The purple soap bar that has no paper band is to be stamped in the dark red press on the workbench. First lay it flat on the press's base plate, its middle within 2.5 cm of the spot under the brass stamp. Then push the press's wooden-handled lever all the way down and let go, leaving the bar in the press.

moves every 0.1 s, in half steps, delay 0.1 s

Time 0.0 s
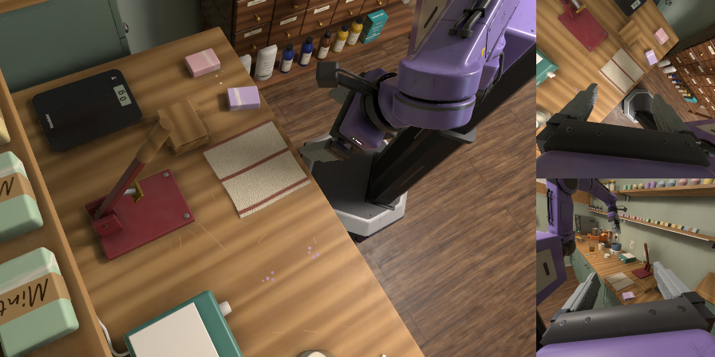C566 R550616475481507402408464515094e639619558 L538625331470590531543483589094e601573383

hold
L497502501
L491506504
L478516510502498501500
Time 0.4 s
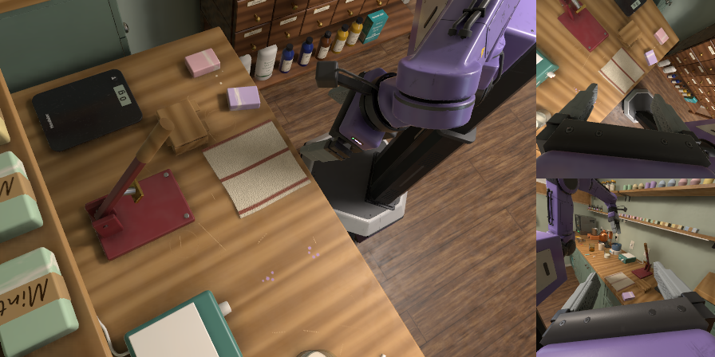C566 R550616475481507402408464515094e639619558 L538626331470590531543483589094e601573383

L460528516502496504500e493500496
L441540526504492505500e491500492
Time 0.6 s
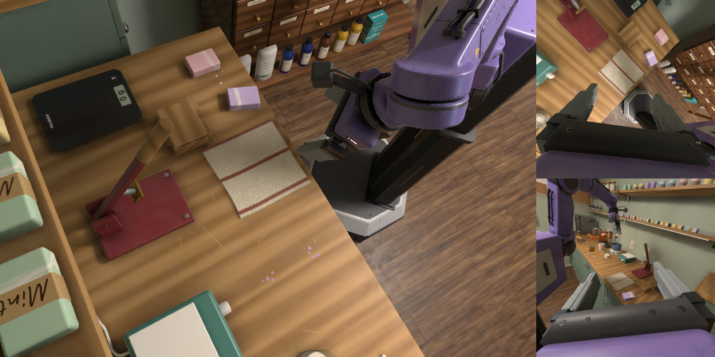C566 R550616475481507402408464515094e639619558 L536627332470590532543483589094e601573383

L424554535506490506500e487502490
L413568546508488507500e480504491
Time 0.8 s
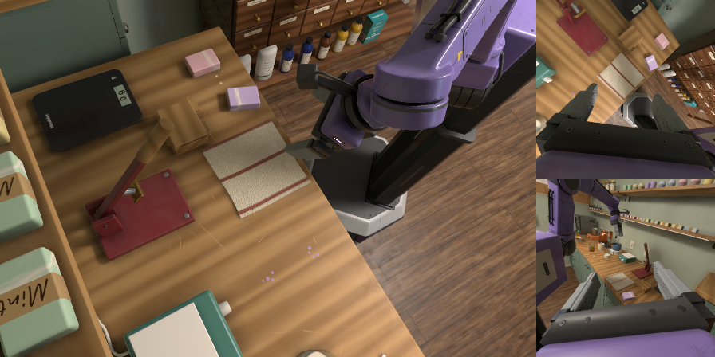C566 R550616475481507402408464515094e639619558 L531630334468589532541483589094e600573383

L405582556507484508500e476504490
L399594566507482508500e473506491
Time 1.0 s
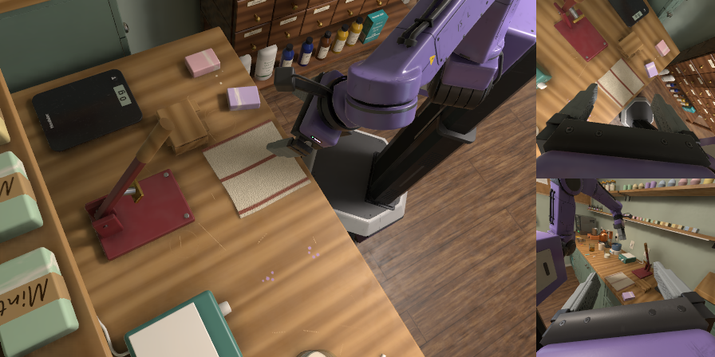C566 R550616475481507402408464515094e639619558 L524636338465588533538481590094e598574382

L399606578507480508500e471506490
L405616588508478507500e468508488
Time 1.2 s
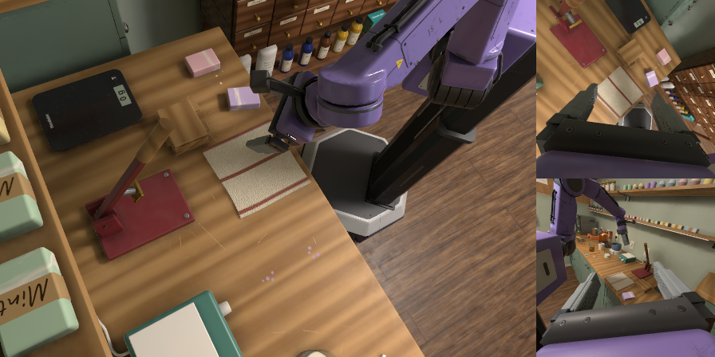C566 R550616475481507402408464515094e639619558 L516644343462586533534480592094e596574381

L415624599506474506500e468508488
L427630606502472504500e468510488
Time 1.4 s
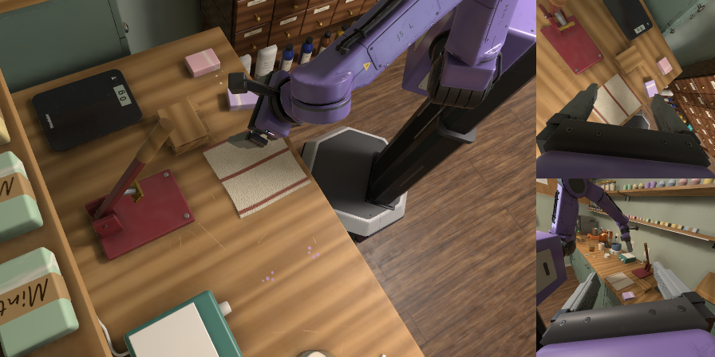C566 R550616475481507402408464515094e639619558 L508653350458585532529479593094e593575380

L445630611501472503500e469510486
L463628615498472503500e469510486
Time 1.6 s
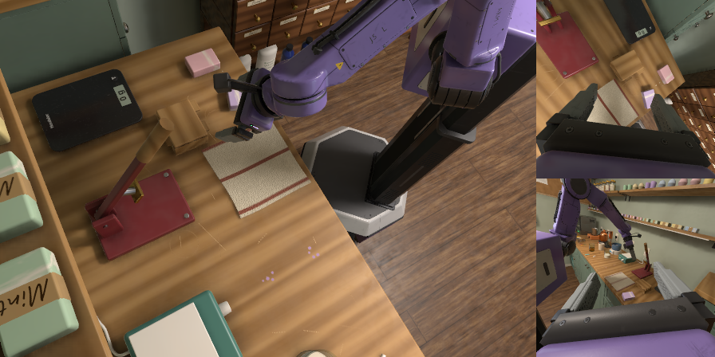C566 R550616475481507402408464515094e639619558 L502664359455585530522478595094e591576379

L484624615495472501500e469510486
L504616613493472500500e470512485
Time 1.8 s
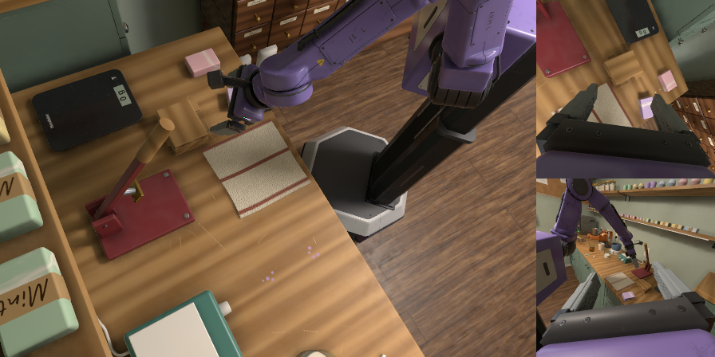C566 R550616475481507402408464515094e639619558 L499674368453584526515479597094e588577378

L522606610491474499500e471512486
L537592603488476500500e474512485
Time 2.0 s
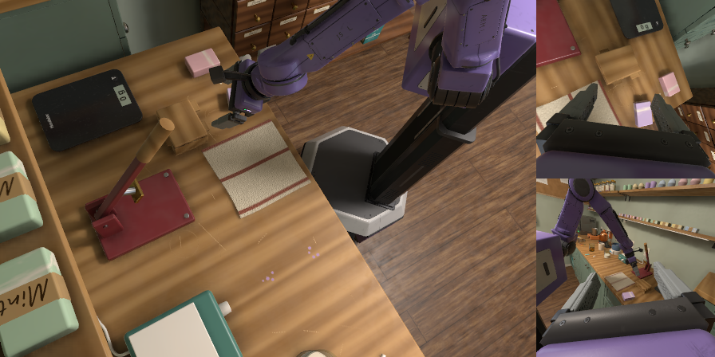C566 R550616475481507402408464515094e639619558 L499684377451585520507481598094e585578377

L550576594487478502500e474512485
L558560583486478501500e476510486
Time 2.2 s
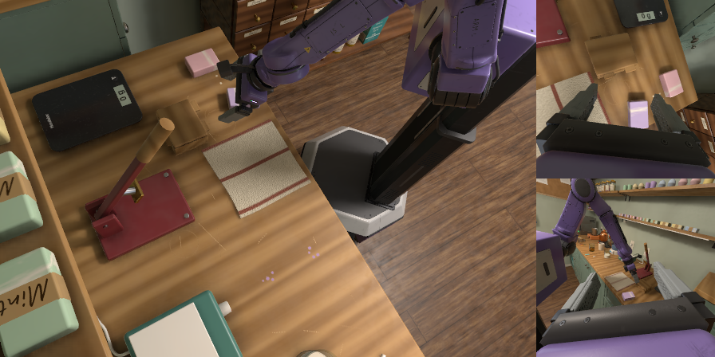C566 R550616475481507402408464515094e639619558 L502691385450586514500484599094e583579376

L562546573486480504500
L566534562486482501500e480510486
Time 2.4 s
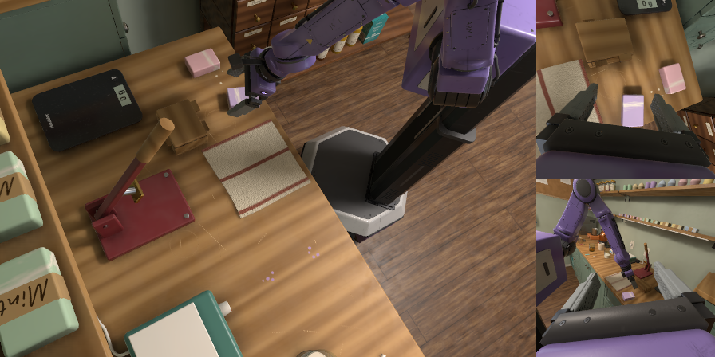C566 R550616475481507402408464515094e639619558 L506696392449586507494488599094e581579375

L566524550487486502500e484510488
L560514540487488502500e486508492
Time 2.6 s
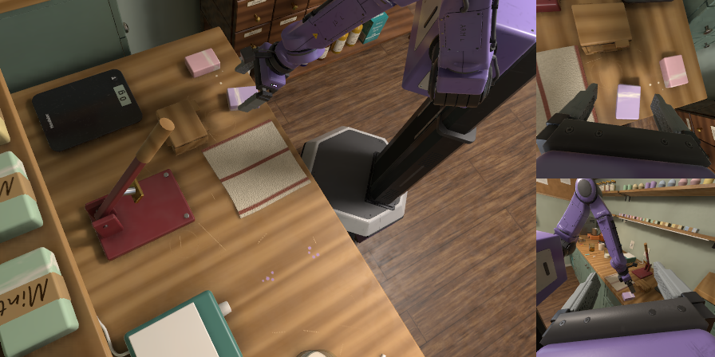C566 R550616475481507402408464515094e639619558 L512699397448586501489492599094e579580374

L554508531489490503500e486508492
L546502524491492504500e488508493
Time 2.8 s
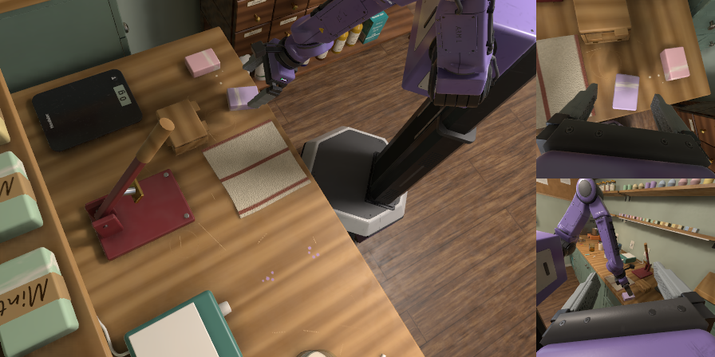C566 R550616475481507402408464515094e639619558 L517700401448585496486496599094e578581374

L538500518492494502500e492506493
L528500512494494503500e494504494
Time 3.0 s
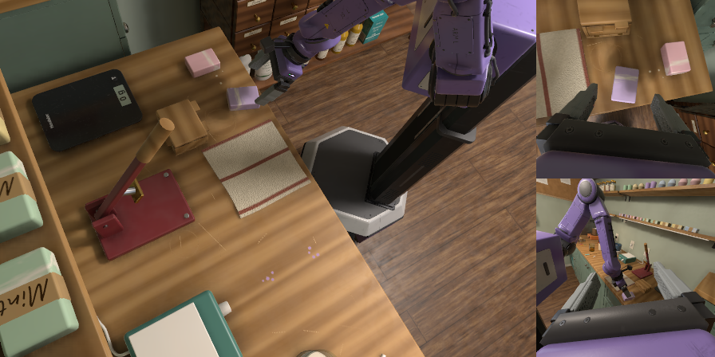C566 R550616475481507402408464515094e639619558 L520700402447584493484498599094e577581373

L517500507
hold
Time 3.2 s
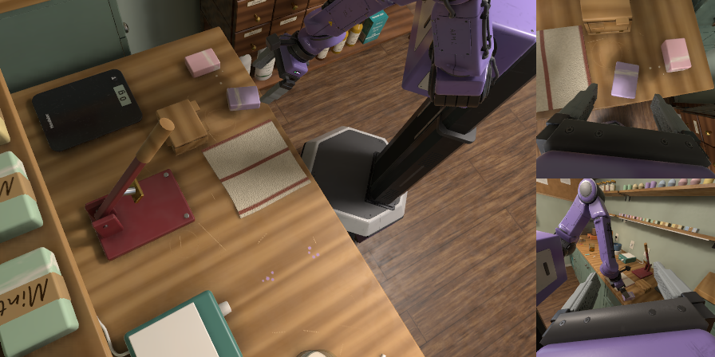C566 R550616475481507402408464515094e639619558 L523700403446584490482500598094e576582372

L503500502
hold
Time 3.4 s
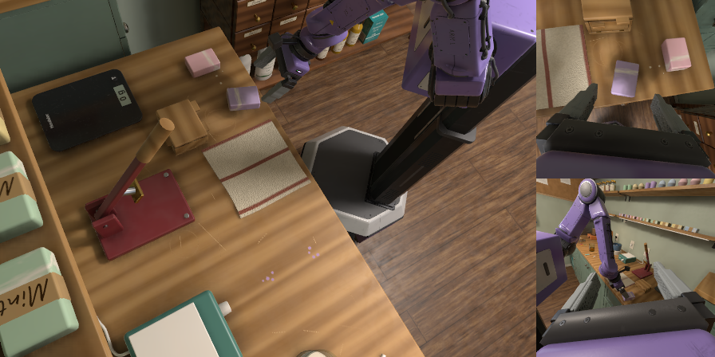C566 R550616475481507402408464515094e639619558 L523700404446584490482500598094e576582372

hold
L498502499
L492520498
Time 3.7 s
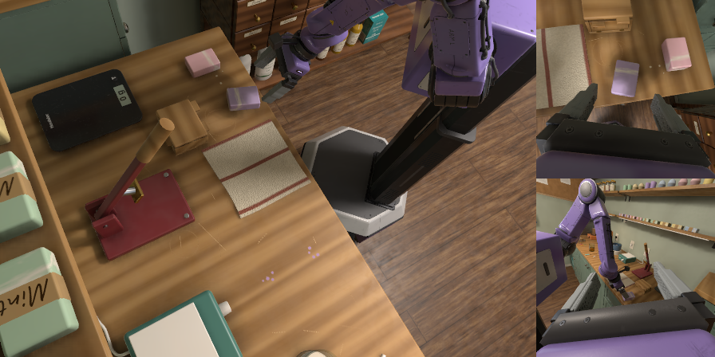C566 R550616475481507402408464515094e639619558 L523700404446584490482500598094e576582372

L487540495
L481558493
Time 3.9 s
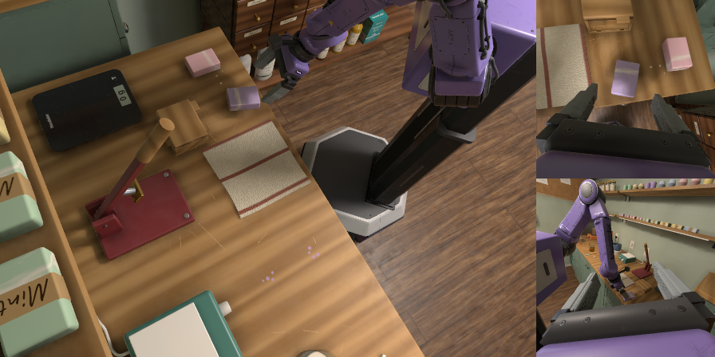C566 R550616475481507402408464515094e639619558 L523702404446584490482500598094e575583373

L481566493
L481562496
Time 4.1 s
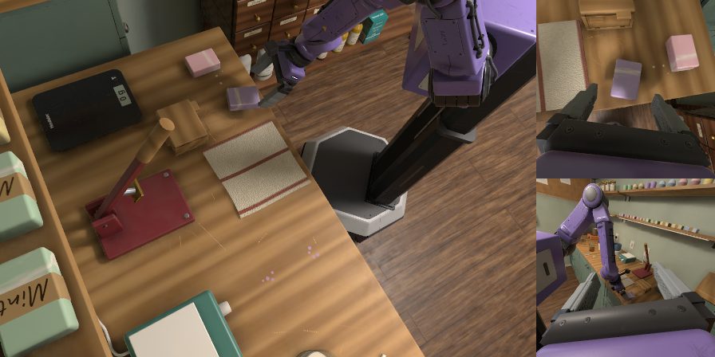C566 R550616475481507402408464515094e639619558 L521706403446584490482500598094e572585374

L486552496
L492534498
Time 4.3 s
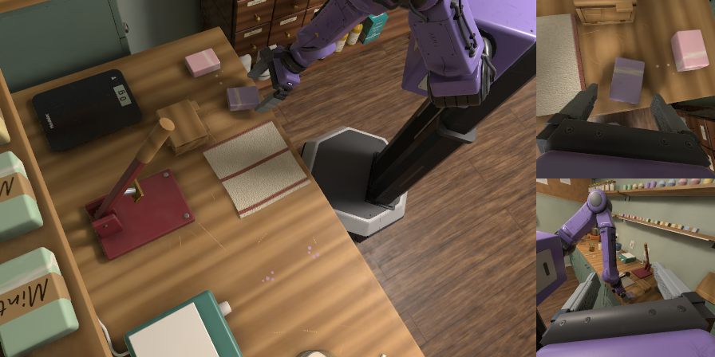C566 R550616475481507402408464515094e639619558 L520712403446584490482500598094e567589375

hold
hold
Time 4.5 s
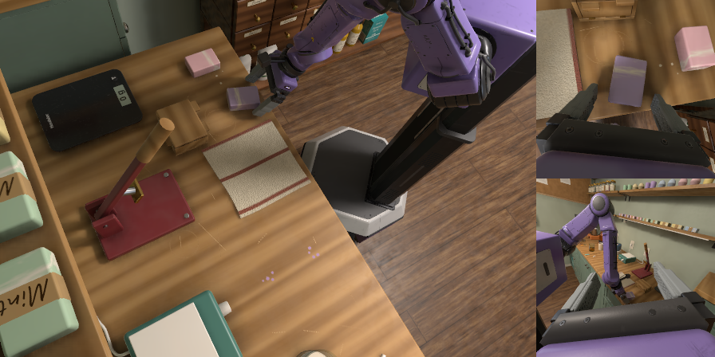C566 R550616475481507402408464515094e639619558 L519714403446584490482500598094e564592376

L500502500500500500460
L500500500500500500460
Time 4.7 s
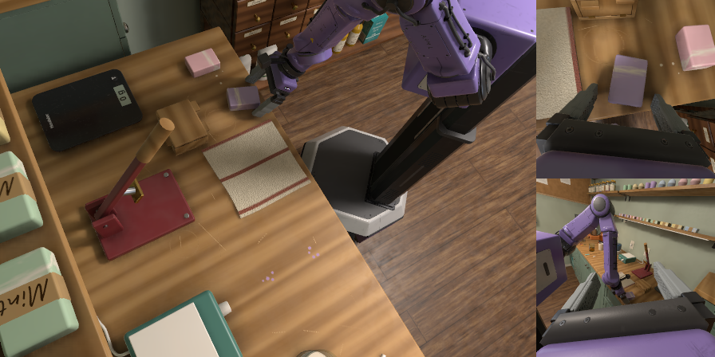C566 R550616475481507402408464515094e639619558 L519715402446584490482500598093e563592376

L500500500500500500460
L500500500500500500460
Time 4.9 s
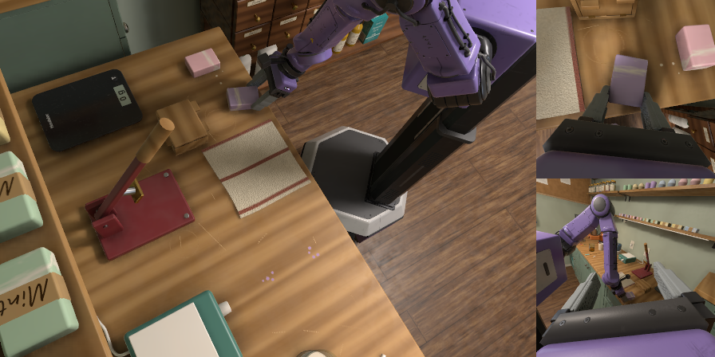C566 R550616475481507402408464515094e639619558 L519715402446584490482500598055e563592376

L500500500500500500490
L500500500500500500490
L500500500500500500490
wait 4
L502474501e522478499
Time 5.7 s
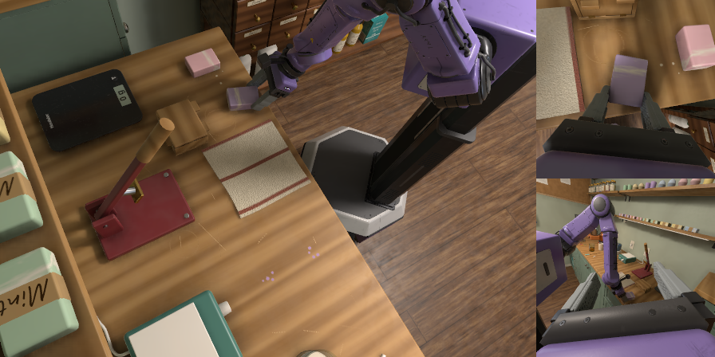C566 R550616475481507402408464515094e639619558 L519715403446584490482500598054e563592376

L503444499e544458491
L506410494500496500500e573438478
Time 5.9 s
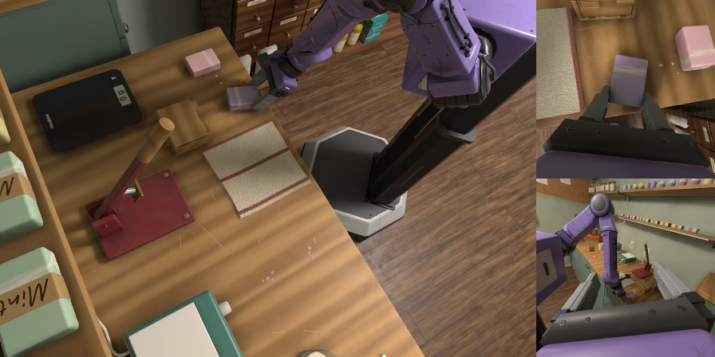C566 R550616475481507402408464515094e639619558 L519713403446584490482500598054e564592376

L506394485500492500500e587434462
L487408455500488500500e574450448
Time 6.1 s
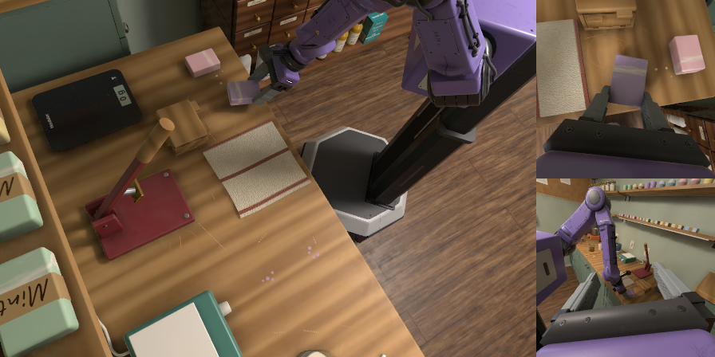C566 R550616475481507402408464515094e639619558 L519706402446584489481500598054e569587375

L461436424500488500500e549472440
L438468399500488500500e518494441
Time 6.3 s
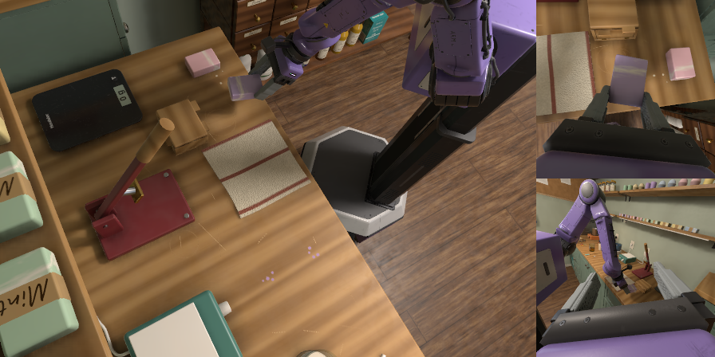C566 R550616476481507402408464515094e639619558 L519698399447584488478500597054e576582371

L426490388500488500500e499506446
L422500383500486500500e489514452
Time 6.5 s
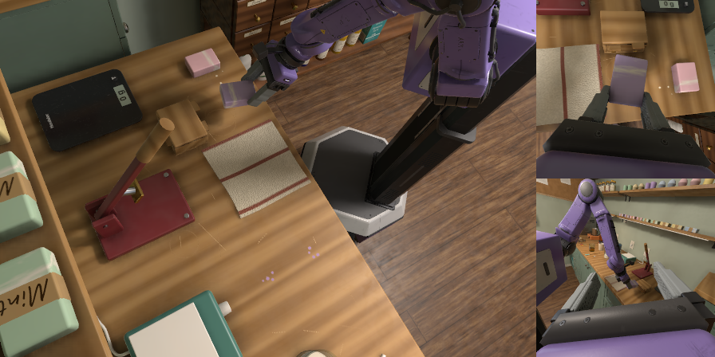C566 R550616475481507402408464515094e639619558 L513696390448584486474500597054e578581366

L422504383499486502500e482520455
L423504381499486502500e480522458
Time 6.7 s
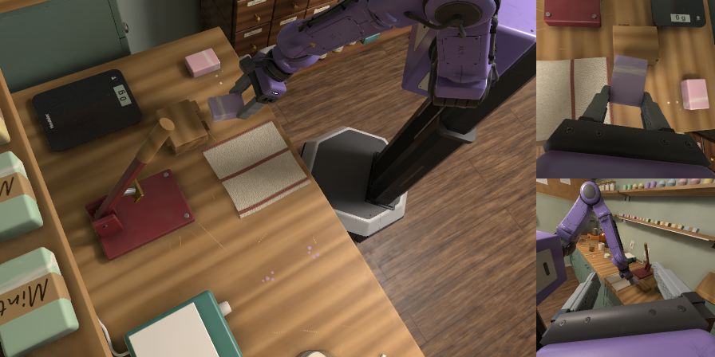C566 R550616475481507402408464515094e639619558 L507696381448584484471500596054e577582362

L423504381499488502500
L423504381499488502500
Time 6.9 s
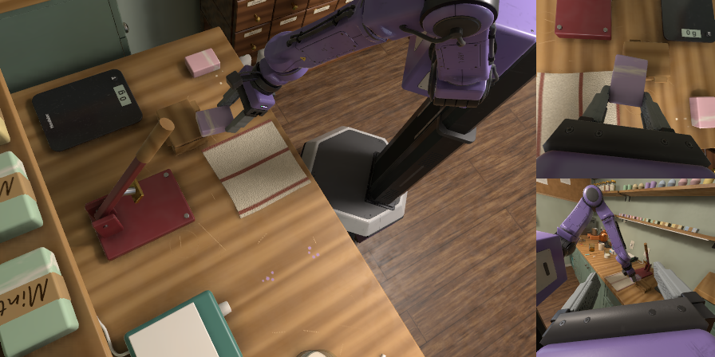C566 R550616475481507402408464515094e639619558 L501696372449584482467500594054e576584358

L425504387499488502500
L435502402499488502500
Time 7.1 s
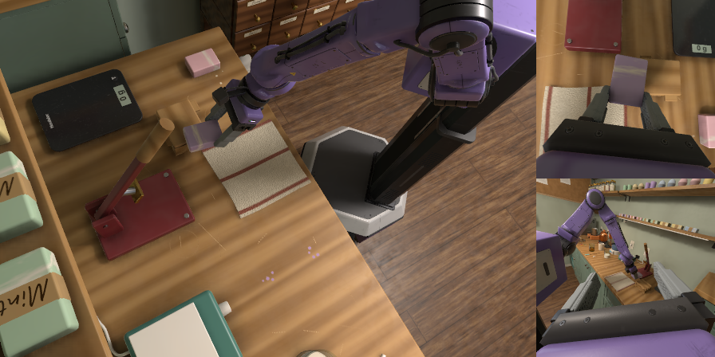C566 R550616475481507402408464515094e639619558 L494697362449584481464500593054e574586354

L447502420
L467500449499494502500
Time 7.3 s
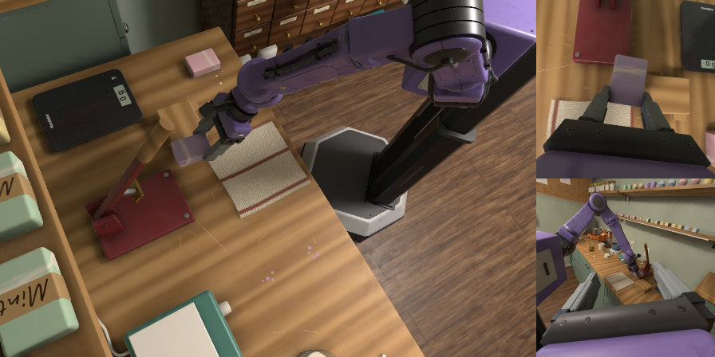C566 R550616475481507402408464515094e639619558 L489697354450584479461500592054e572589351

hold
L494498490
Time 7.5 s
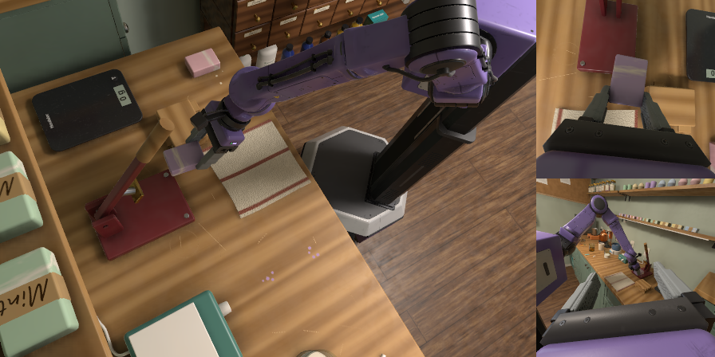C566 R550616475481507402408464515094e639619558 L486698350450584478460500592054e571591348

hold
hold
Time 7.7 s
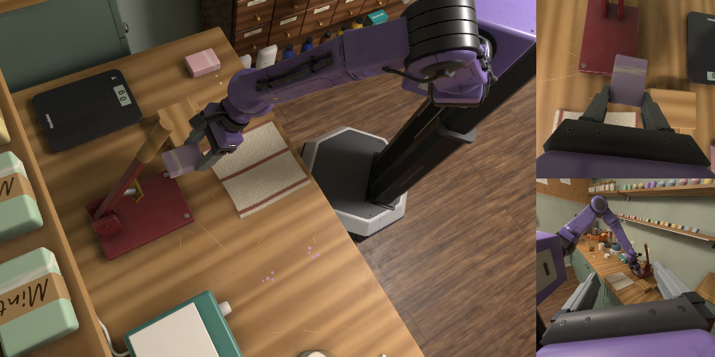C566 R550616475481507402408464515094e639619558 L486697349450584478459500591054e570591348

hold
L487506483500498500500
L473514463500496500500
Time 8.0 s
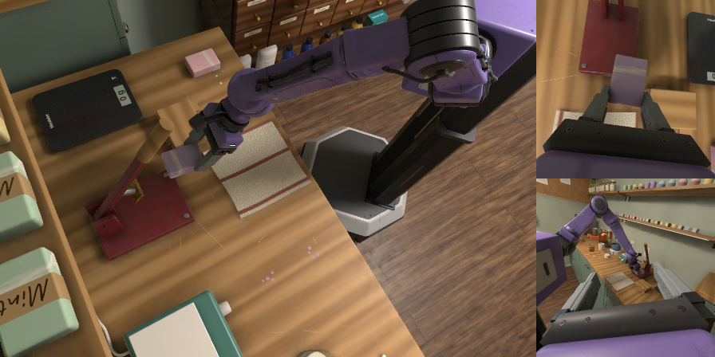C566 R550616475481507402408464515094e639619558 L485697349450584478459500591054e570591348

L455524439500494500500
L441530422500492500500e465550473
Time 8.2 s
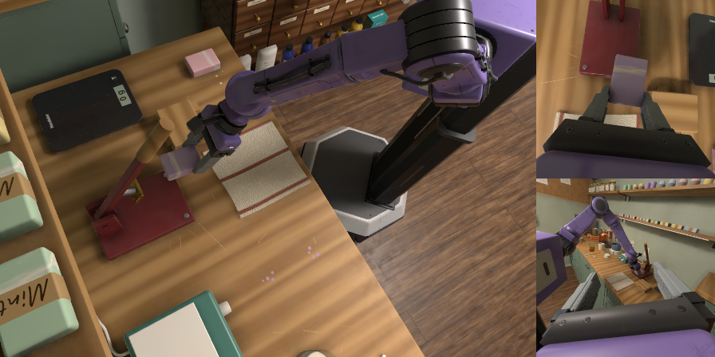C566 R550616475481507402408464515094e639619558 L484698347450584478459500591054e569593347

L438532415500490500500
L441530419499490502500
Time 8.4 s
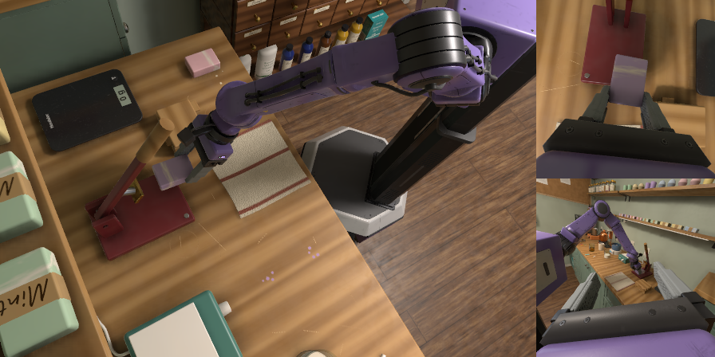C566 R550616475481507402408464515094e639619558 L479701342451584477457500590054e566597344

L450528434
L461526452
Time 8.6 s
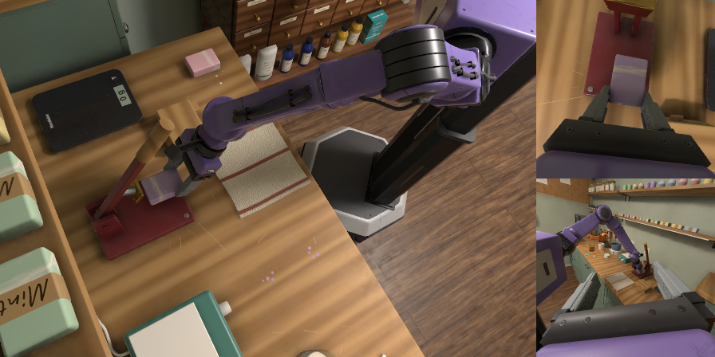C566 R550616475481507402408464515094e639619558 L474704335452584475454500589054e564602342

L469526466
L474526478
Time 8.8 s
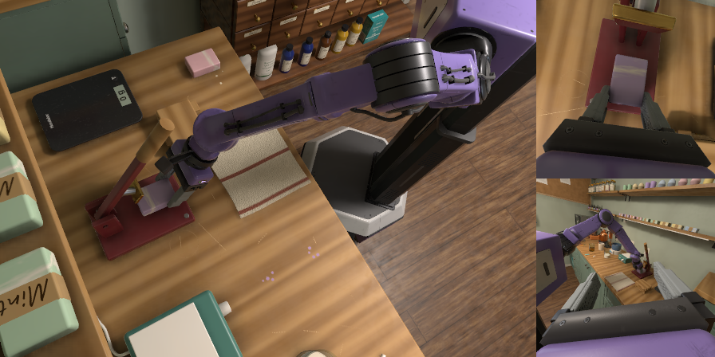C566 R550616475481507402408464515094e639619558 L471706330452584474453500588054e561606340

L481522484
L488514493500500500526
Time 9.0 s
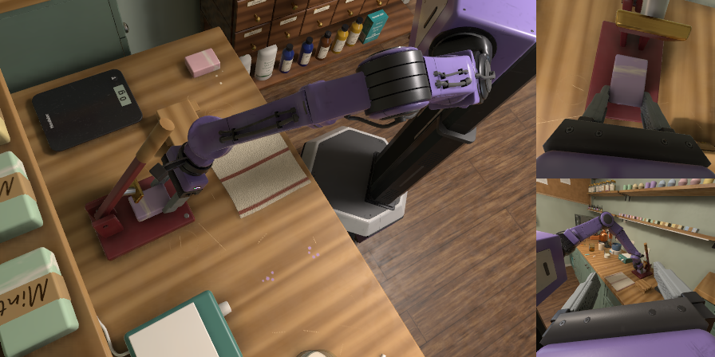C566 R550616475481507402408464515094e639619558 L469708328452584474453500588054e560609339

hold
hold
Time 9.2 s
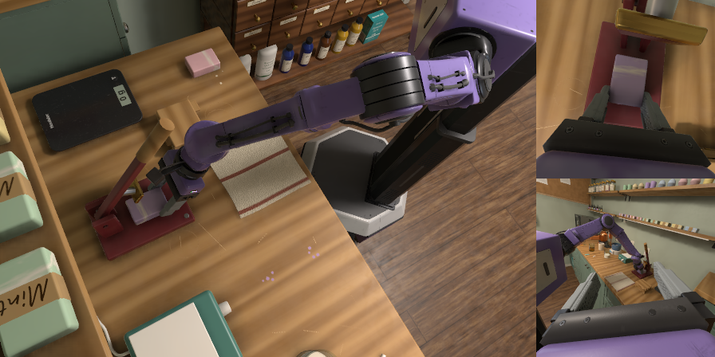C566 R550616475481507402408464515094e639619558 L467710327452584474453500588062e559611339

hold
hold
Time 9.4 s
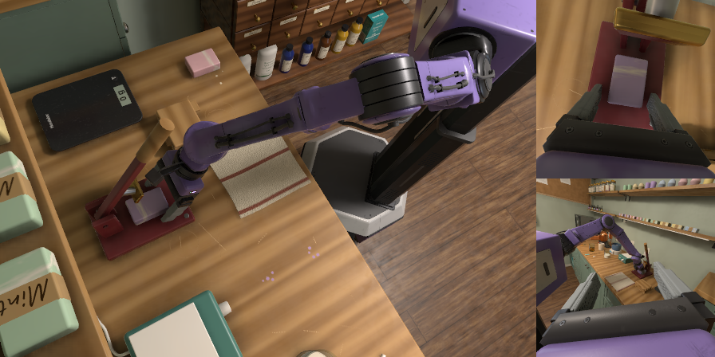C566 R550616475481507402408464515094e639619558 L467710327452584474453500588080e559611339

hold
L517482510
L537462519500500500497
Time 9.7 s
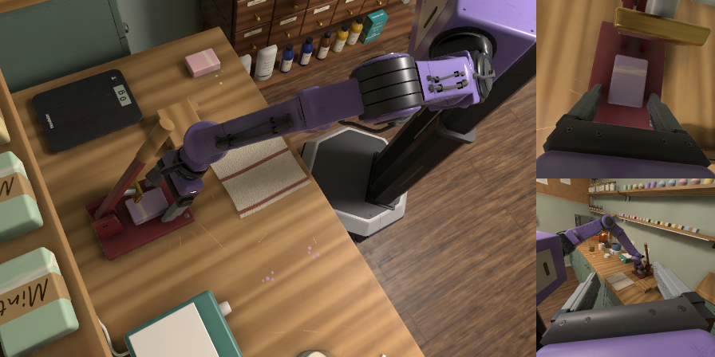C566 R550616475481507402408464515094e639619558 L467710327452584474453500588080e559611339

L560436532
L575420542501500498487e564414514
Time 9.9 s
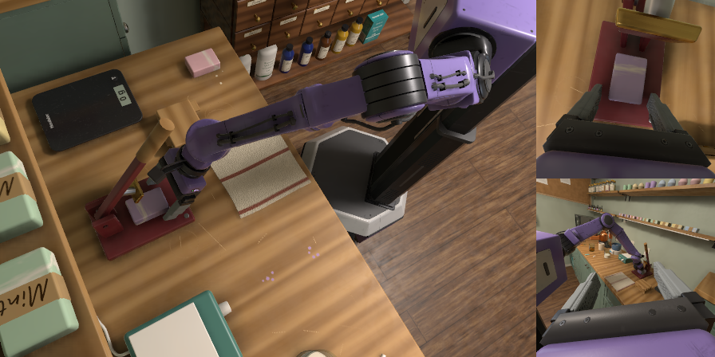C566 R549616475481507402408464515094e639619558 L469708328452584474453500588079e560608339

L583406544e577410510
L583400544501500494487e589418503
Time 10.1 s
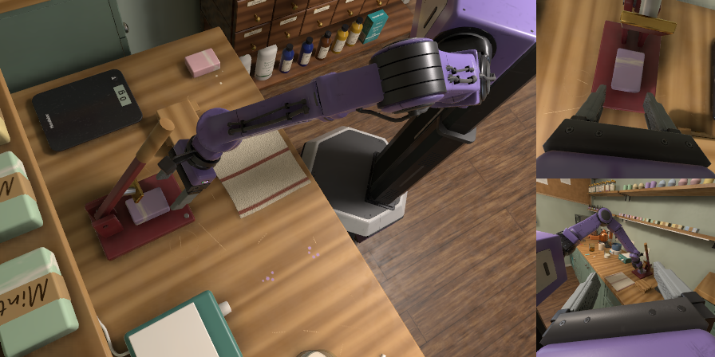C566 R550616475481507402408464515094e639619558 L474702331452584475453500588066e565601340

L575390539502500492500e595430493
L563384532503500490488
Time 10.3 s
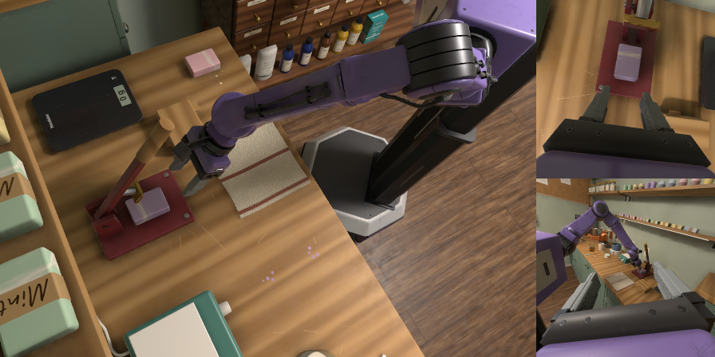C566 R550616475481507402408464515094e639619558 L481694335452584475453500588053e572594340

L547376523503498490500e582442518
L531374514505498491488e566430578
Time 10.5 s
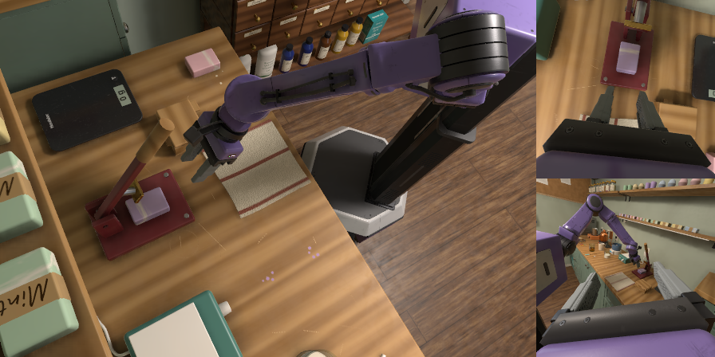C566 R550616475481507402408464515094e639619558 L487685338454585475453500588041e579589339

L518368508504500493500e549426626
L506360506504500493488e538438638
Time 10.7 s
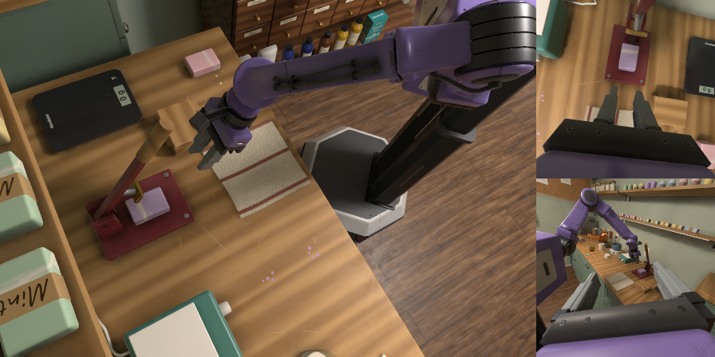C566 R550616475481507402408464515094e639619558 L490675339456587476453500588029e585584343

L499356506503500495500e529458621
L494356506504502493490e522476594
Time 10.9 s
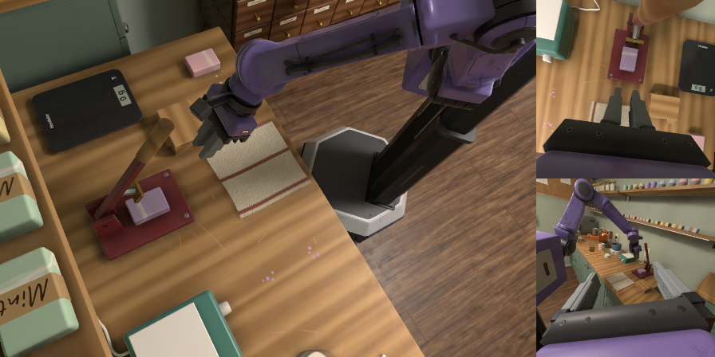C566 R550616475481507402408464515094e639619558 L491664339458588477452500588017e589578354

L492360502506502494500e515488562
L488362497506502494495e506496534
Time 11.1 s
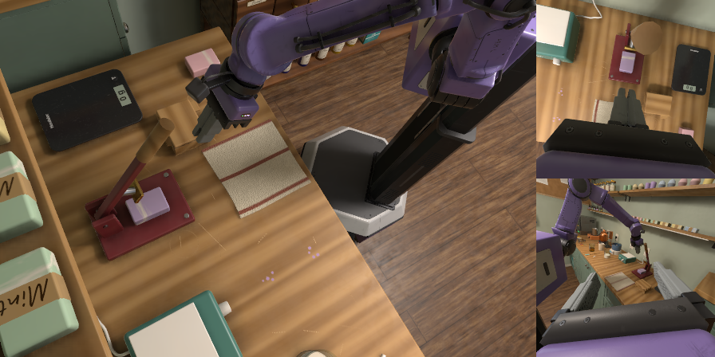C566 R550616476481507402408464515094e639619558 L491653339460589477452501588004e591576362

L474370489504500493500
L455382478504500493500
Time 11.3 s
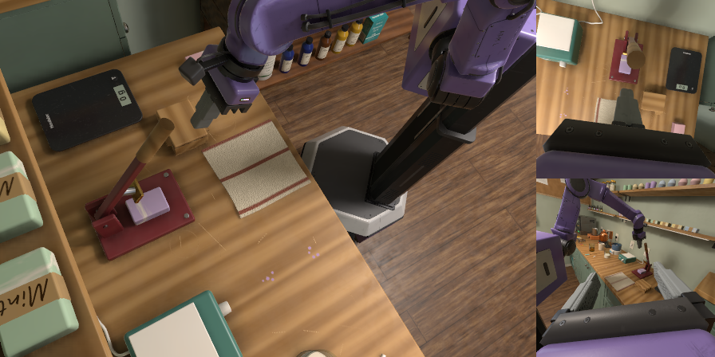C566 R550616475481507402408464515094e639619558 L490641339461590479453500588000e592575366

L429416463504500493500
L407456448503500495500e395556450
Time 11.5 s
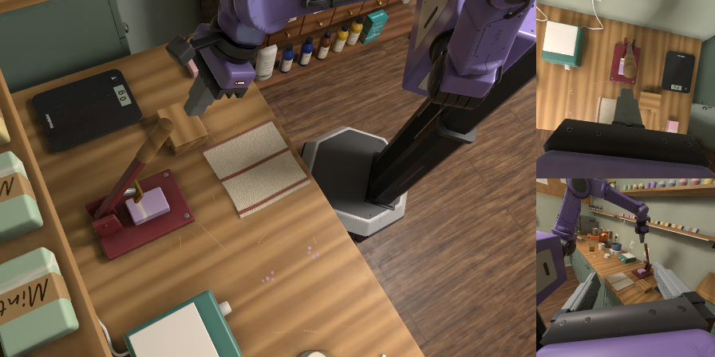C566 R550616475481507402408464515094e639619558 L487631338463591480453500588000e590576366

L407502446503500495500e397566442
L420536451e416564446
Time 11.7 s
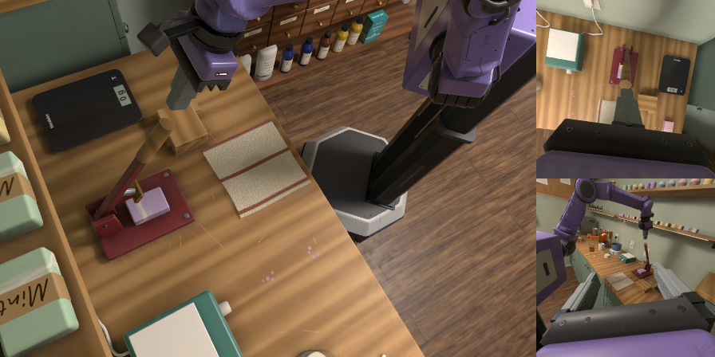C566 R550616476481507402408464515094e639619558 L481625335464592481453500588000e582580363

L447556464
L470562480
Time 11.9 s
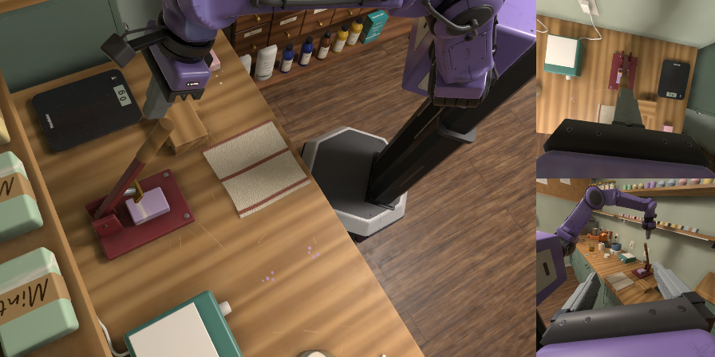C566 R550616475481507402408464515094e639619558 L473627331466592482453500588000e574585358

L487548490
hold
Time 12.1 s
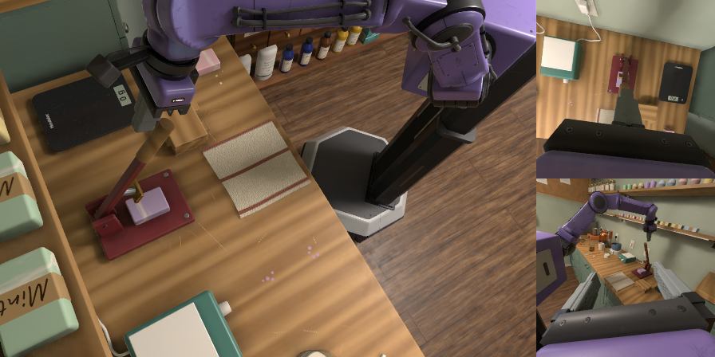C566 R549616475481507402408464515094e639619558 L470632328466592482453500588000e571588356

hold
hold
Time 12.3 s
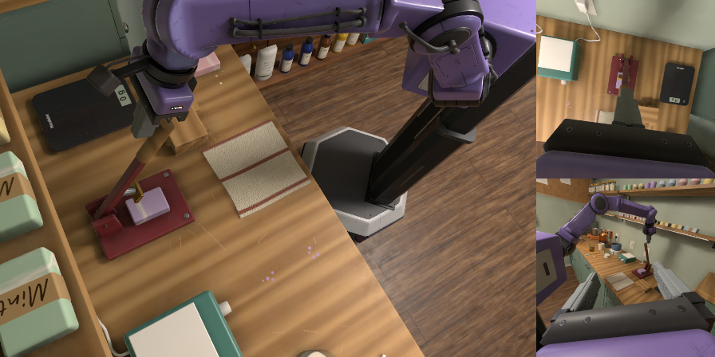C566 R550616475481507402408464515094e639619558 L469635328466592482453500588000e570589355

hold
hold
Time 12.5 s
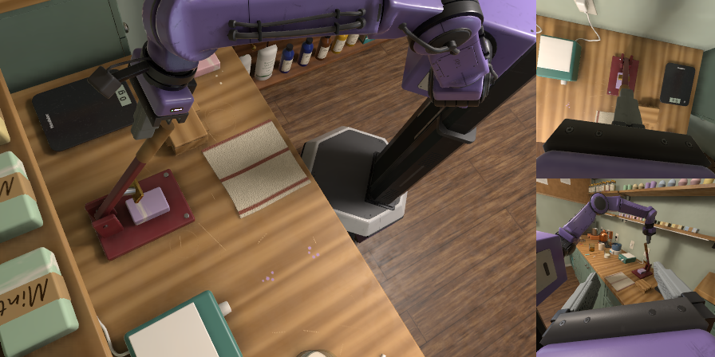C566 R550616475481507402408464515094e639619558 L469636328466592482453500588000e570589355

L516512509
L529524517499500502500
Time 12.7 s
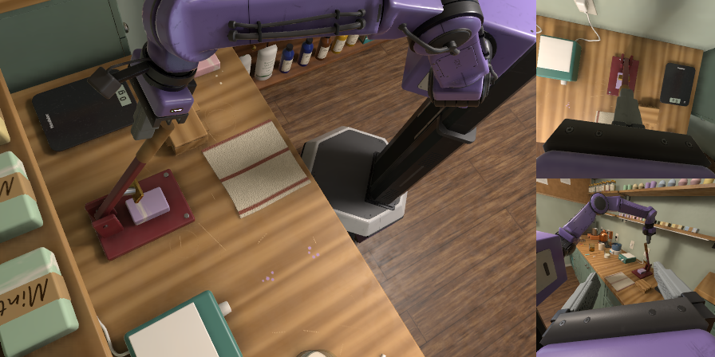C566 R550616475481507402408464515094e639619558 L469636328466592482453500588000e570589355

L548538525498500503500
L561550531498500503500
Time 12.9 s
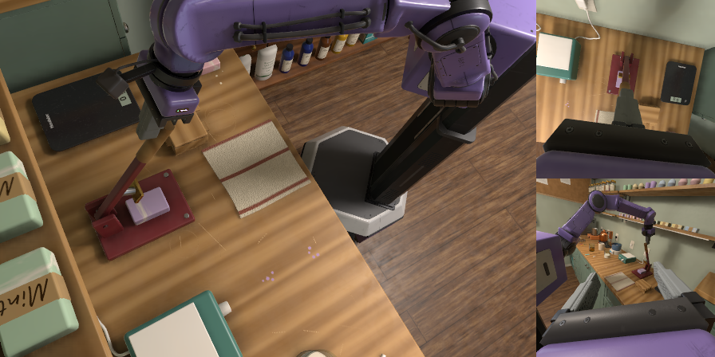C566 R550616475481507402408464515094e639619558 L471638329465592481453500588000e572587355

L575572539498500503500
L583590544497500505500e568460523
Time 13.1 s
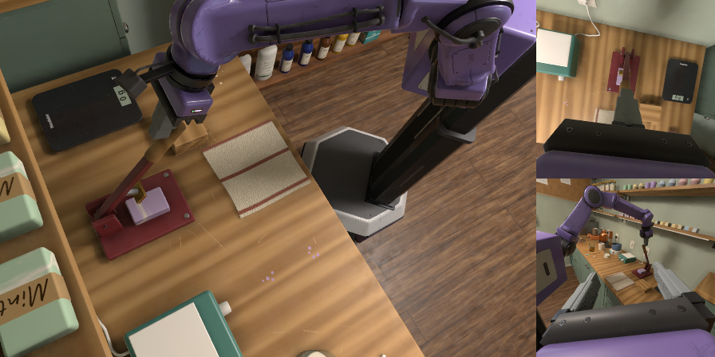C566 R550616475481507402408464515094e639619558 L476642332463591481453500588000e577584355

L585608545497500505500
L582620543497500505500
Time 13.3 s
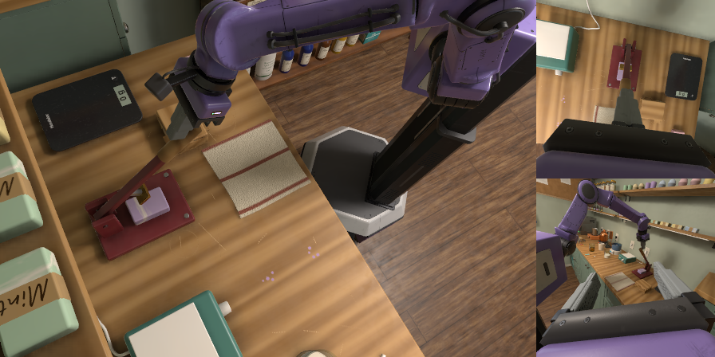C566 R550616475481507402408464515094e639619558 L482649335461590480453500588000e583580356

L573628538497500505500
L564634533497500505500
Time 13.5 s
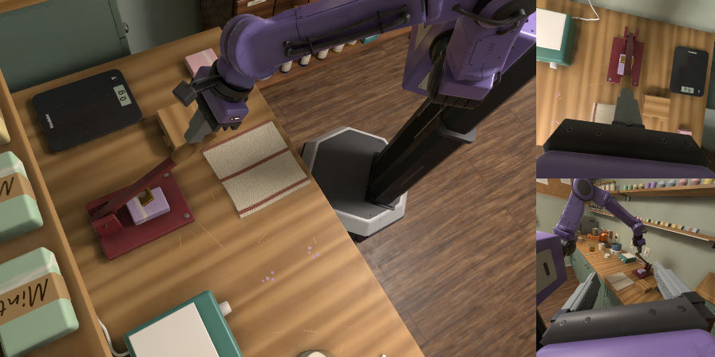C566 R550616475481507402408464515094e639619558 L488658339459589479453500588000e587578359

L554640527496498502500
L543640521496498502500
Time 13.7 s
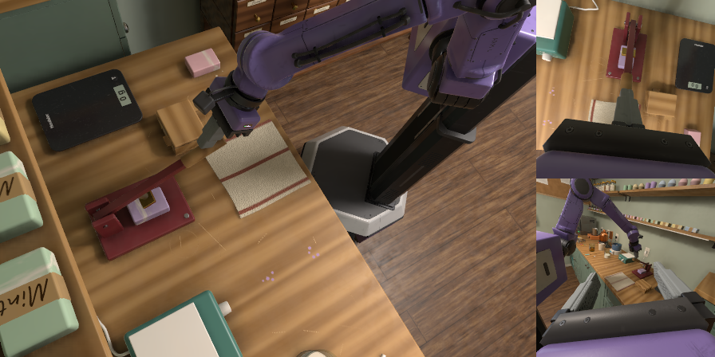C566 R550616476481507402408464515094e639619558 L493668341457587477453500588000e589577362

L530626515499500502500e446520538
L522604510499500502500e448522530
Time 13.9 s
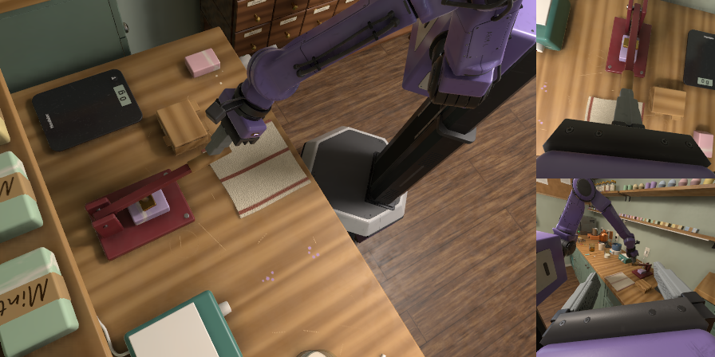C566 R550616476481507402408464515094e639619558 L496678343456586476453500588000e586578366

L515570506
L510542503
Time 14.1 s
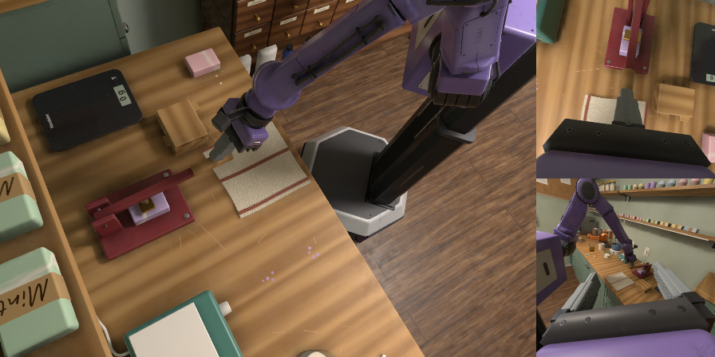C566 R550616476481507402408464515094e639619558 L498686344454586476453500588000e582579369

hold
hold
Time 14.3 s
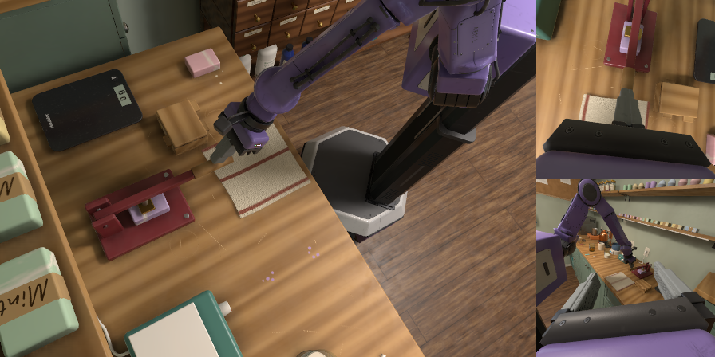C566 R550616475481507402408464515094e639619558 L498688344454585476453500588000e579580371

hold
hold
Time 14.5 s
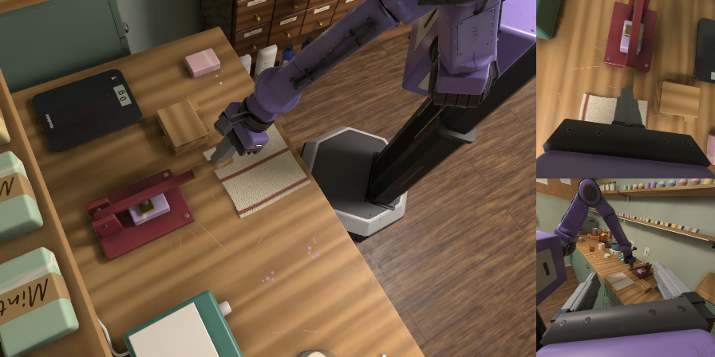C566 R550616475481507402408464515094e639619558 L498688344454585476453500588000e579580371

L503516499
L503524499
L503530499
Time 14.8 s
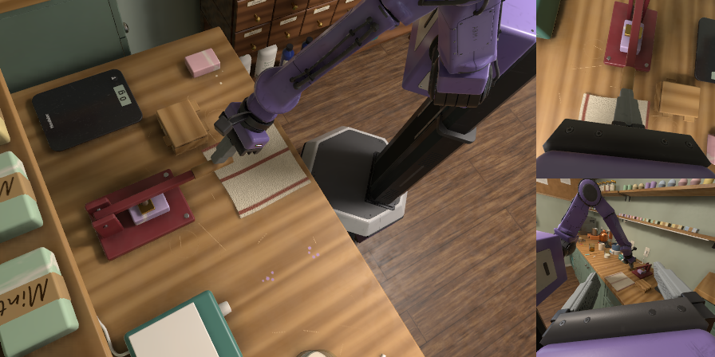C566 R550616475481507402408464515094e639619558 L498689344454586476453500588000e579580371

L503532499500500500500
L503526499
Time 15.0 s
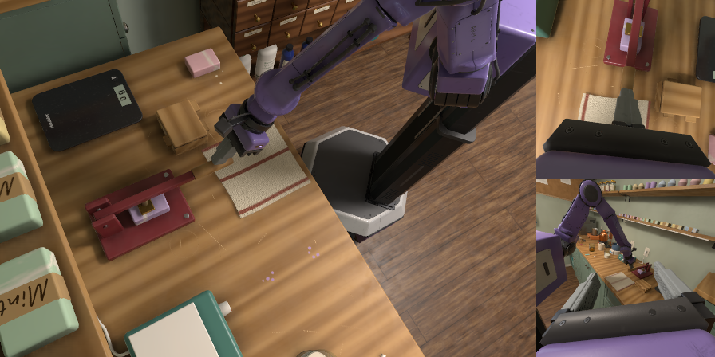C566 R550616476481507402408464515094e639619558 L498690344454586476453500588000e578581371

hold
L503524499500500496500
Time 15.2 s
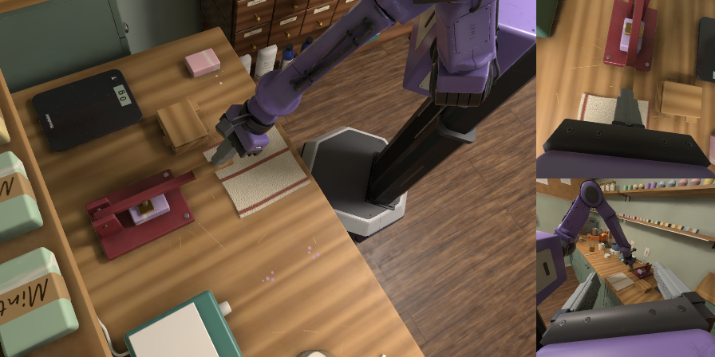C566 R550616476481507402408464515094e639619558 L498690344453585476453499588000e577581373

hold
hold
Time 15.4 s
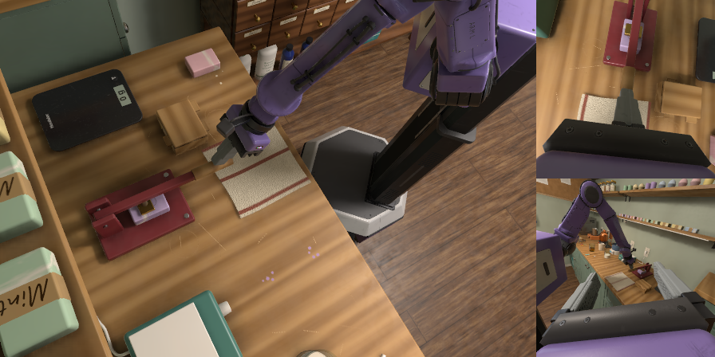C566 R550616476481507402408464515094e639619558 L498691344452584475453499588000e577581373

L501498498501500494500
L498470496502500492500
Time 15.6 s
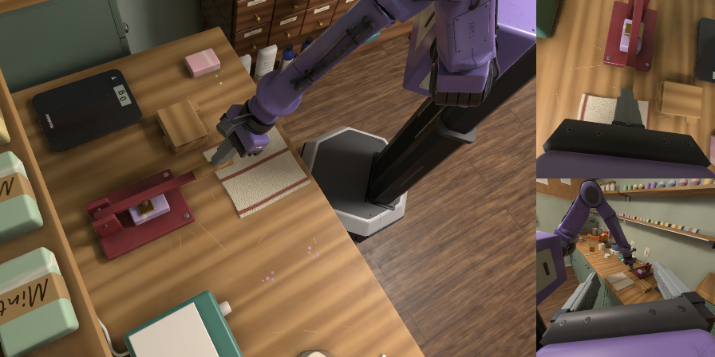C566 R550616476481507402408464515094e639619558 L498691344452584475453499588000e577581374

L491432492503500490500
L483398490505500491500
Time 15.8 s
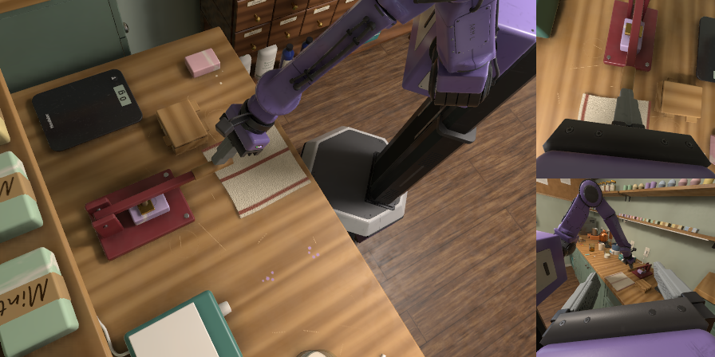C566 R550616476481507402408464515094e639619558 L498689344454585475453500588000e579581371

L474384485505500491500
L464380479505500491500
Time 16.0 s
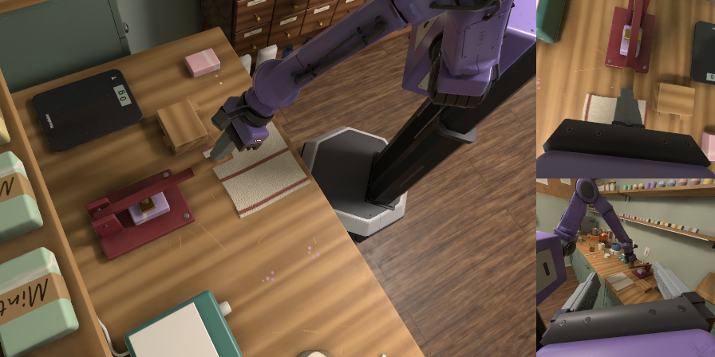C566 R550616476481507402408464515094e639619558 L497681343456587476453500588000e584578365

L454382476505500491500e521500452
L445384471504500493500e502508464
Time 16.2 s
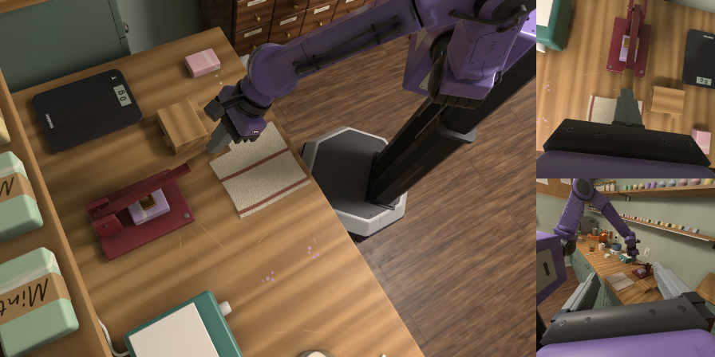C566 R550616475481507402408464515094e639619558 L495671342458588477453500588000e588577359

L439388467504500493500e483514474
L433394463504500493500e465520477
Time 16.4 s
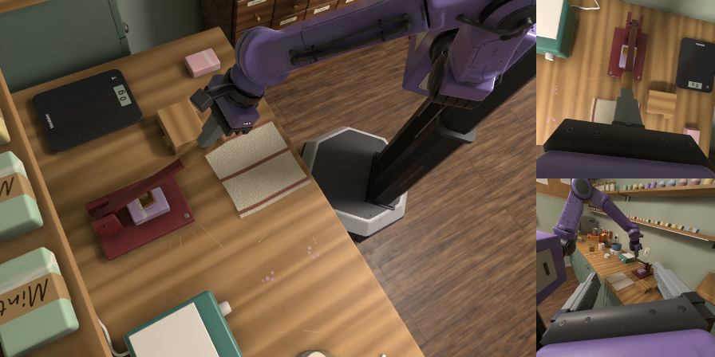C566 R550616475481507402408464515094e639619558 L491661340460589478453500588000e589578356

L432402462504500493500e452526483
L433410463506500494500e443530487
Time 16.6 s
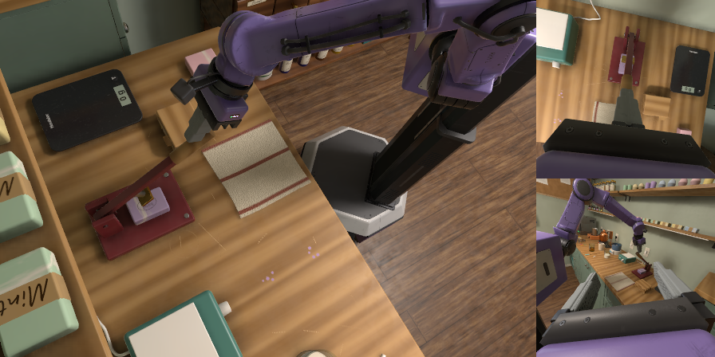C566 R550616475481507402408464515094e639619558 L486652337462590479453501588000e587579354

L439420467506500494500
L446424473503500495513
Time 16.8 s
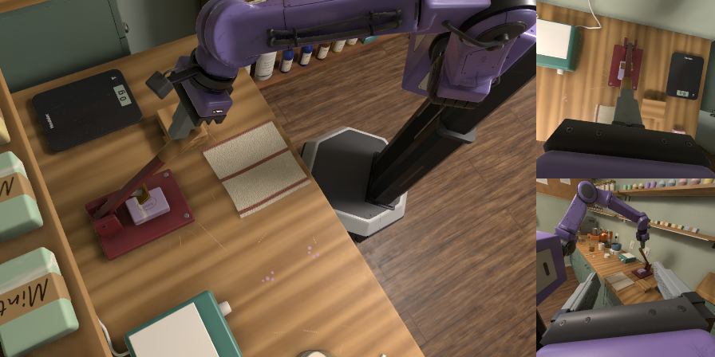C566 R550616475481507402408464515094e639619558 L480644334463591480453501588000e583581353

L464416482
L486406496500500500529
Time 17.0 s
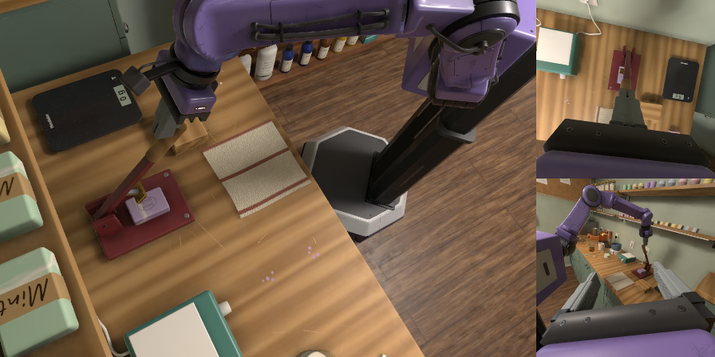C566 R549616475481507402408464515094e639619558 L475638331465592481452500588013e578584352

L528408516499500502500
L565420536500500504534
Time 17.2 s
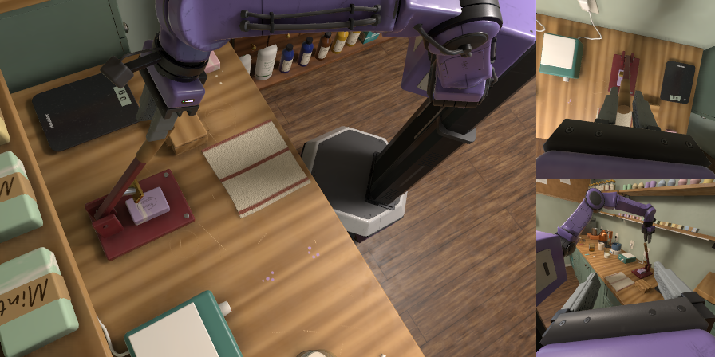C566 R549616475481507402408464515094e639619558 L473632330466592481453500588042e575586353

L585446545498500503500e593446524
L590470548498500503500e594444573
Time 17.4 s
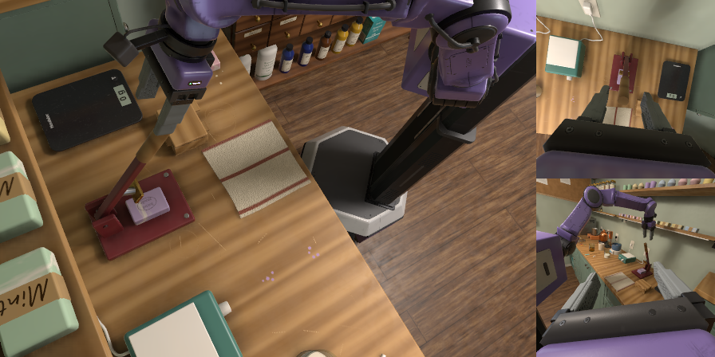C566 R550616475481507402408464515094e639619558 L476624332464591481453500588072e579583354

L585484545498500503518e579452622
L576490540e563466643
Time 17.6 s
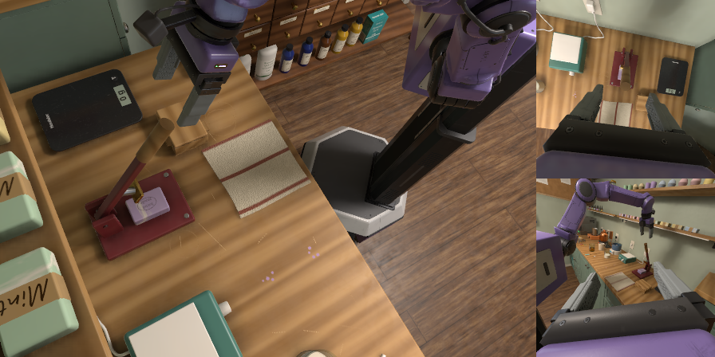C566 R550616475481507402408464515094e639619558 L484621336463591480453500588076e587578357

L560488532e544484623
L537492519
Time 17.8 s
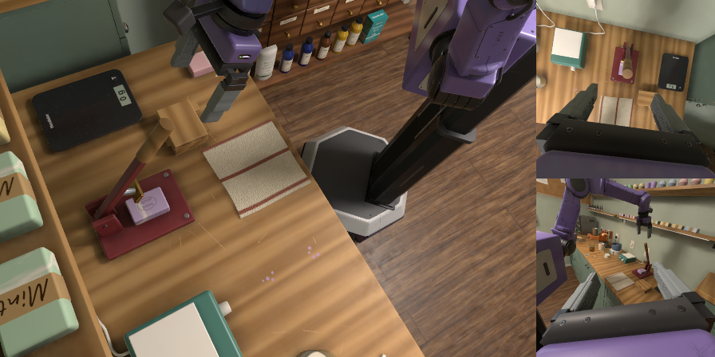C566 R550616475481507402408464515094e639619558 L490620340462590480453500588094e593575369

hold
hold
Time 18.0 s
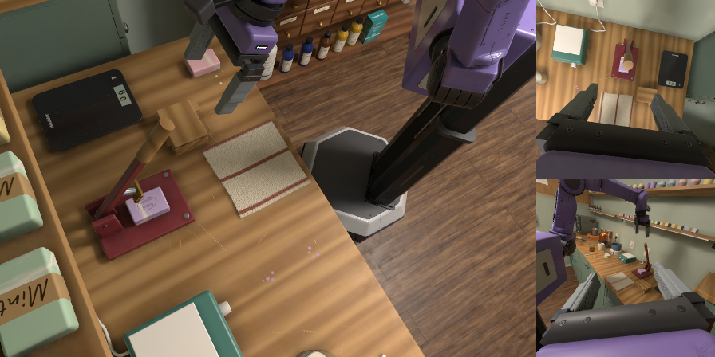C566 R550616476481507402408464515094e639619558 L494619342462590479453500588094e596574377

hold
hold
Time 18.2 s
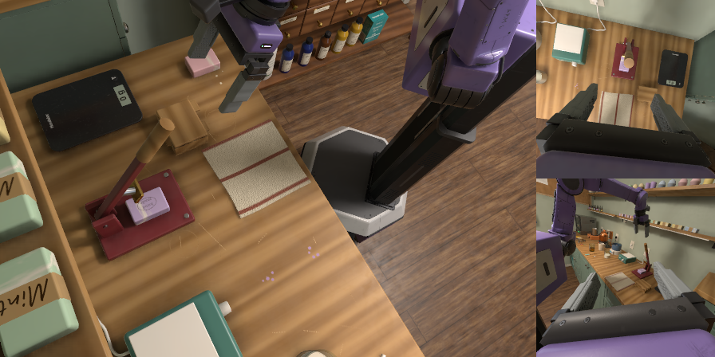C566 R550616475481507402408464515094e639619558 L495619342462590480453500588094e596574378

hold
hold
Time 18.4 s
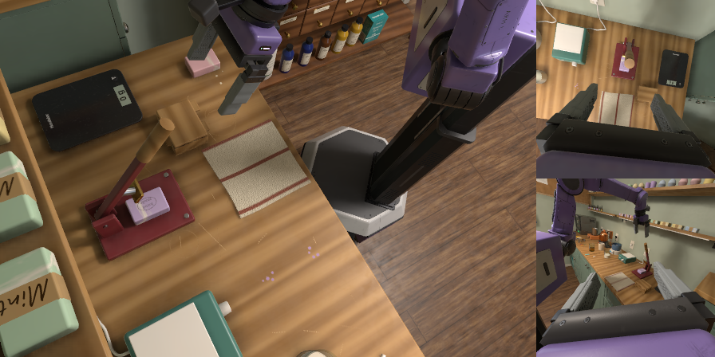C566 R550616475481507402408464515094e639619558 L495619342462590480453500588094e596574378

hold
hold
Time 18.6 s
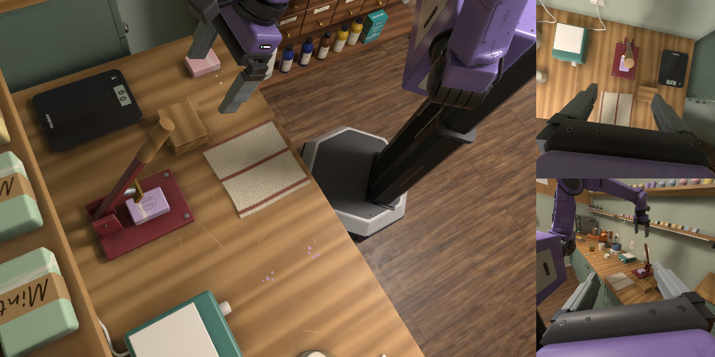C566 R550616476481507402408464515094e639619558 L495619342462590480453500588094e596574378

hold
hold
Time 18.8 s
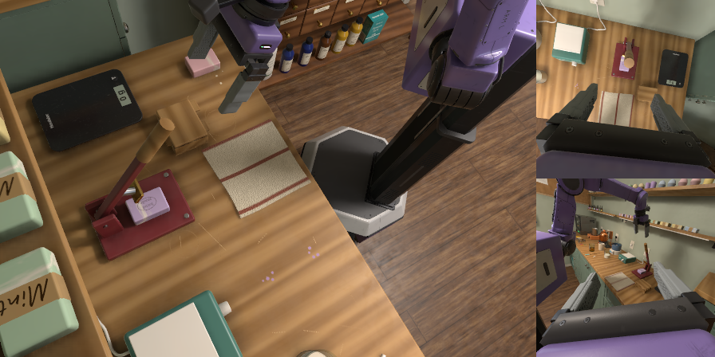C566 R550616475481507402408464515094e639619558 L495619342462590480453500588094e596574378

hold
hold
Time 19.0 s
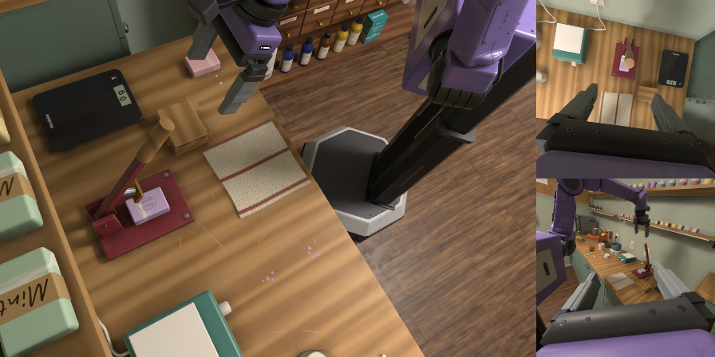C566 R550616475481507402408464515094e639619558 L495619342462590480453500588094e596574378

hold
hold
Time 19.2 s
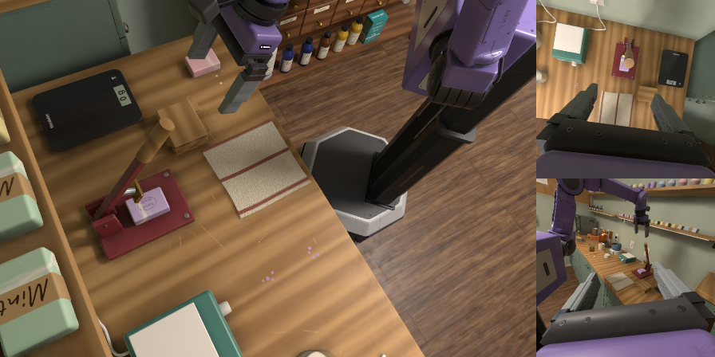C566 R550616475481507402408464515094e639619558 L495619342462590480453500588094e596574378

hold
hold
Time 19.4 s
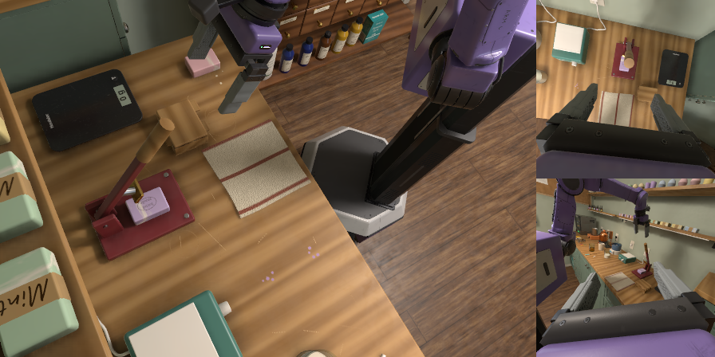C566 R550616475481507402408464515094e639619558 L495619342462590480453500588094e596574378

hold
hold
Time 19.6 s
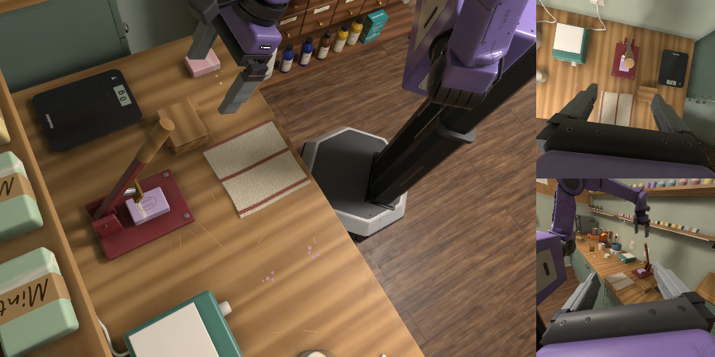C566 R550616475481507402408464515094e639619558 L495619342462590480453500588094e596574378

done
